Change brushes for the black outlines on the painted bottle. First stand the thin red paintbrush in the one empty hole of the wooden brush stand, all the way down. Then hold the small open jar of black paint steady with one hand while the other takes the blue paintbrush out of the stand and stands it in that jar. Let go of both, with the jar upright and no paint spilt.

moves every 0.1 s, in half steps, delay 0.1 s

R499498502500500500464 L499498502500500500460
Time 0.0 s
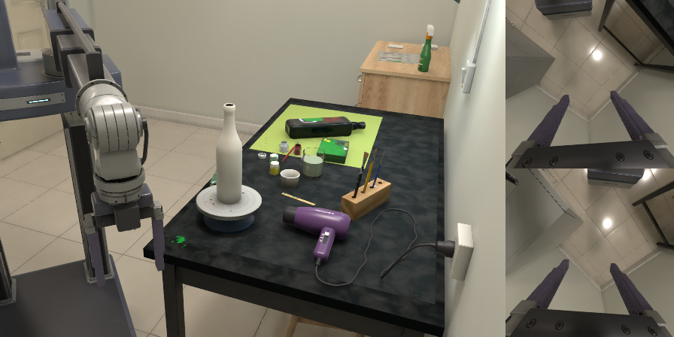C527 R378621354500600500591500542080e367558377 L455621389500600500591500542080e444558412

R506498507501502498500 L512498513502502501460
R517498513500504496500 L531498531503504503460
R530496522500506494500 L554498555504506506500
R540496530501508492500 L572496576504508506460
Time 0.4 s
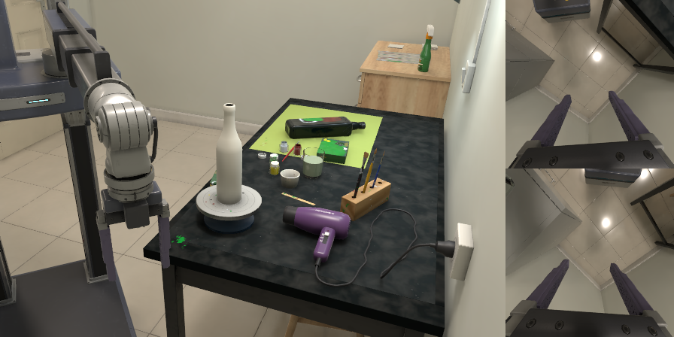C527 R380621355502600500592498540076e368558378 L459621393499600502592501540068e447558414

R548496537502510490500 L583496591506512507460
R557496543503512486500 L589496598505512508467
R563494547506514485500 L590496602505512508500
R564494550506516485500 L587496604503512510500
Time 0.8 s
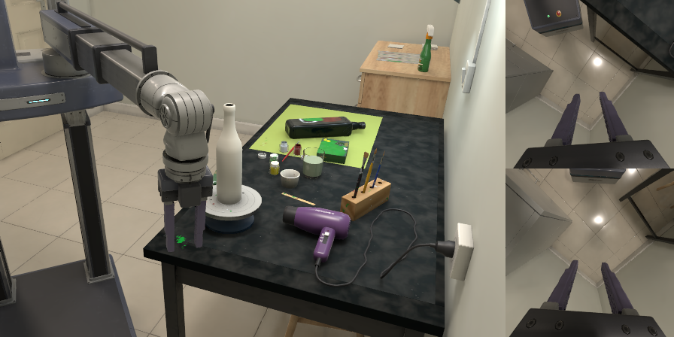C527 R390620363509600502594491533044e372558383 L476620411493600505594505533032e463558427

R566492553506516485500 L582494606503512510500
R565492555506514485500 L581494608503512510500
R564490552506514485500 L577494608501512509500
R563490554508514486500 L578494611499512508500
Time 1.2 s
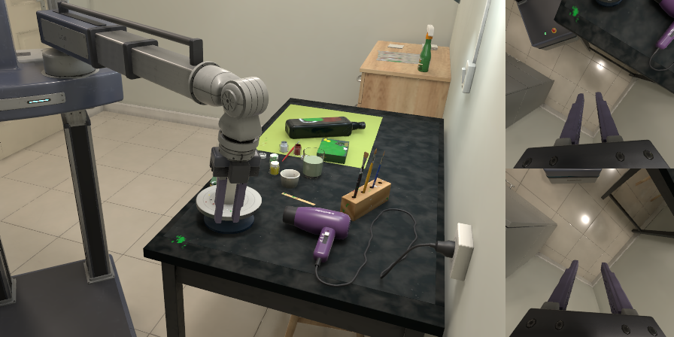C527 R405619374521598504595479521044e379558393 L495620435486599508596512524022e486558448

R560488555509516486500 L573494611499512508500
R560488555510516485500 L573494613497512507500
R560486555510516485500 L568496614497512507500
R560486557510514485500 L566496615495512507500
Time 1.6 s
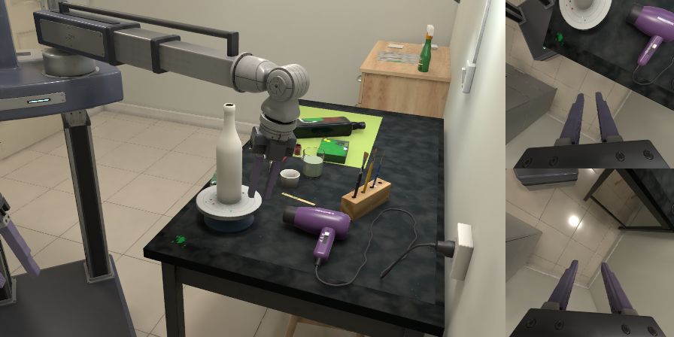C527 R418617385531595508595469509044e384558401 L509619457481598507597518516022e501558468

R557484558512514485500 L565494617495510507500
R557484558512514485500 L562494618493510506500
R555484559513516488500 L558496618494510504500
R556482560514516486500 L555496619492512503500
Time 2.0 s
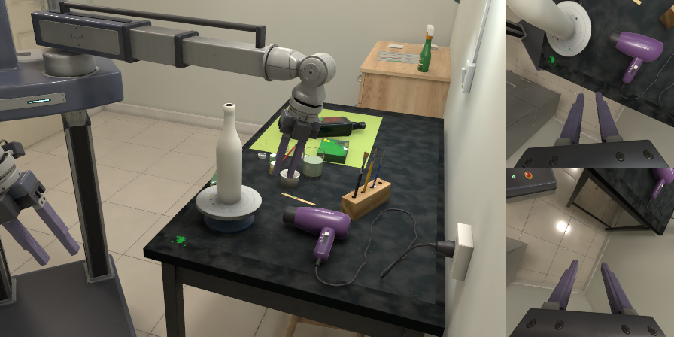C527 R430615396540591511592460496044e389558409 L522619480477597504597523508022e514558489

R554480561514514486500 L554496623492512503500
R554480561516514487500 L551496624490510503500
R552480560516514487500 L546496622491510501500
R550478560518516487500 L543496623491510501500
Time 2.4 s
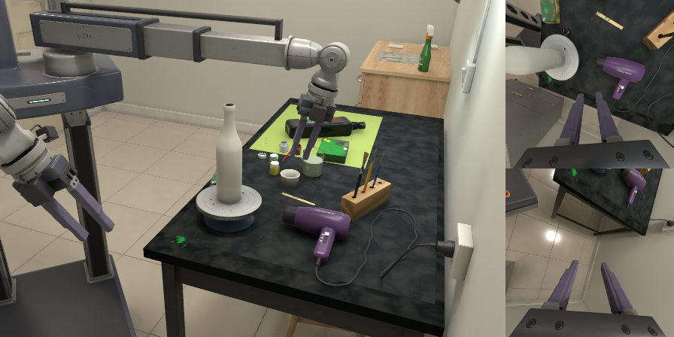C527 R441611409549585516587453483044e393558418 L533619505475597499597525499022e525558513

R548476561518514487500 L541496624491510501500
R549476563518514487500 L537496627489510500500
R548474565519514488500 L535496629490510498500
R546474565521516489500 L533496628490510498500
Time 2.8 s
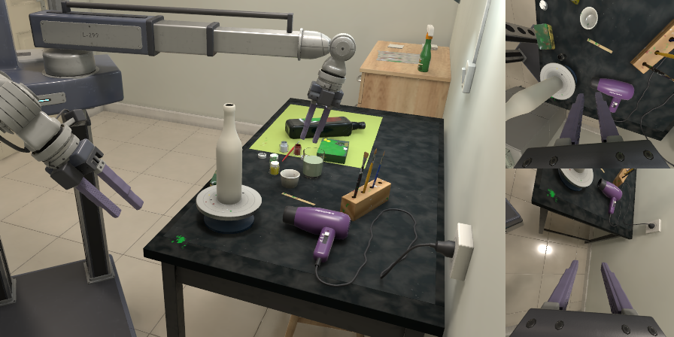C527 R450608419557580520581450470044e396558424 L540618527474596494596525491022e531558531

R545472562521514489500 L528496628490510498500
R544472564521514489500 L524496629491508496500
R544470566523514490500 L519496631489508496500
R542470565523514490500 L517496630489510494500
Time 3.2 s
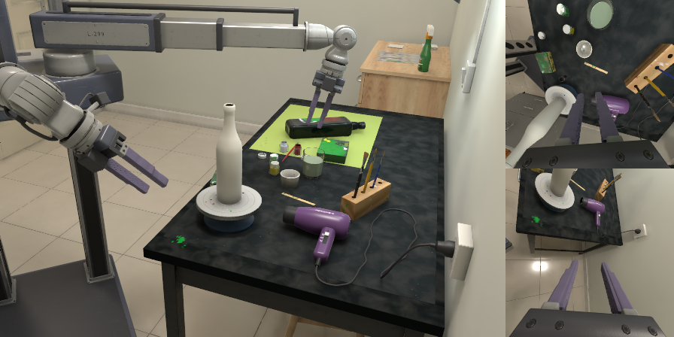C527 R461602434566571526572450452044e400558435 L547618556475596488596522482022e537558563

R540470564525514490500 L514496632489510494500
R539468566525514490500 L512496631491508495500
R537468565527514491500 L506496631491508495500
R537466565527514491500 L504496632490508492500
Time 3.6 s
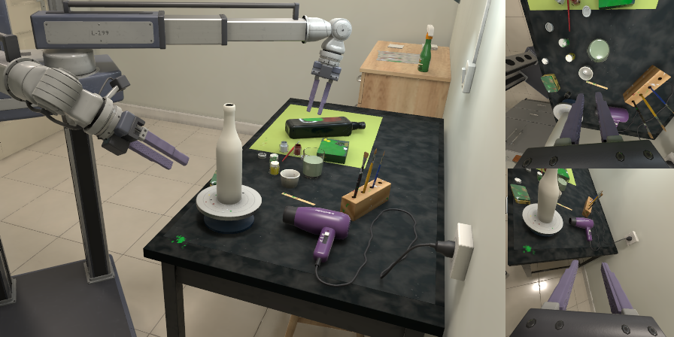C527 R469597447572562530564456438044e403558444 L550618583478596482595517475022e539558589

R537466565529514492500 L498496634490510492500
R534464568529512492500 L495494631490510492500
R531464565530512494500 L491494631490508492500
R528466562530512494500 L489494631491508490500
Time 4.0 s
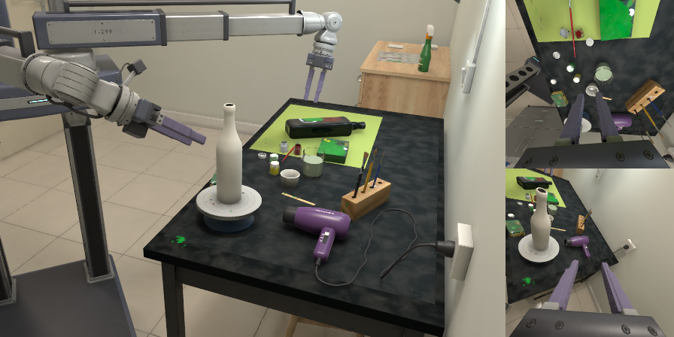C527 R476591461578552535556467424044e406558453 L549618609482595476594510468022e537558616

R525470552526510495500 L484494627493508491500
R520474544523508496500 L483494618493508491500
R515478534518506498500 L483494596495506492500
R510484525513504499500 L486494570497504492500
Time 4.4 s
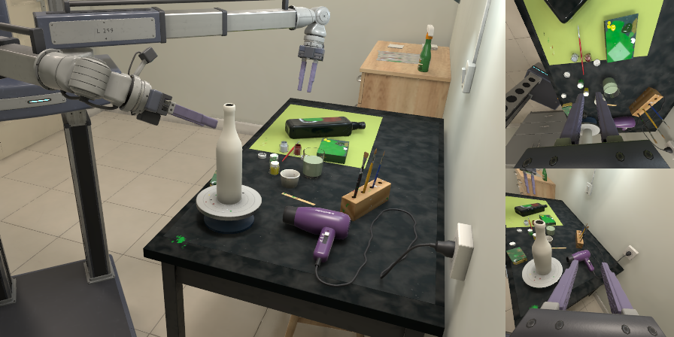C527 R481586471581544537550478416044e408558460 L546618633486595471593502463022e532558640

R506488513507502498500 L491496540
R500494504 L496496516
L497496501500502500500
hold
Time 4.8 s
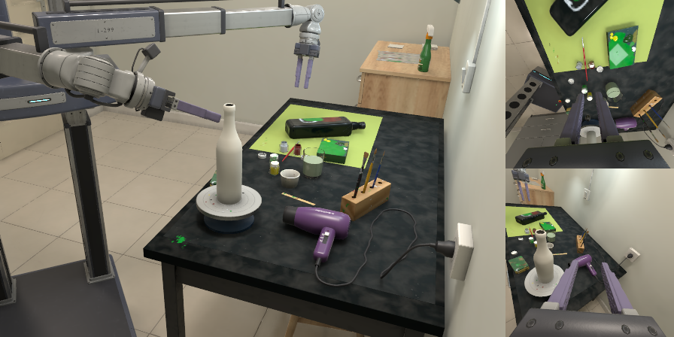C527 R482585473582543538549481415044e408558461 L545618639488595471592500462022e531558645

L498496499500500500500
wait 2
R497498497 L499496497
L498496495
R497496497
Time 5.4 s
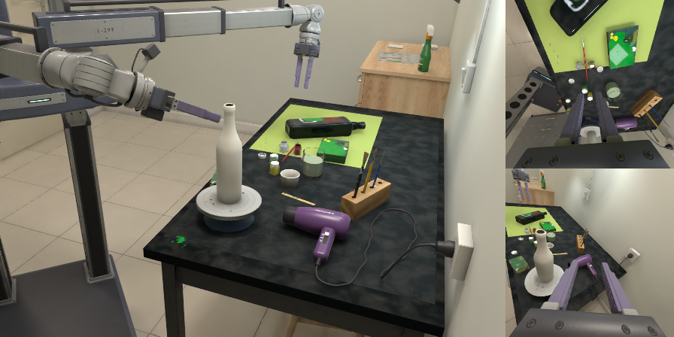C527 R482585472582543538549481415044e408558461 L545618639488595471592500462022e531558645

hold
hold
R499498497 L497496501
L489498513503500499500
L481498523
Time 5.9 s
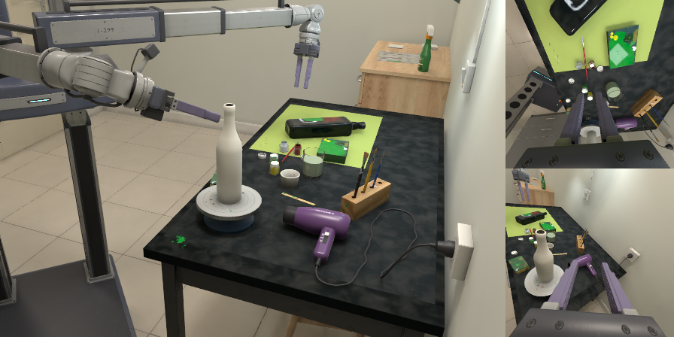C527 R482585472582543538549480415044e408558461 L545618639488595471592500462022e530558645

L482498519503500499500
hold
hold
hold
R498500499 L499498497
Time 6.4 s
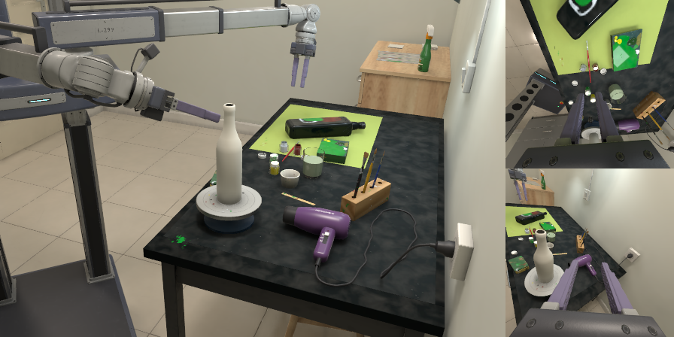C527 R482585472582543538549480415044e408558461 L543618642488595472592500462022e528558647

R498508499e502510501 L499506497e503510499
R498518499e502520501 L499516497e502520501
R499530497e502532501 L499528497e502532501
R499540497e502540501 L498538499e500540500
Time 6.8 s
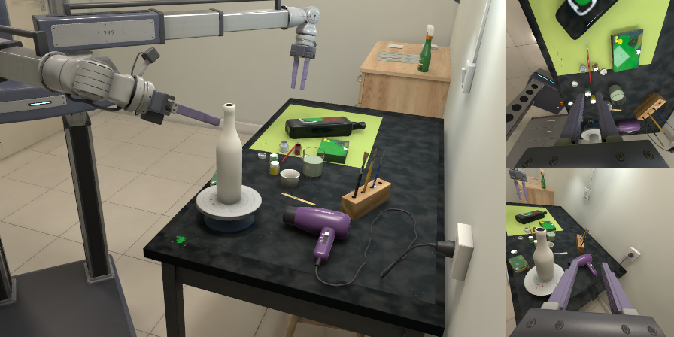C527 R482588472582543538549480415044e408561461 L543621642488595472592500462022e528561646

R499550497e502546501 L498548499e499546497
R498558499e504548501 L498556499e498548495
R498558499e504548501 L499558497e498548493
R498554499e502548501 L499556497e500548496
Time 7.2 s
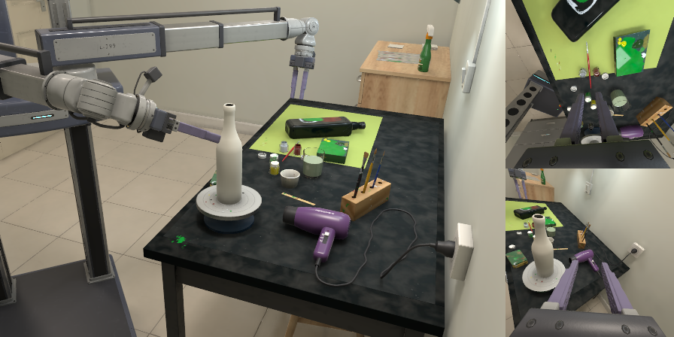C527 R482599472581544538550481415044e409571461 L543631642489596473592500462022e528571646

R499552497e502548501 L498556499e501548498
R499552497e502548501 L498556499e500548500
R499550497e502548501 L498554499e500548500
R498550499e500548500 L499554497e502548501
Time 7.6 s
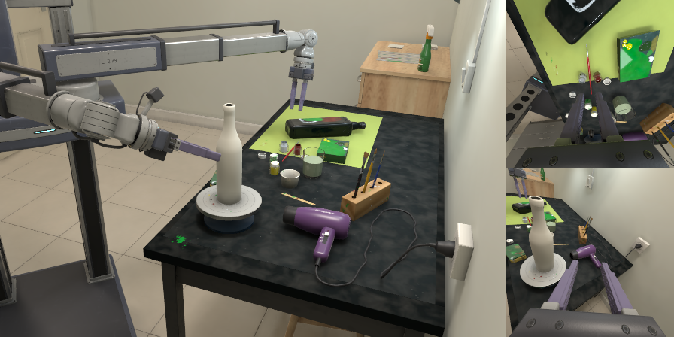C527 R482609472581544538550481415044e409581461 L543642642489596473592500462022e527581646

R498550499e500548500 L498552499e502548501
R498554499e502548501 L498556499e501548498
R499552497e502548501 L498556499e501548498
R499550497e502548501 L499554497e501548498
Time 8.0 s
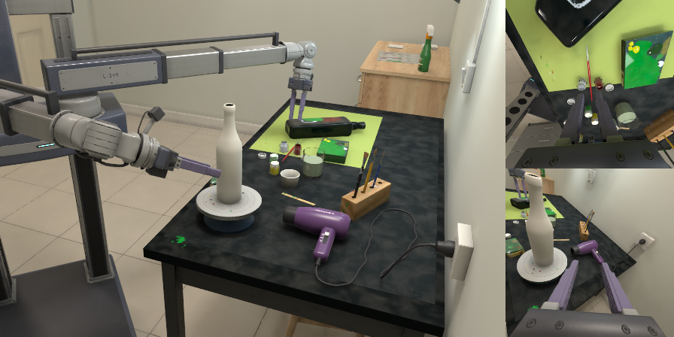C527 R482619472581544538550481415044e409591461 L542651642489596473592500462022e527591646

R499550497e500548500 L499554497e503548499
R498550499e502548501 L501554498e503548499
R498552499e502548501 L500556500e501548498
R498550499e502548501 L498554499e500548500
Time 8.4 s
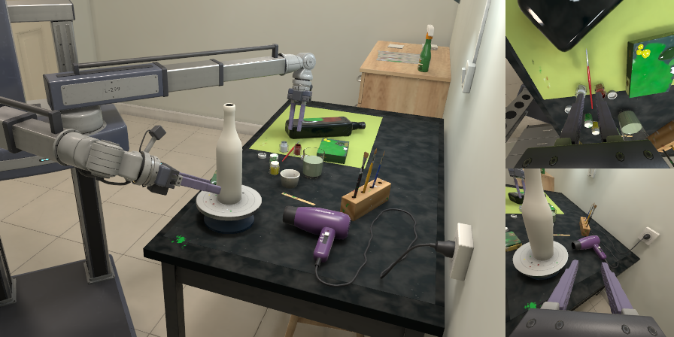C527 R482629472581544538550481415044e409601461 L543661642489596473592500462022e528601646

R499552497e502548501 L498554499e500548500
R499548497e500548500 L498552499e502548501
R499542497e498548499 L498544499e503548503
R498530499e498540499 L498534499e504540506
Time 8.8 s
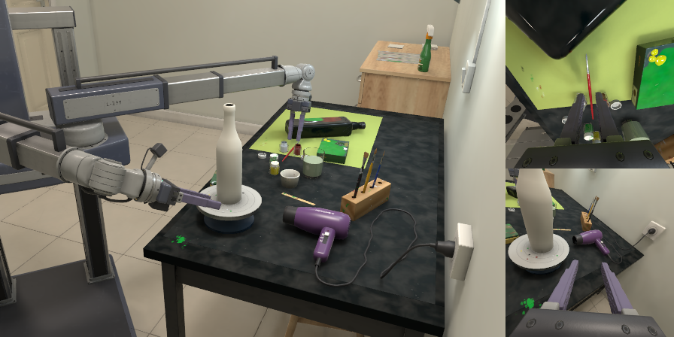C527 R482638472582543538550481415044e408611461 L542671642489596473592500462022e528611646

R498518499e499524502 L499518497e503524503
hold
hold
hold
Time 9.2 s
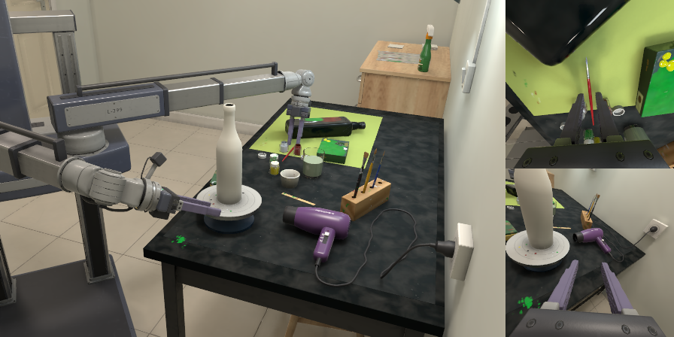C527 R481641472582543538549480415044e408614461 L543674642488595472592500462022e528614646

L500496500
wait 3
R499500497 L498498499
R499502497 L498502499
R498506499 L499504497
R498506499 L499504497
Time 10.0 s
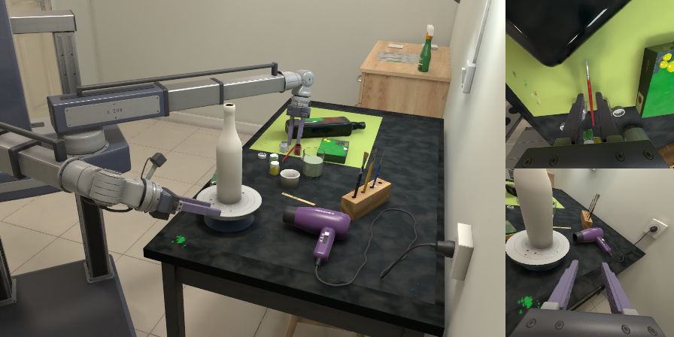C527 R481642472582543538549480415044e408615461 L542675642488595472592500462022e528615647

R498506499 L499504497
R499506497 L498504499
R499504497 L500502500
R499502497 L500500500
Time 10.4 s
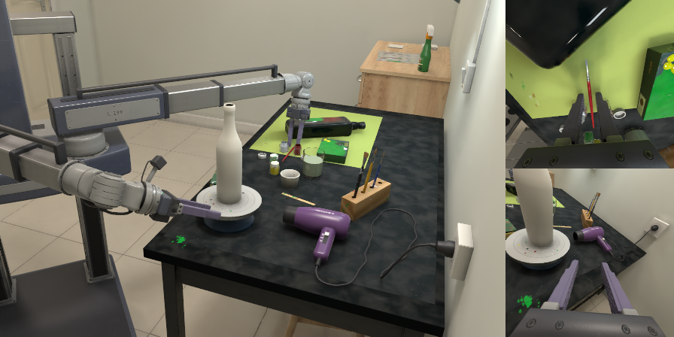C527 R481643472582543538549480415044e408616461 L542677642488595472592500462022e528616646

hold
hold
hold
L499496497500502500478
hold
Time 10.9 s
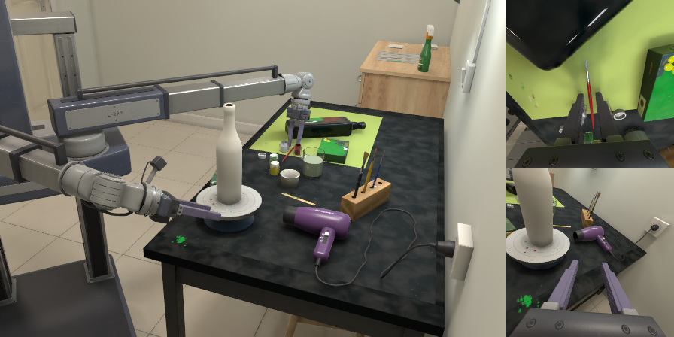C527 R481643472582543538549480415044e408617461 L543677642488595472592500462022e528617647

L499496497500500500500
L498496499
hold
hold
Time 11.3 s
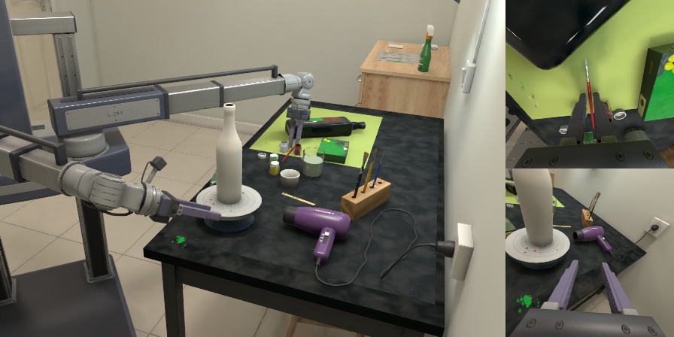C527 R481643472582543538549480415044e408617461 L542677642488595472592500461006e528617646

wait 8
R500496500 L498494499
R500486500e501488503 L498484499e502488501
R498470499e500472500 L500468500e502472501
R498454499e500460500 L501452498e504460501
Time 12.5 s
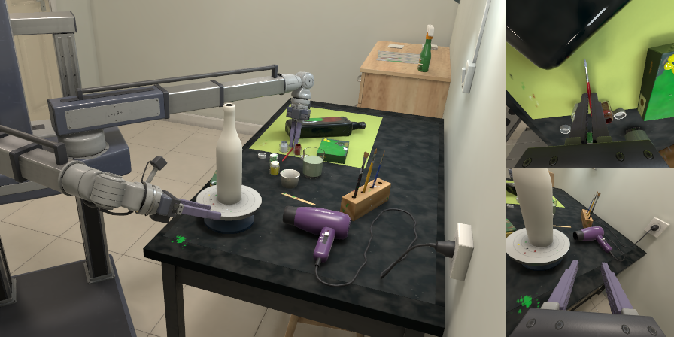C527 R482643472582543538549480415044e408616461 L542676642488595472592500461005e528616646

R499444497e500452500 L499442497e503452503
R499448497e500452500 L499446497e500452500
R499460497e500462500 L498458499e500462500
R498478499e501480503 L498476499e500480500
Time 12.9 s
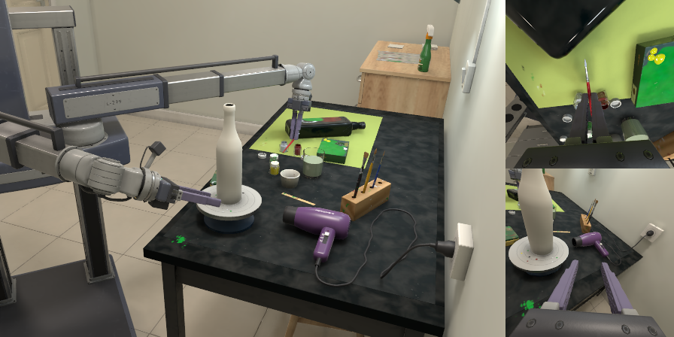C527 R482632472582543538549480415044e408605461 L543666642488595472592500461005e528605646

hold
hold
L509496493499482502500
L521494484500460506500
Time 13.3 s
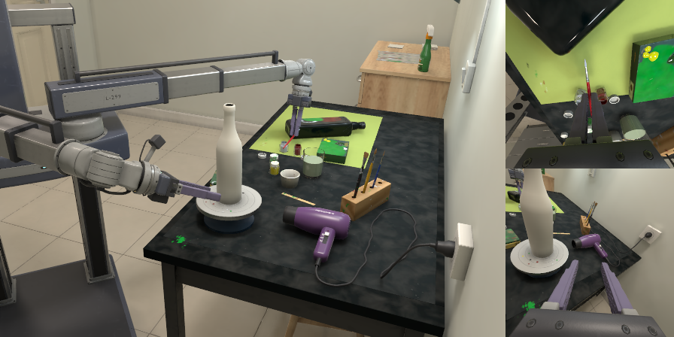C527 R482631472582543538549480415044e408604461 L542664642488595472592500462005e528604646

L534492472498438510500
L541490464497422514500
L547488456492412514500
L549486450490410515500
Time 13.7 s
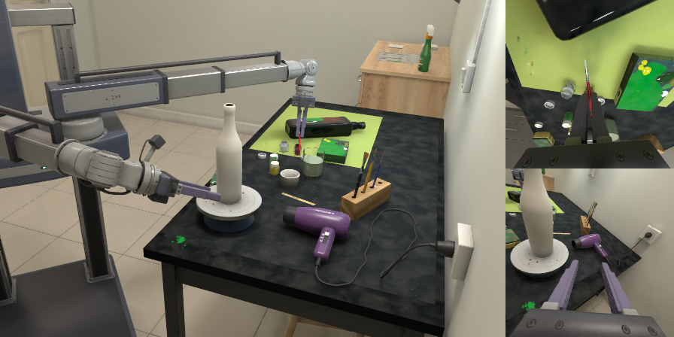C527 R482631472582543538549480415044e408604461 L550664636495594467600507506005e531604644

L550484442485410518500
L552480436481410521500
L552478430479410522500
L551476427474412522500
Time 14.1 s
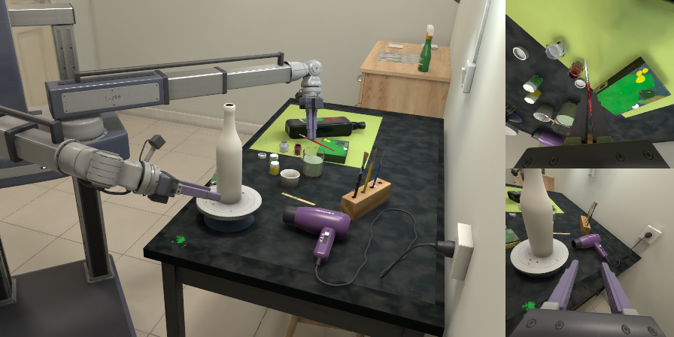C527 R482631472582543538549480415044e408604461 L560661625507590457576523561005e534604639

L551472421471414525500
L552468419466416528500
L551464417463418531500
L550462414460422532500
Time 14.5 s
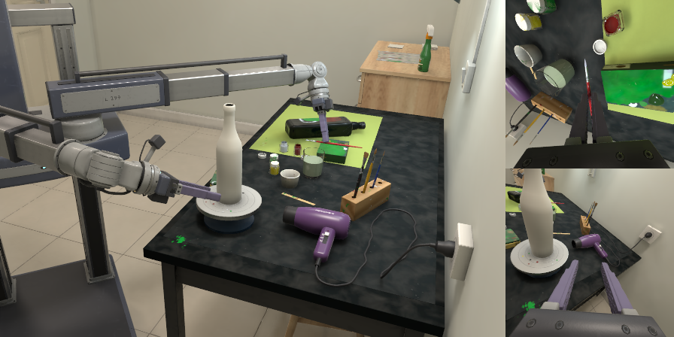C527 R482631472582543538549480415044e408604461 L571657609519583447525548584005e536604630

L547458411457424535500
L544456412454428536500
L545452410449430538500
L544450412448432540500
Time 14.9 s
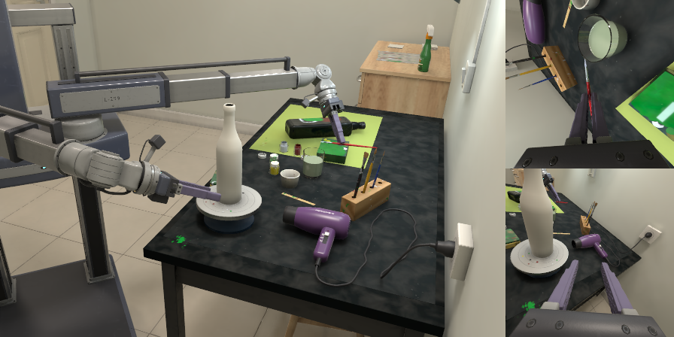C527 R482631472582543538549480415044e408604461 L580649592530571437470570565005e538604621

L541448413446436541500
L539446414443438545500
L536446417442444546500
L534444421439446548500
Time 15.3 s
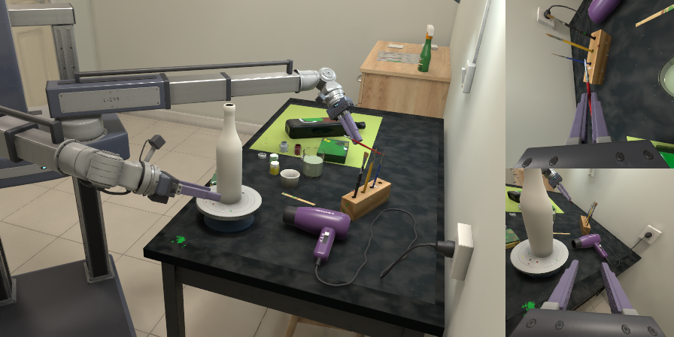C527 R482631472582543538549480415044e408604461 L589640574541557428430569515005e539604610

L534444421438450551500
L532444427436452551500
L530446432439458549500
L525448441442464546500
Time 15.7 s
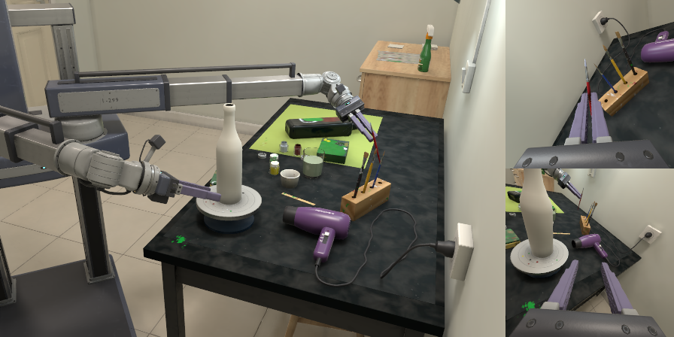C527 R482631472582543538549480415044e408604461 L596630559549541423414536464005e540604600

L520460454454474538500
L514470469466482528500
L506482485482490514500
L500490494
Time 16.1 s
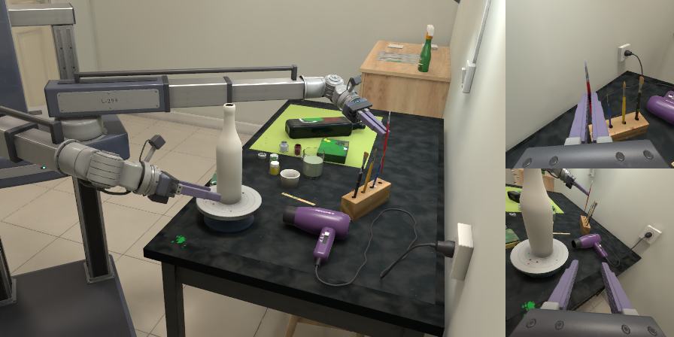C527 R482631472582543538549480415044e408604461 L600624551554530421417501444005e541604595

hold
hold
hold
R498506499e500510500 L498506499e502510501
R498520499e500522500 L498518499e502522501
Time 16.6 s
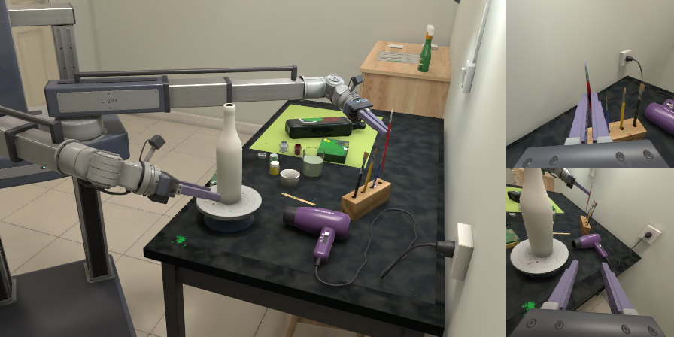C527 R481631472582543538549480415044e408605461 L600624551554530422418500443005e541605594

R498528499e500530500 L498526499e500530500
R498522499e500524500 L499520497e502524501
hold
L498498499
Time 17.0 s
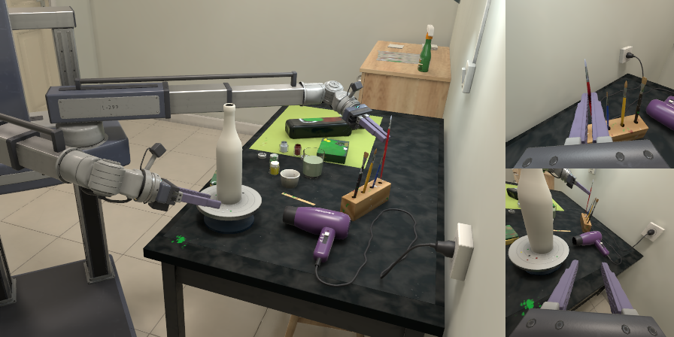C527 R481636472582543538549481415044e408609461 L600628551554530421418500443005e541609594

hold
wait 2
R499502497 L498500499
R499514497e502516501 L498512499e500516500
R500530500e502532501 L498530499e502532501
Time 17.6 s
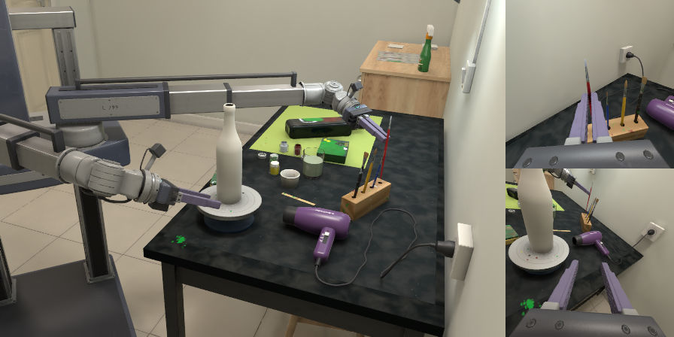C527 R481636472582543538549481415044e408610461 L600629551554530422418500443005e541610594

R500546500e501544503 L499546497e503544499
R498556499e504548501 L499554497e503548499
R498556499e504548501 L499554497e503548499
R498550499e502548501 L498548499e502548501
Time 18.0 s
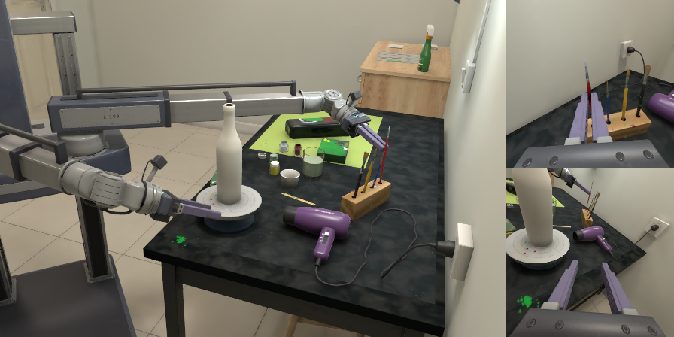C527 R482646472582544538550481415044e409620461 L600638551554531422418500443005e541620594

R498538499e498546499 L498536499e499546502
Re498528499 L498518499e499528502
Le501508503
hold
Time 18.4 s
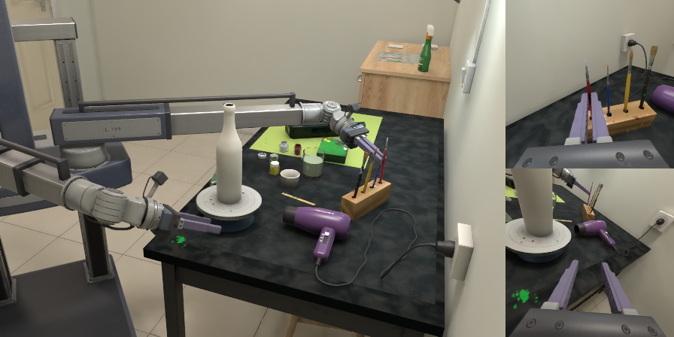C527 R482652472582543538549481415044e408625461 L600645551554530421418500443005e541625594

hold
hold
L500496500500500500523
hold
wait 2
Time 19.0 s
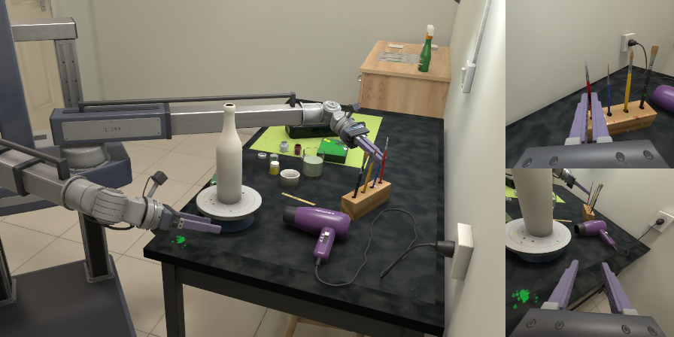C527 R481652472582543538549481415044e408625461 L600645551554530422418500443005e541625594

hold
hold
hold
hold
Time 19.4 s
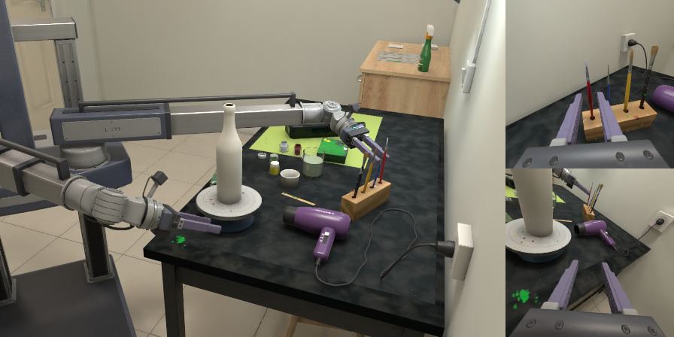C527 R481652472582543538549481415044e408625461 L600645551554530422418500443028e541625594

L491496507501500498516
L477498521
L452502531503504499500
L422510524509510499500
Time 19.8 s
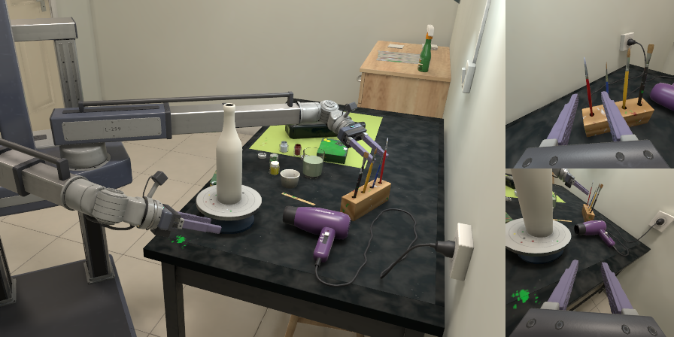C527 R481652472582543538549481415044e408625461 L595645554554531421417501444044e537625597

L394520513513516499500
L373528501518522498500
L363534495522524500500
L359536487522526500500
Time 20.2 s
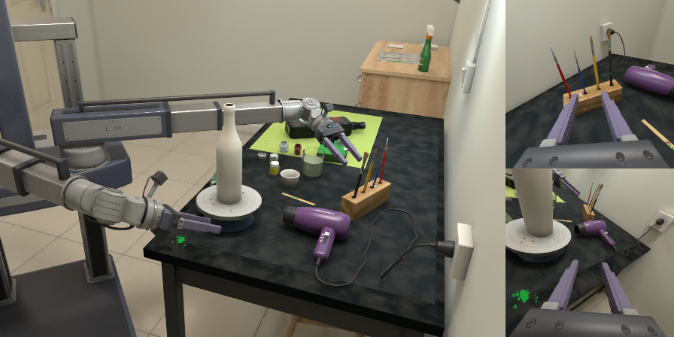C527 R481652472582543538549481415044e408625461 L572651556544540419411508456044e521625599

L357536482522528500500
L358534480521532501500
L360534479518532503500
L360532481517532506500
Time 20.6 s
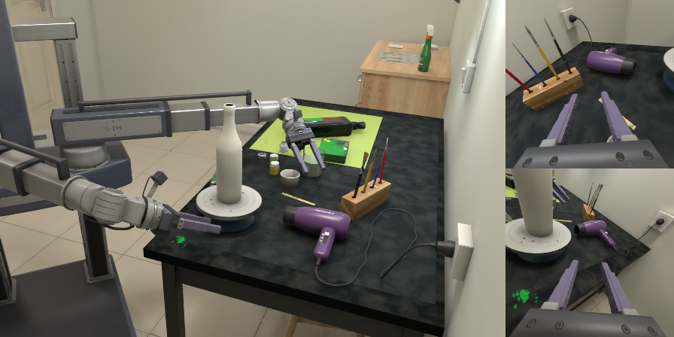C527 R481652472582543538549481415044e408625461 L547657553529550419404512473044e507625597

L355530482516534508500
L356526484514534509500
L357522487511536511500
L362516491510534512500
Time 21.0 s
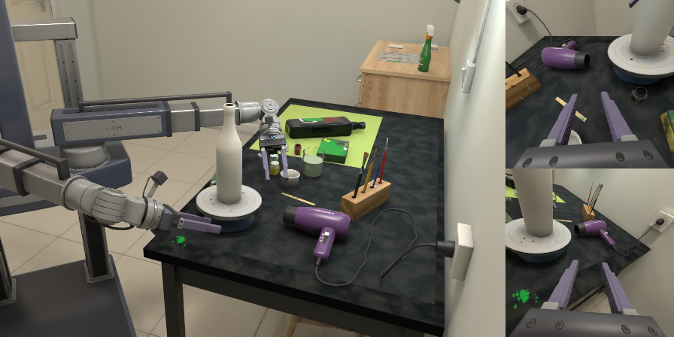C527 R481652472582543538549481415044e408625461 L515663549505561421400508499044e488625592

L383512494508530512500
L410506496505522510500
L445502498503514508500
L474500501
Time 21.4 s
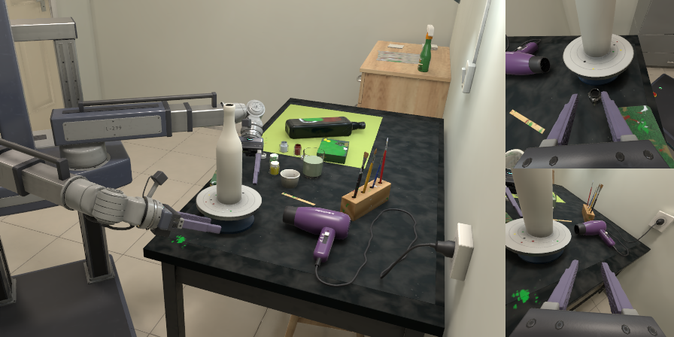C527 R481652472582543538549481415044e408625461 L496665548489564424401501515044e479625589

hold
hold
hold
hold
L500510489507500498500
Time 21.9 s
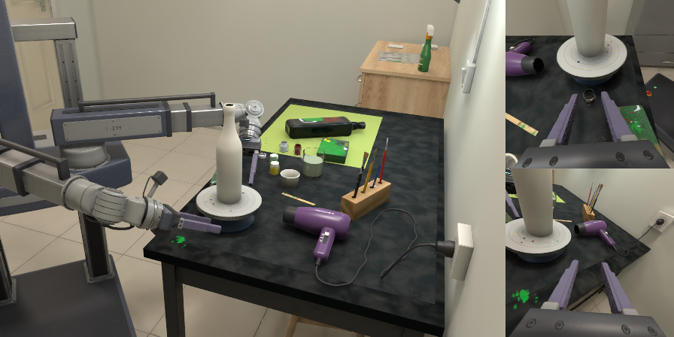C527 R481652472582543538549481415044e408625461 L496666549488564424401500516044e479625589

L499522480513500499500
L498530476520500497500
L497532480520500497500
L496530481520500497500
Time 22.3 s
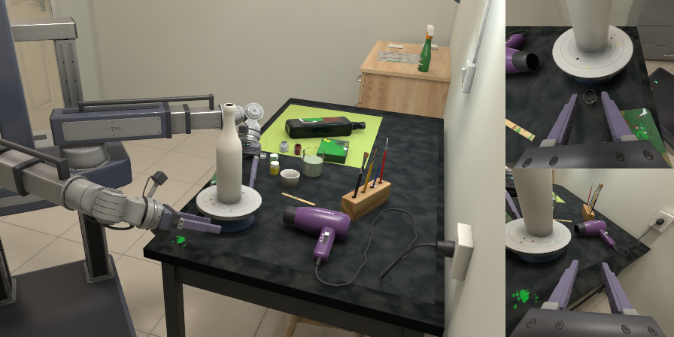C527 R481652472582543538549481415044e408625461 L496671545489573432401500516044e478625582

L496524483519500496500
L497514490
hold
hold
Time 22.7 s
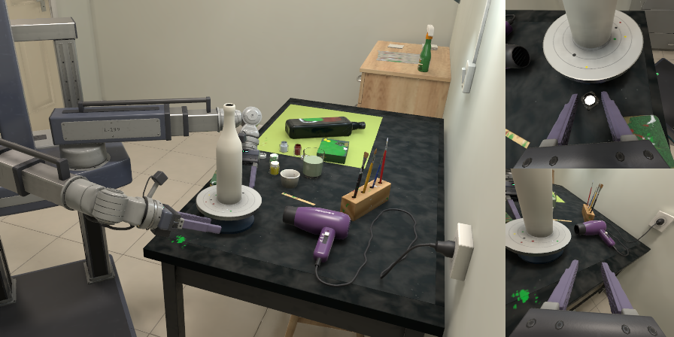C527 R481652472582543538549481415044e408625461 L495675543490578439401500516044e477625577

L498498499500500500460
L499498497500500500460
L499498497500500500460
L498498499500500500460
L498498499500500500465
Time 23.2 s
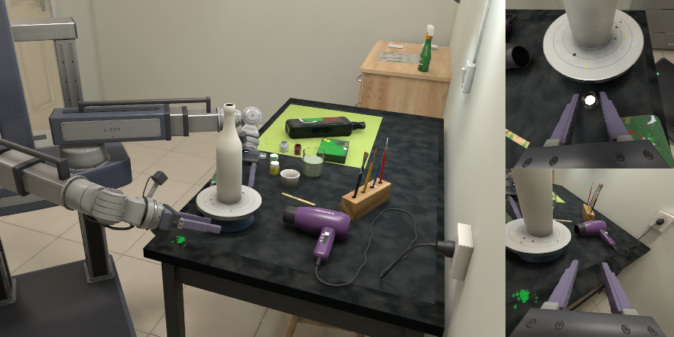C527 R481652472582543538549481415044e408625461 L495675543490578439401500516035e477625577

hold
L500498500
L506498507
L512498513
L517498517
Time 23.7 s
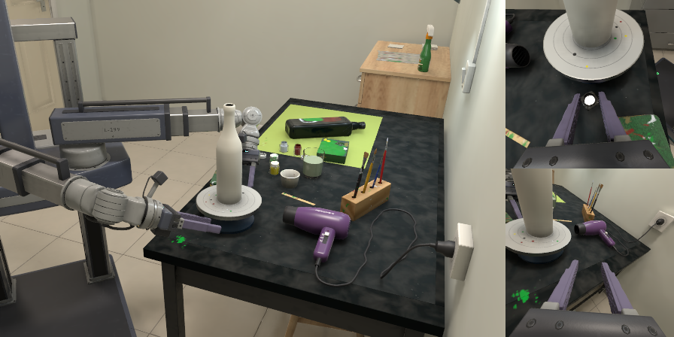C527 R481652472582543538549481415044e408625461 L496675544490578439401500516034e478625578

L517498517
L512498513
hold
hold
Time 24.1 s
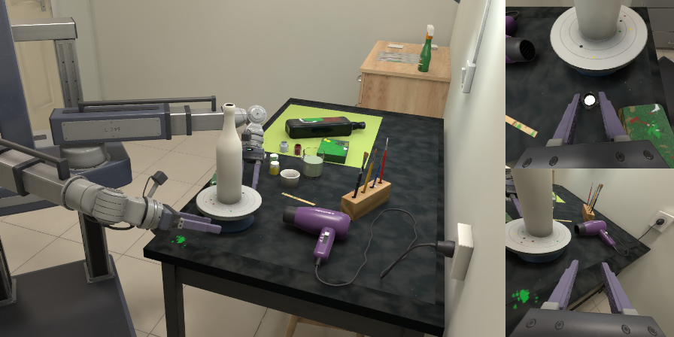C527 R481652472582543538549481415044e408625461 L499675547490578439401500516034e481625580

hold
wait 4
R498494499 L498494499
R498482499e500486500 L498484499e500486500
R498466499e500468500 L499466497e500468500
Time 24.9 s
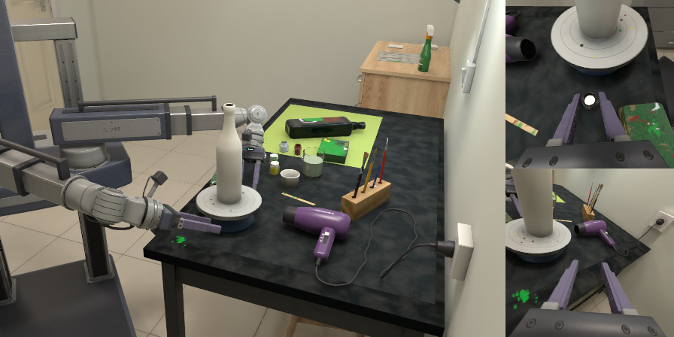C527 R481652472582543538549481415044e408624461 L499674547490578439401500516034e481624580

R498448499e498456499 L499448497e501456503
R499436497e498450499 L498436499e502450507
R499436497e498452499 L498436499e502452507
R498440499e498452499 L498440499e500452504
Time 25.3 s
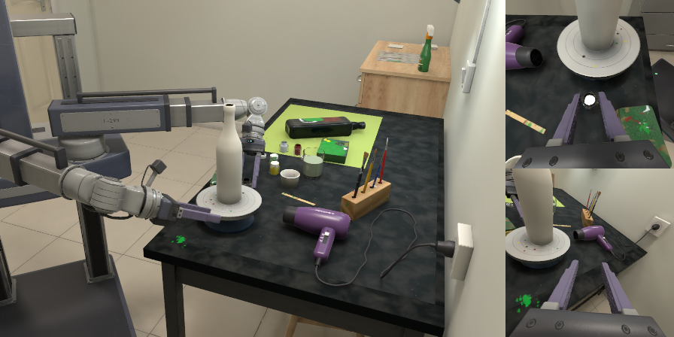C527 R481642472583541538549480415044e408615461 L499665547490577437401500516034e481615581

R498444499e500452500 L499442497e502452501
R498446499e500452500 L498444499e500452500
R498456499e504452501 L498454499e500452496
R498474499e504468501 L498472499e498468495
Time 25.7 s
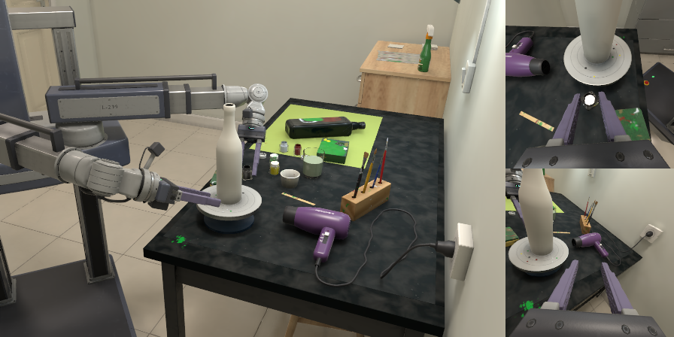C527 R481632472583541538549480415044e408605461 L499655547490577437401500516034e481605580

hold
hold
hold
hold
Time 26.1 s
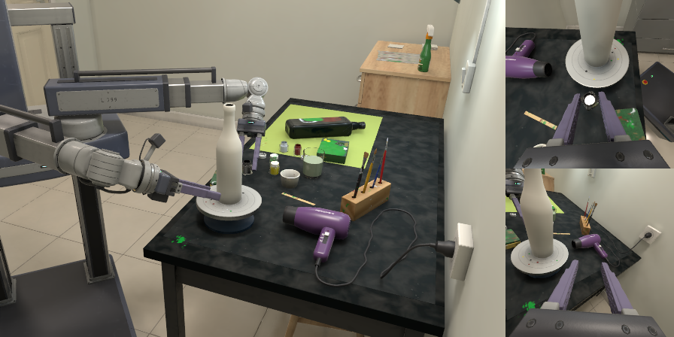C527 R481630472582543538549481415044e408603461 L499653547490578439401500516034e481603580

L508496478500502500500
L521496457500504500500
L530498439
L531498435501504498500
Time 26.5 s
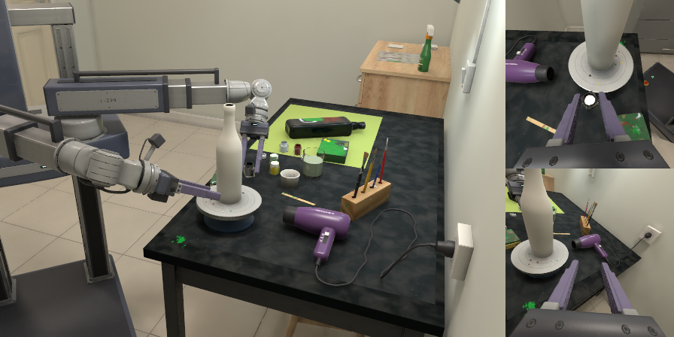C527 R481630472582543538549481415044e408603461 L503653540488578439402500518034e485603574

L528496432
L529496430498504499500
L527496429
L527496429500502500500
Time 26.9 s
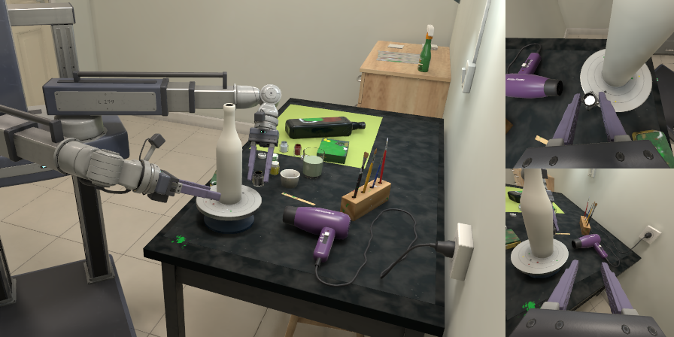C527 R481630472582543538549481415044e408603461 L508653528487578439402500520034e490603566

L525496428500502500500
L524496426
L522496425498502499500
L519496426
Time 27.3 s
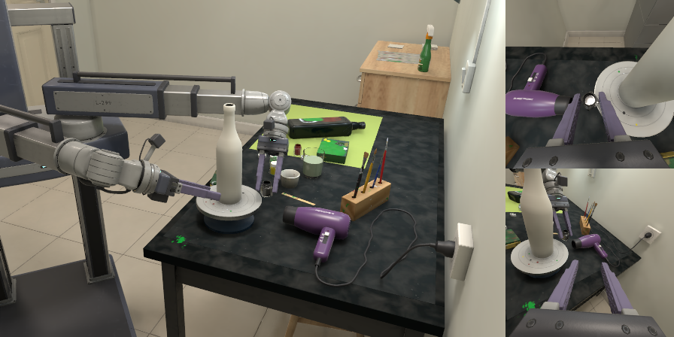C527 R481630472582543538549481415044e408603461 L514653511486578439402500522034e497603551

L519496426
L518498430
L514498439500502500500
L510498450
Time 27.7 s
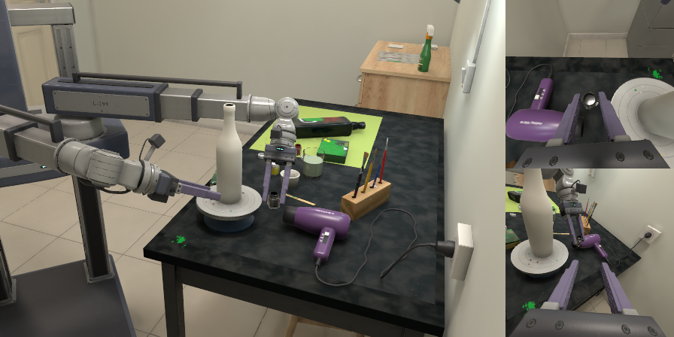C527 R481630472582543538549481415044e408603461 L518653498486578439403500523034e502603539

L506496472
R498496499 L500496489
hold
hold
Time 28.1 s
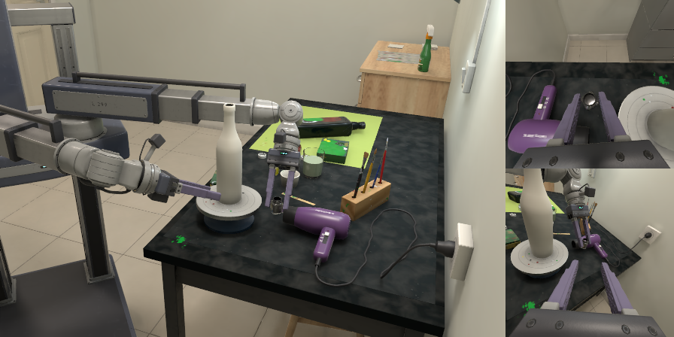C527 R482630472582543538549481415044e408603461 L518653494485578439403500523034e503603536

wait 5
R498502499 L497502501
R498514499e500516500 L497514501e497516501
R498530499e500532500 L498530499e497532501
R498546499e502542501 L498546499e499542497
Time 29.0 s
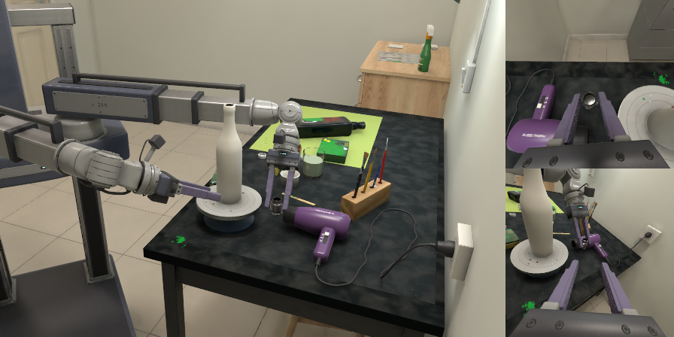C527 R482632472582543538549481415044e408606461 L518655494485578439403500523034e503606536

R498558499e504548501 L498558499e498548495
R498558499e504548501 L498558499e498548495
R498554499e502548501 L498556499e497548497
R498550499e502548501 L498554499e498548499
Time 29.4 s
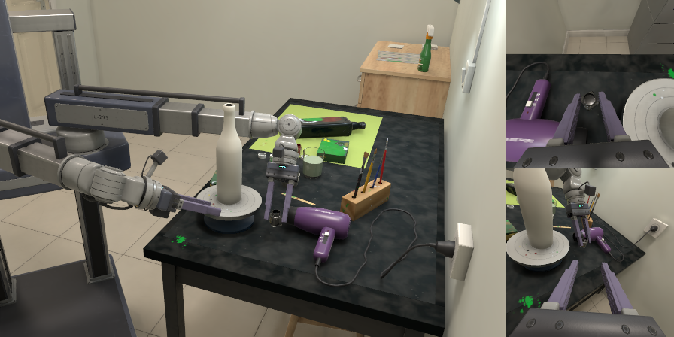C527 R482643472581544538550481415044e409617461 L518665494486579441403500523034e503617536

R498546499e500548500 L498548499e499548502
R498536499e496548499 L498538499e500548506
R498520499e498530499 L500522500e500530506
hold
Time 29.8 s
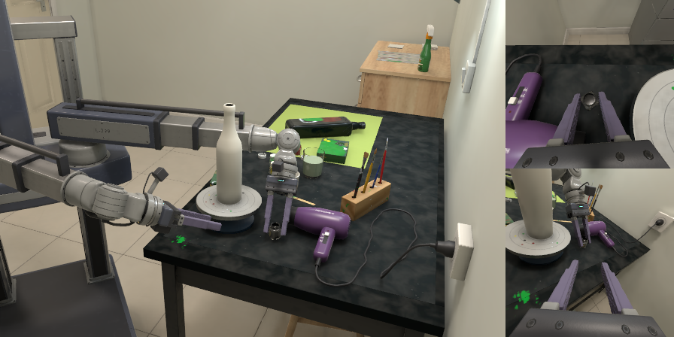C527 R482651472582543538550481415044e409624461 L518673494486579440403500523034e503624536

L498496499
hold
hold
hold
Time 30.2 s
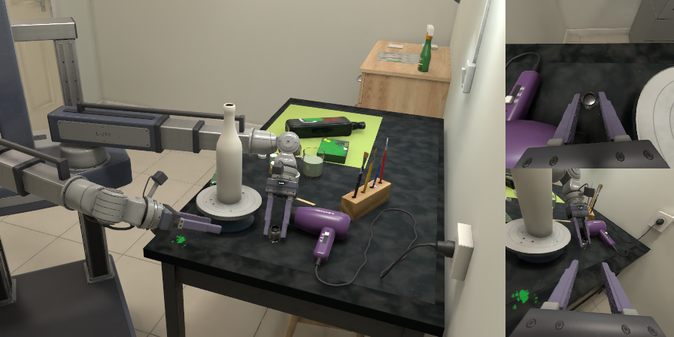C527 R482652472582543538549481415044e408625461 L518674494485578439403500523034e503625536

L498498499501500498510
hold
hold
hold
L500490504496500500500
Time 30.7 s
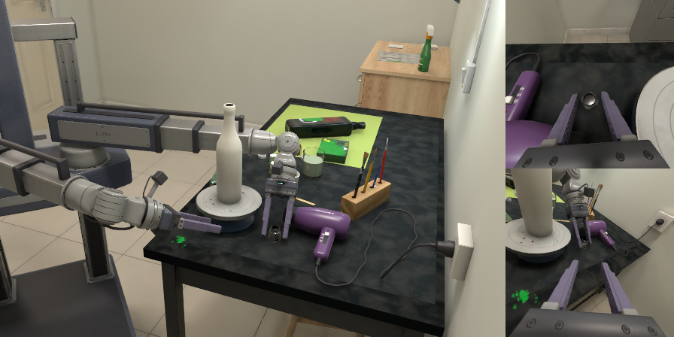C527 R482652472582543538549481415044e408625461 L518675494486578439403500523044e502625536

L501474513485500505500
L504458523474500507500
L504444529467500509500
R503496503502500501500 L514440531466496506500
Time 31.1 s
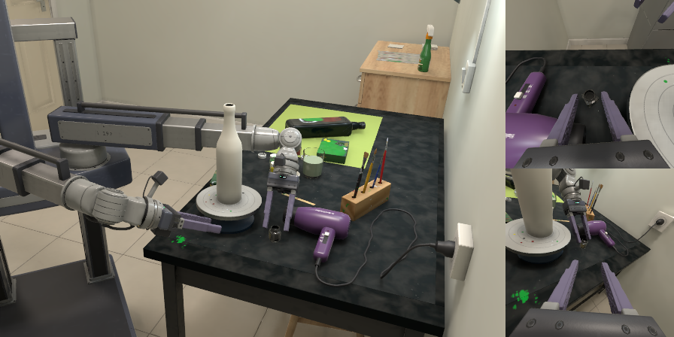C527 R482652472582543538549481415044e408625461 L519668498483568428403500523044e505625546

R514494509504498500500 L534444528470486501500
R528494517506494500500 L563452526474474495484
R541492522508490501500 L595454532476458491500
R553490531511490500500 L617454542476446489500
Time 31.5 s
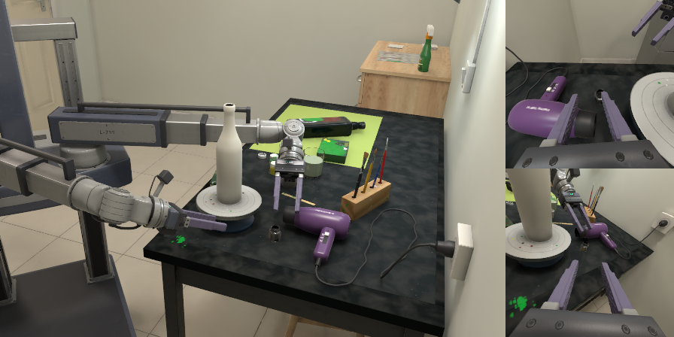C527 R487651475580541543553484416044e414625461 L531658504497553415400505506044e508625557

R563486537513488501500 L629454555478438490500
R567486543513486501500 L629456566480438490500
R571484544513484501500 L626458573482438491500
R570484546513486501500 L623458583484436492500
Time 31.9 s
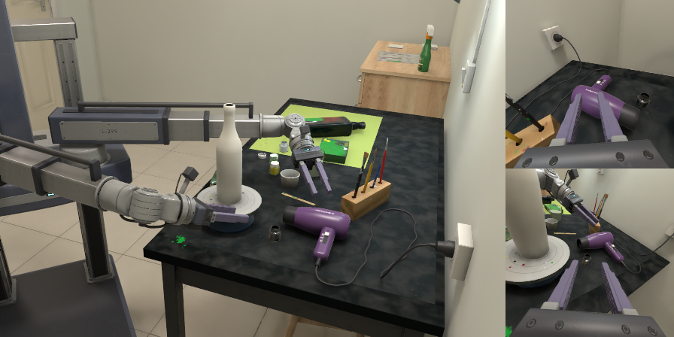C527 R498649482577538552559490420044e426625461 L554651515531541414405509470028e509625566

R568482547513486501500 L616458589484436492500
R559484542513488501500 L607458596484440492500
R550486536510488502500 L594460597484444492500
R541488528508492501500 L579462592486450492500
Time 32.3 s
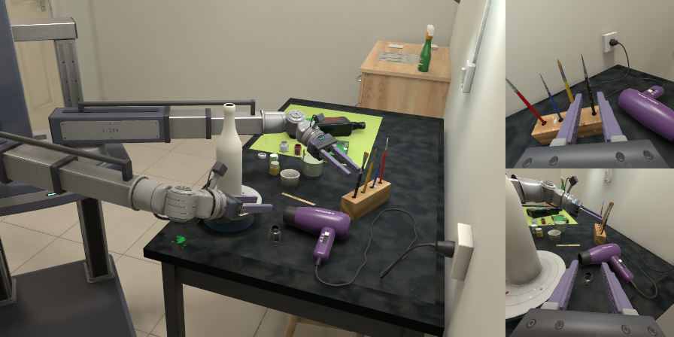C527 R512647491571534562566497425044e442625462 L576644533565529430426507434028e510625573

R530490522506494500500 L557470571488462493500
R518492513504496500500 L534478545493476495500
R507494505 L516488521496488499500
hold
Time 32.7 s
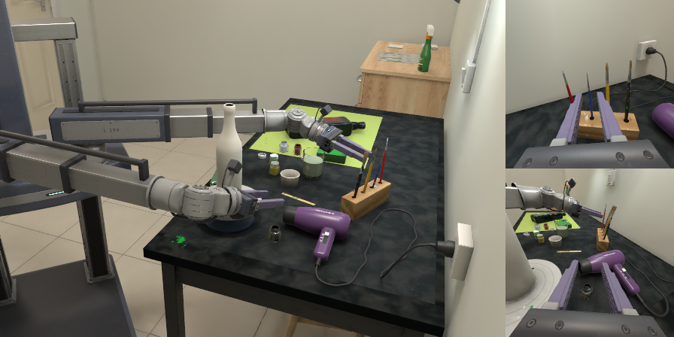C527 R518646495568532566569501428044e451625463 L587640546581522445443504418028e512625577

L498494499500498500500
hold
L498496499
hold
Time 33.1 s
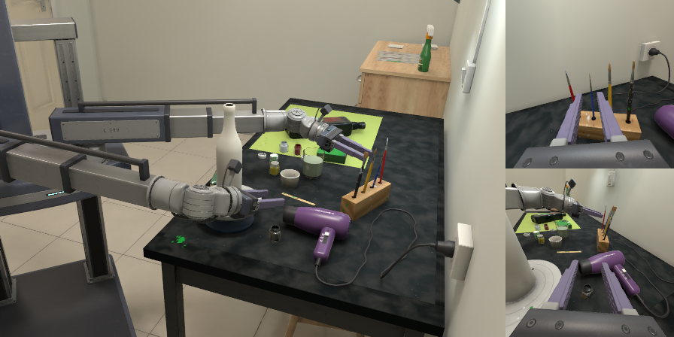C527 R517646495568532566569500428044e451625463 L587640546581522446444504417028e511625576

hold
R500496500
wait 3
R498500499 L498498499
R498512499e503514499 L498508499e502514501
R498528499e503530499 L498526499e502530501
R498546499e502544501 L498544499e502544501
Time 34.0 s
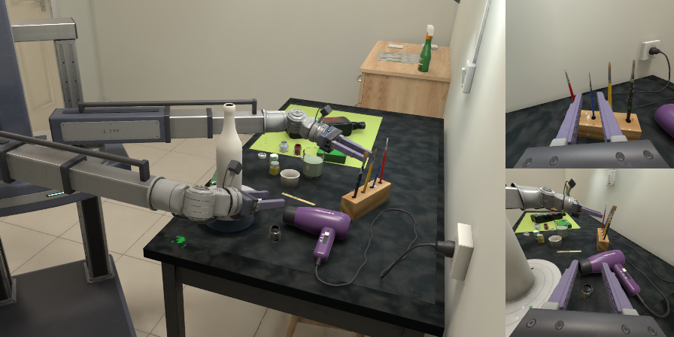C527 R518648495568532566569500428044e451628463 L587642546581522446444504417028e511628576

R498556499e504548501 L498554499e502548501
R498556499e504548501 L498554499e503548499
R498554499e504548501 L498554499e503548499
R498548499e503548499 L498546499e502548501
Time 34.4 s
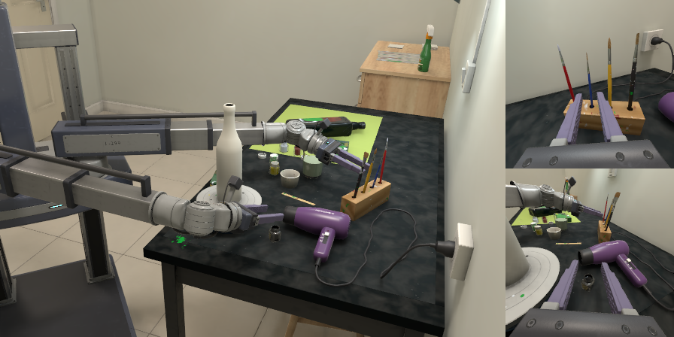C527 R517659495568533565569500428044e451638464 L587653546581524446444504417028e511638576

R498536499e501546498 L498534499e499546502
hold
hold
hold
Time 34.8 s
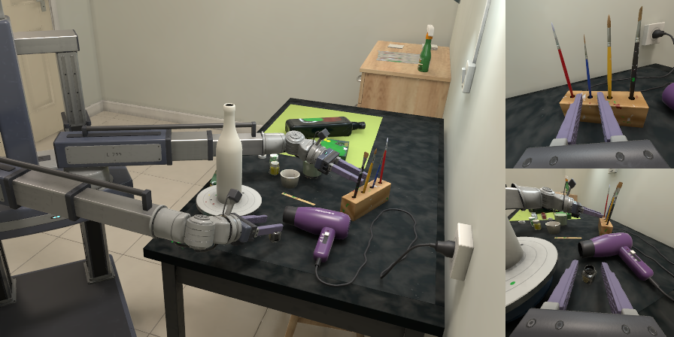C527 R517664495568532566569500428044e451644463 L587658546581522446444504417028e511644576

hold
hold
R505512504494500504500 L512498492
R510526508490498509500 L523498483
R513534511487498512500 L532500478
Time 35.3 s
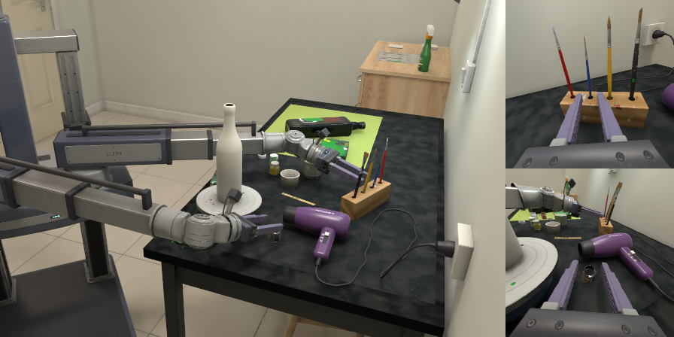C527 R518666496568535565569500428044e453644465 L588658545581522446444504417028e514644575

R513532511487500512500 L529498479
R510530512489500511500 L527496480500500500500
R509526510490500509500 L523496483
R507516505493500506500 L513496488
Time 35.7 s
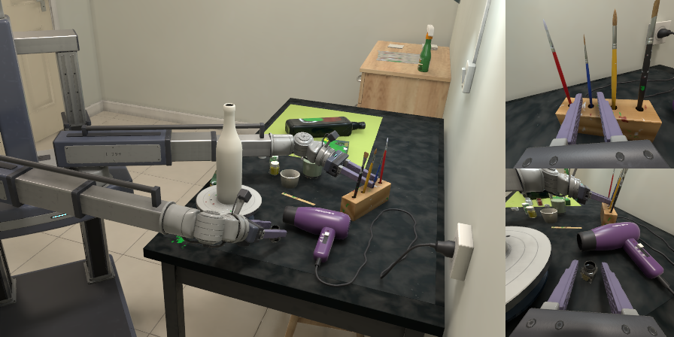C527 R521672498564545562570500428044e457644468 L595658541581523446444504417028e519644572

hold
hold
R498498499500500500460 L498496499500502500472
R498498499500500500460
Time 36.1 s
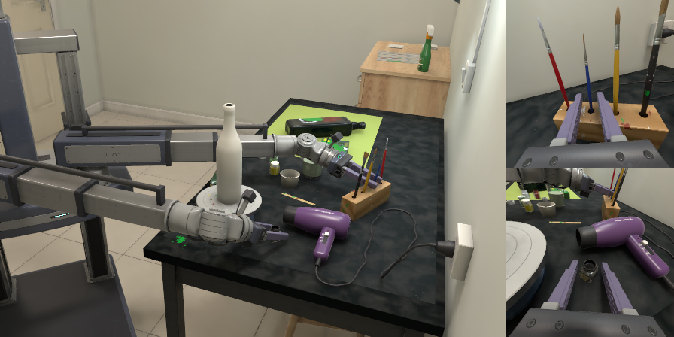C527 R522674499563548561570500428044e458644469 L596658540581523446444504417028e520644572

R498496499500500500460 L500496500500500500500
hold
R498496499500500500464
hold
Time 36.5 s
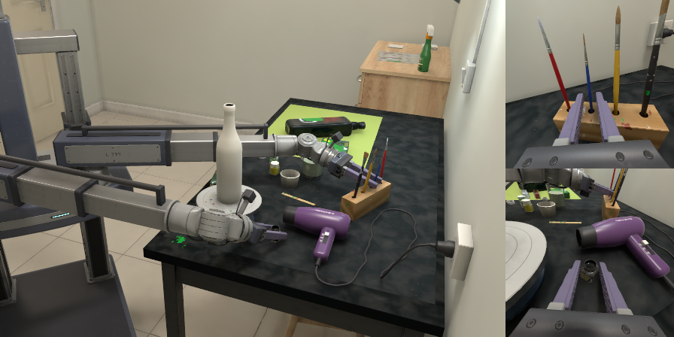C527 R521674499563548561570500428034e458644469 L596658540581523446444504418019e520644572

hold
hold
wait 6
R499498502
hold
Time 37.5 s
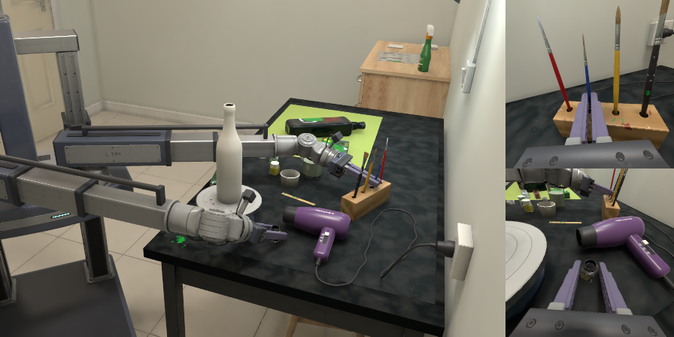C527 R521674499563548561570500428034e458644469 L596658540581523446444504418004e520644572

hold
hold
L496474500495500492500
L490450503487500482500
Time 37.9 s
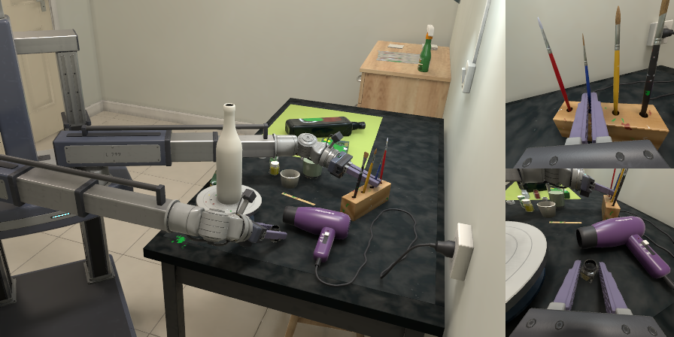C527 R522674499563548561570500428034e458644469 L596657540581521445444504418004e520644572

L487436506485500477500
L485434507484500475500
L485436507486500475500
L481438506491502473500
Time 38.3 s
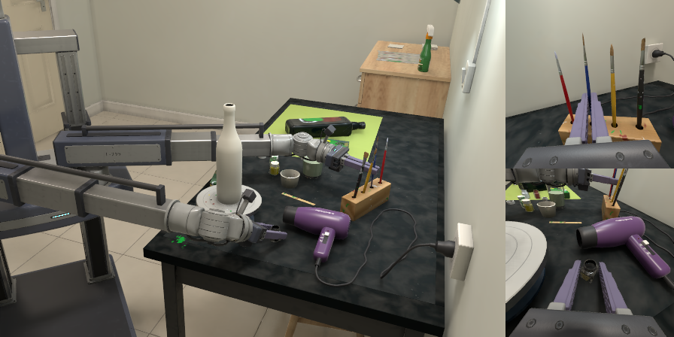C527 R522674499563548561570500428034e458644469 L593647541583505444444504417004e517644573

L472446494506506466500
L460452481524508458500
L446454467540510445500
L438452461551510434500
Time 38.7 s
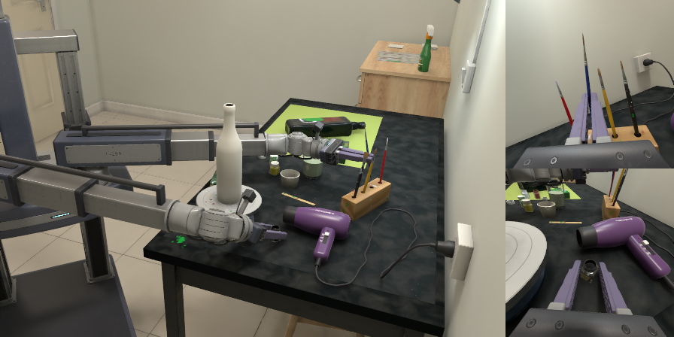C527 R522674499563548561570500428034e458644469 L587638539580490440444524421004e513644574

L433454457554510426500
L432458455554508424500
L432462453552506424500
L430466452551506423500
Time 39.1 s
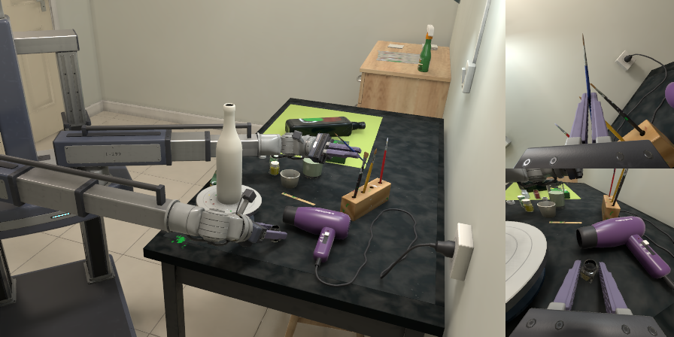C527 R522674499563548561570500428034e458644469 L573629530565476428470578446004e507644572

L429472450547504421500
L427478449546504419500
L426484446544502418500
L425488448542504418500
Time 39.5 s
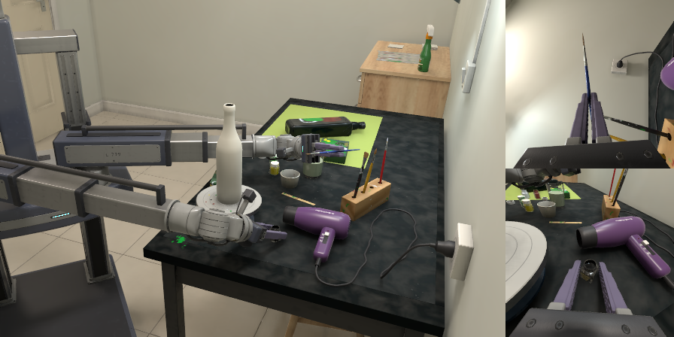C527 R522674499563548561570500428034e458644469 L560625521550470419511595471004e504644570

L422494445540504417500
L422502447538504416500
L419508444536506415500
L417516443534508415500
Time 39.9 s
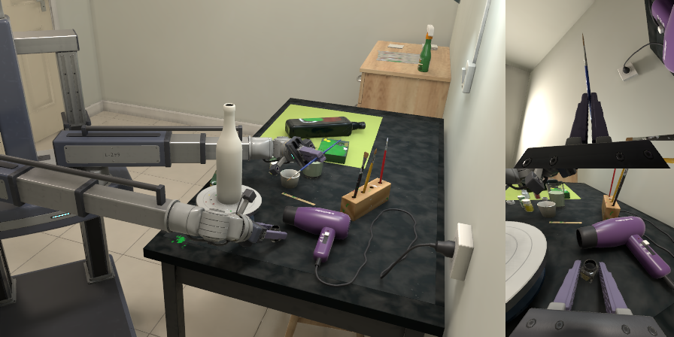C527 R522674499563548561570500428034e458644469 L543625509528470409568573497004e500644565

L415524442533510414500
L414532444530512415500
L422536447526514426500
L437538457522514442500
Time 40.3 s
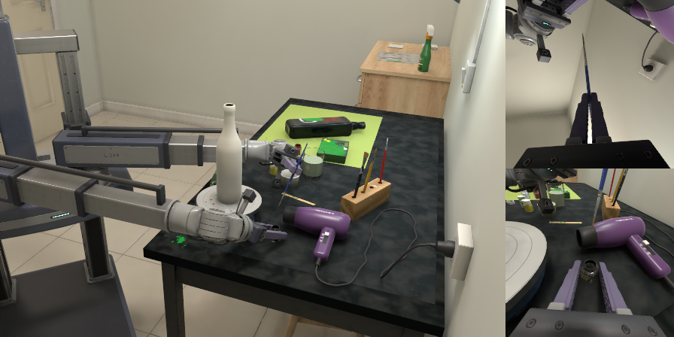C527 R522674499563548561570500428034e458644469 L528630499508478403595531501004e498644561

L459538467520512463500
L481534478517506483500
L493522489511502493500
hold
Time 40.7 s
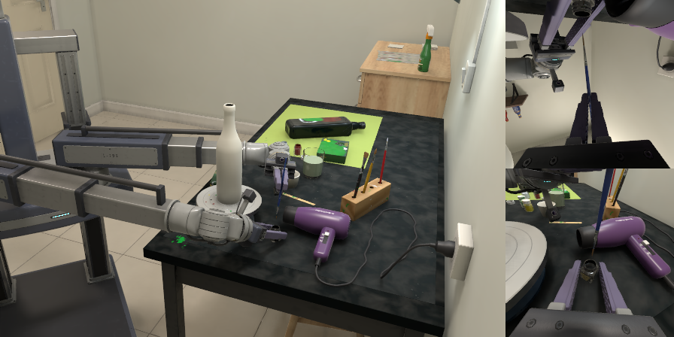C527 R522674499563548561570500428034e458644469 L521638493498490400600509497004e497644556

hold
hold
L498508493506500502500
L498522489512498502500
L499530487515498501500
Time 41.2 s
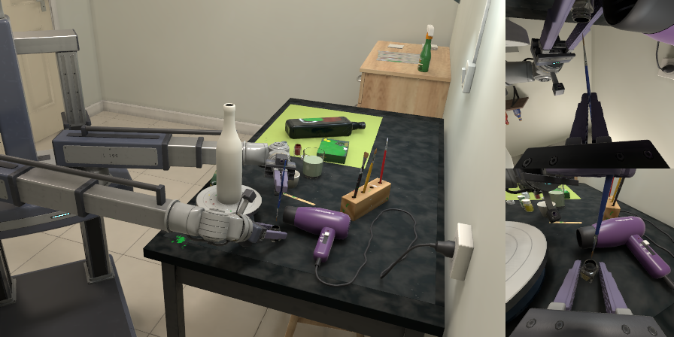C527 R522674499563548561570500428034e458644469 L521639493498492400600509497004e498644556

L499530487515500499500
L497530486515500499500
L496532488515500499500
L495532490515500499500
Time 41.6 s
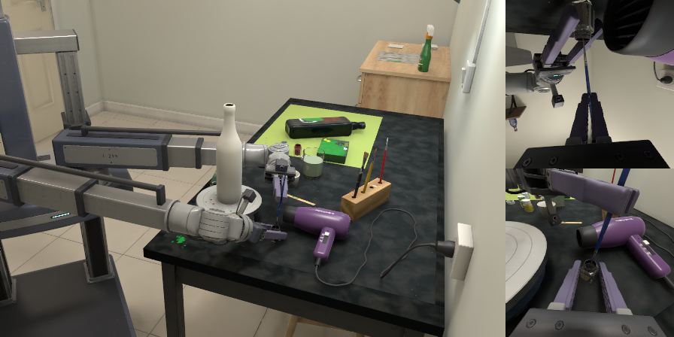C527 R522674499563548561570500428034e458644469 L521645491498502400600509498004e497644554

L497528492515500499500
L498518495
hold
hold
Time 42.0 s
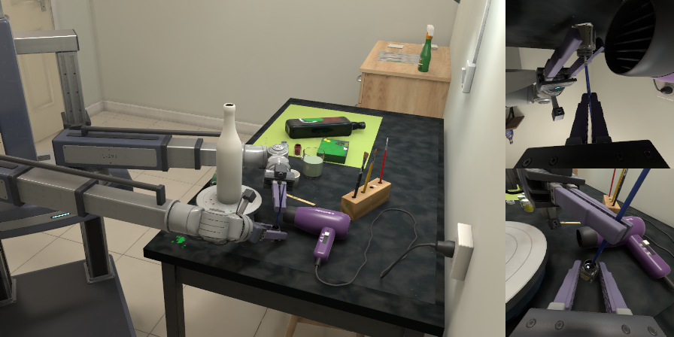C527 R522674499563548561570500428034e458644469 L521651489498511401600509499004e497644552

L498498499500500500500
hold
hold
hold
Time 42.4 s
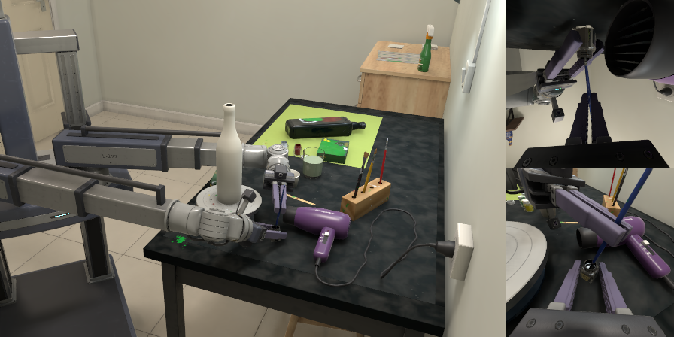C527 R522674499563548561570500428034e458644469 L521651489498512401600509500004e497644552

hold
hold
hold
hold
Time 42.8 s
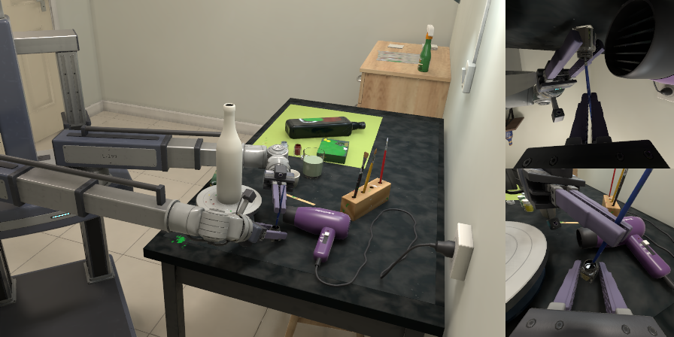C527 R522674499563548561570500428034e458644469 L521651489498512401600509500004e497644552

hold
hold
hold
hold
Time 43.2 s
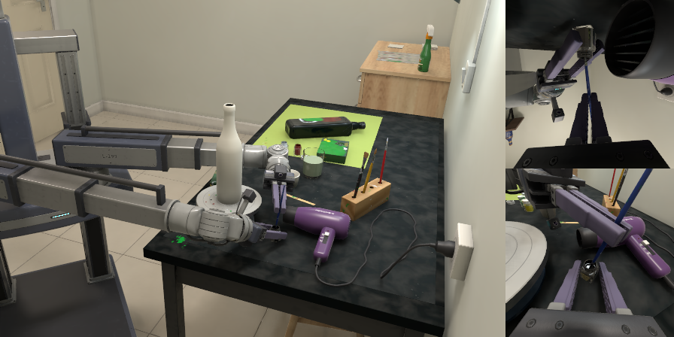C527 R522674499563548561570500428034e458644469 L521651489498512401600509500004e497644552

hold
hold
L498496499500500500524
hold
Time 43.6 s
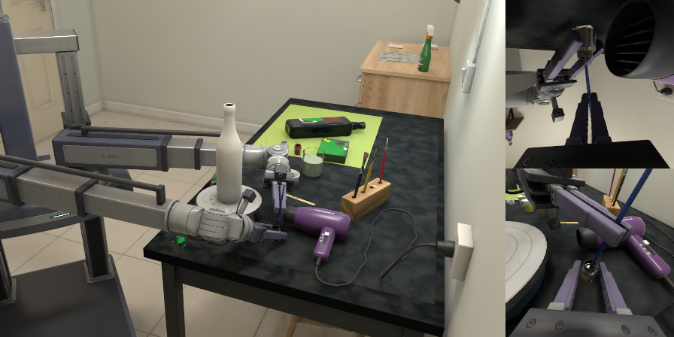C527 R522674499563548561570500428034e458644469 L521651489498512401600509500004e497644552

hold
hold
hold
hold
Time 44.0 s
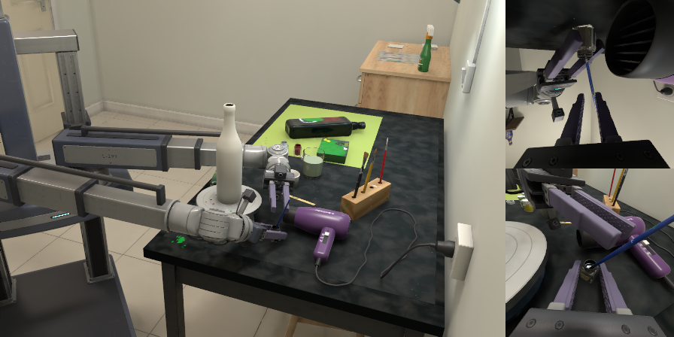C527 R522674499563548561570500428034e458644469 L521651489498512401600509499028e496644552

hold
hold
hold
hold
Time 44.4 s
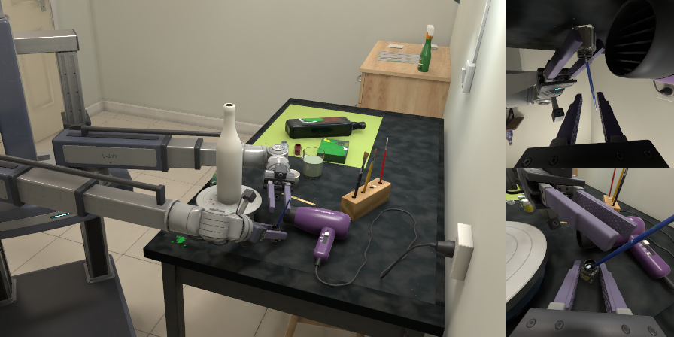C527 R522674499563548561570500428034e458644469 L521651489498512401600509499028e496644552

hold
hold
hold
hold
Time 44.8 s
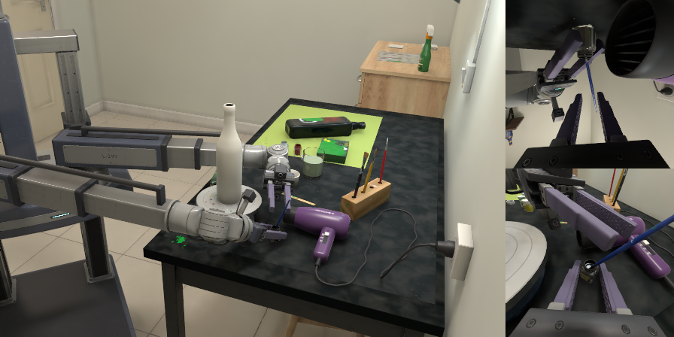C527 R522674499563548561570500428034e458644469 L521651489498512401600509499028e496644552

hold
hold
hold
hold
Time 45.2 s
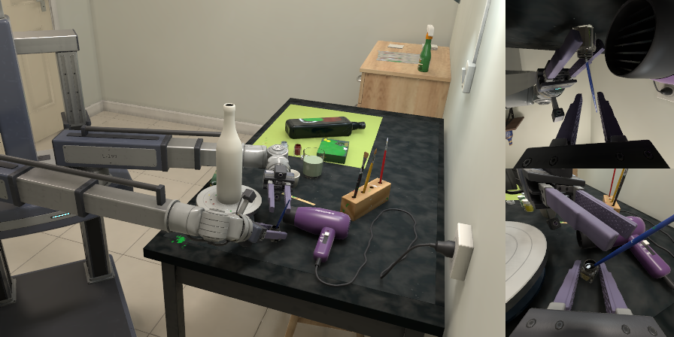C527 R522674499563548561570500428034e458644469 L521651489498512401600509499028e496644552

hold
R498496499500500500510
hold
hold
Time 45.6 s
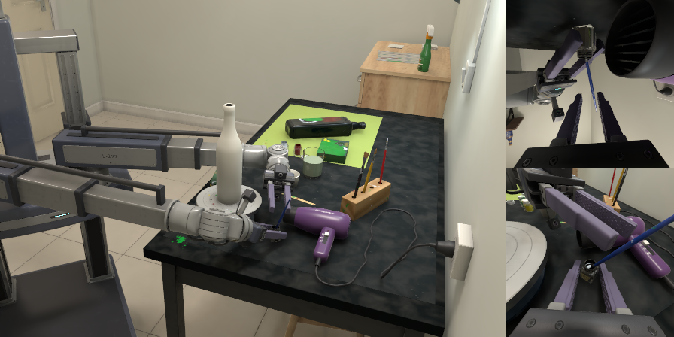C527 R522674499563548561570500428034e458644469 L521651489498512401600509499028e496644552

hold
hold
hold
R495494496501500498500 L499494502498500499500
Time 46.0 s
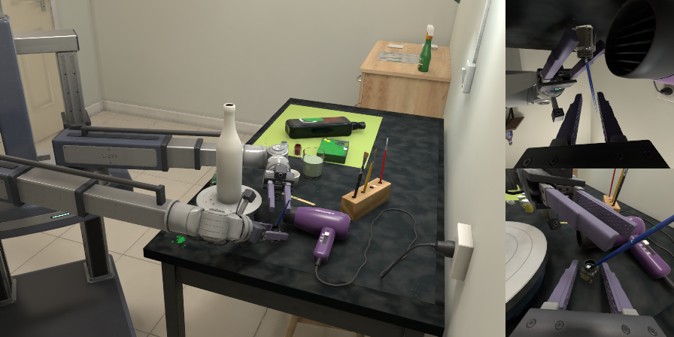C527 R521674499563548561570500428044e458644469 L521651489498512401600509499028e496644552

R486488486504500495500 L499486513496500500500
R473480475507500494500 L500478523491500501500
R467474468510500491500 L499472532489500500500
R465472468510500491500 L499472532487500499500
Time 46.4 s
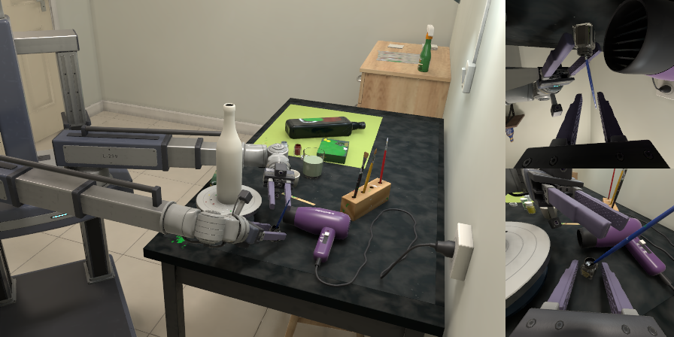C527 R518672496564544562570500428044e453644464 L521649492499508400600510499028e497644556

R470474472508500490500 L498476529489500500500
R475480476507500494500 L499480521492500499500
L498488510
R495494496
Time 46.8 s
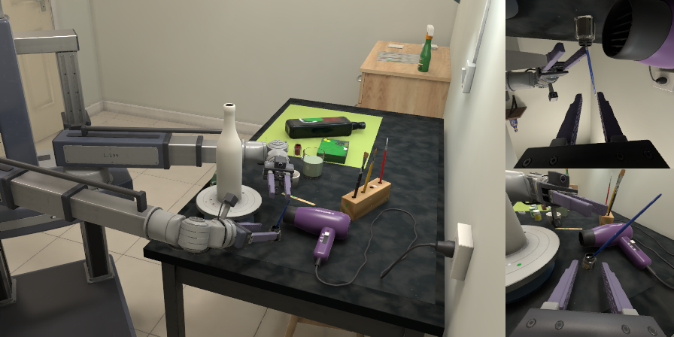C527 R513667490566538565570500428044e448644460 L521645497499501400600509499028e497644560

R498496499501500498500
R498496499 L498496499
hold
hold
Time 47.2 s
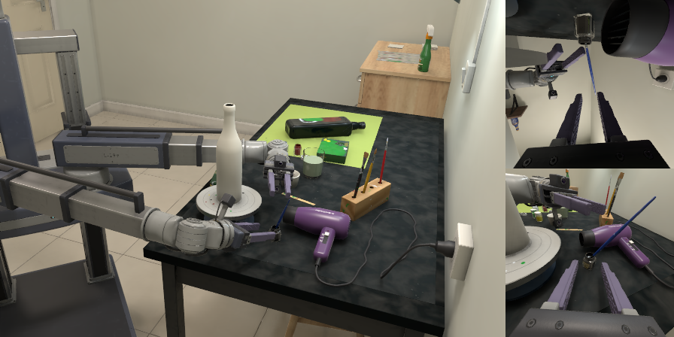C527 R513667490567537565570500428044e448644460 L521645498498501400600509499028e497644560

R498496499 L498494499
R498486499e500490500 L498486499e502490501
R498474499e502476501 L498474499e502476501
R498458499e502462501 L498458499e502462501
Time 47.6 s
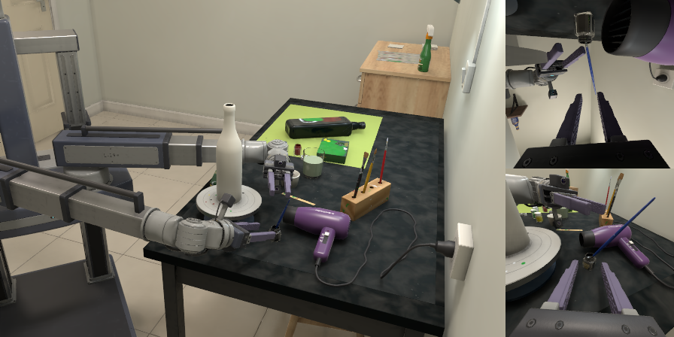C527 R513666490567537565570500428044e448642460 L521643498498501400600509499028e497642560

R498446499e500454500 L498446499e502454501
R500436500e499452497 L498436499e502452501
R500438500e501452498 L498436499e502452501
R498442499e500452500 L500440500e502452501
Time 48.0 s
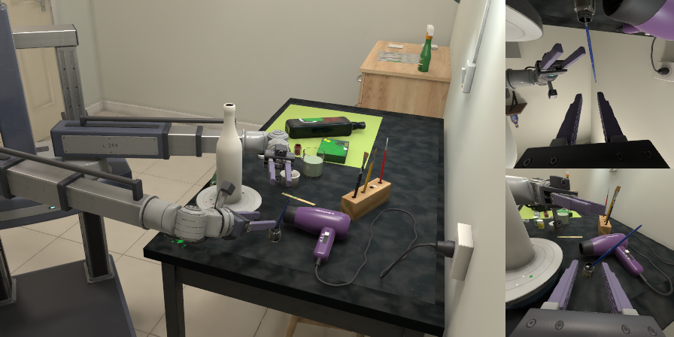C527 R513657490567536565570500428044e448634460 L521635498498500400600509498028e497634560

R498444499e500452500 L500444500e502452501
R498444499e500452500 L498444499e502452501
R498444499e500452500 L498442499e502452501
R498444499e500452500 L498442499e502452501
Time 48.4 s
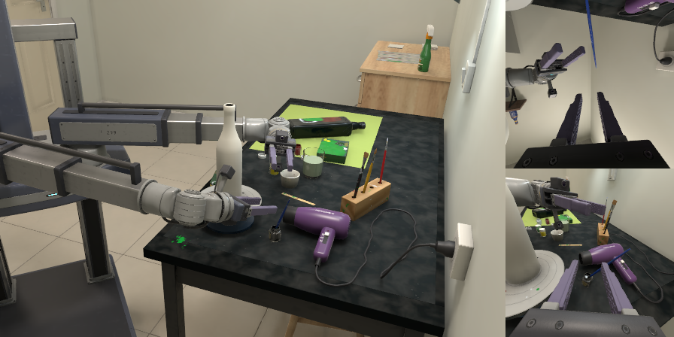C527 R513646490567535565570500428044e447622460 L521623498498499400600509498028e497622560

R498446499e500452500 L498446499e502452501
R498444499e500452500 L498444499e502452501
R498444499e500452500 L498444499e502452501
R498450499e502452501 L498450499e502452501
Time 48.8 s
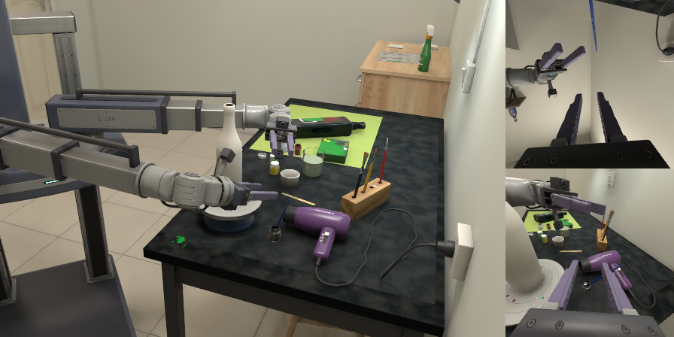C527 R513636490567535565570500428044e447612460 L521613498498499400600509498028e497612560

R498462499e504456501 L498462499e502456501
R498478499e504474501 L498476499e502474501
hold
hold
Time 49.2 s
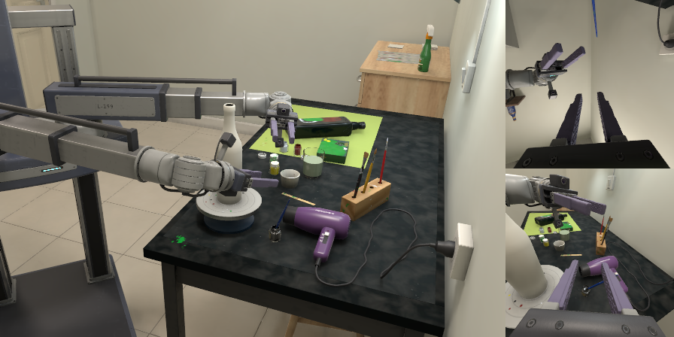C527 R513630490567537565570500428044e448606460 L521607498498501400600509499028e497606560

L498498499
hold
hold
hold
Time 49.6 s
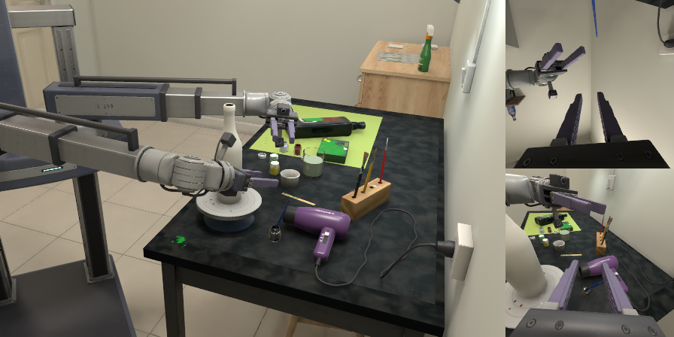C527 R513630490567537565570500428044e448606460 L521607498498501400600509499028e497606560

hold
hold
hold
hold
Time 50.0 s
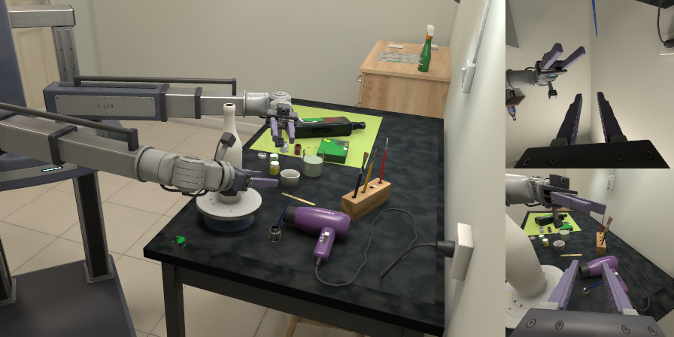C527 R513630490567537565570500428044e448606460 L521607498498501400600509499028e497606560

hold
hold
hold
hold
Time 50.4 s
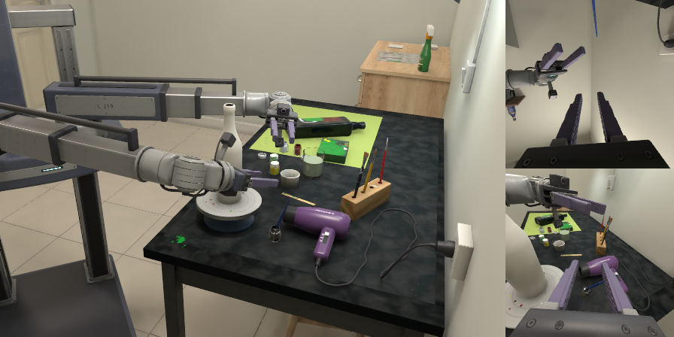C527 R513630490567537565570500428044e448606460 L521607498498501400600509499028e497606560

hold
hold
hold
hold
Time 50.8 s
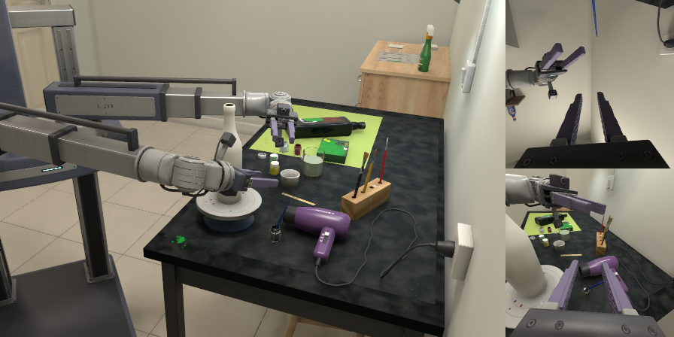C527 R513630490567537565570500428044e448606460 L521607498498501400600509499028e497606560

done
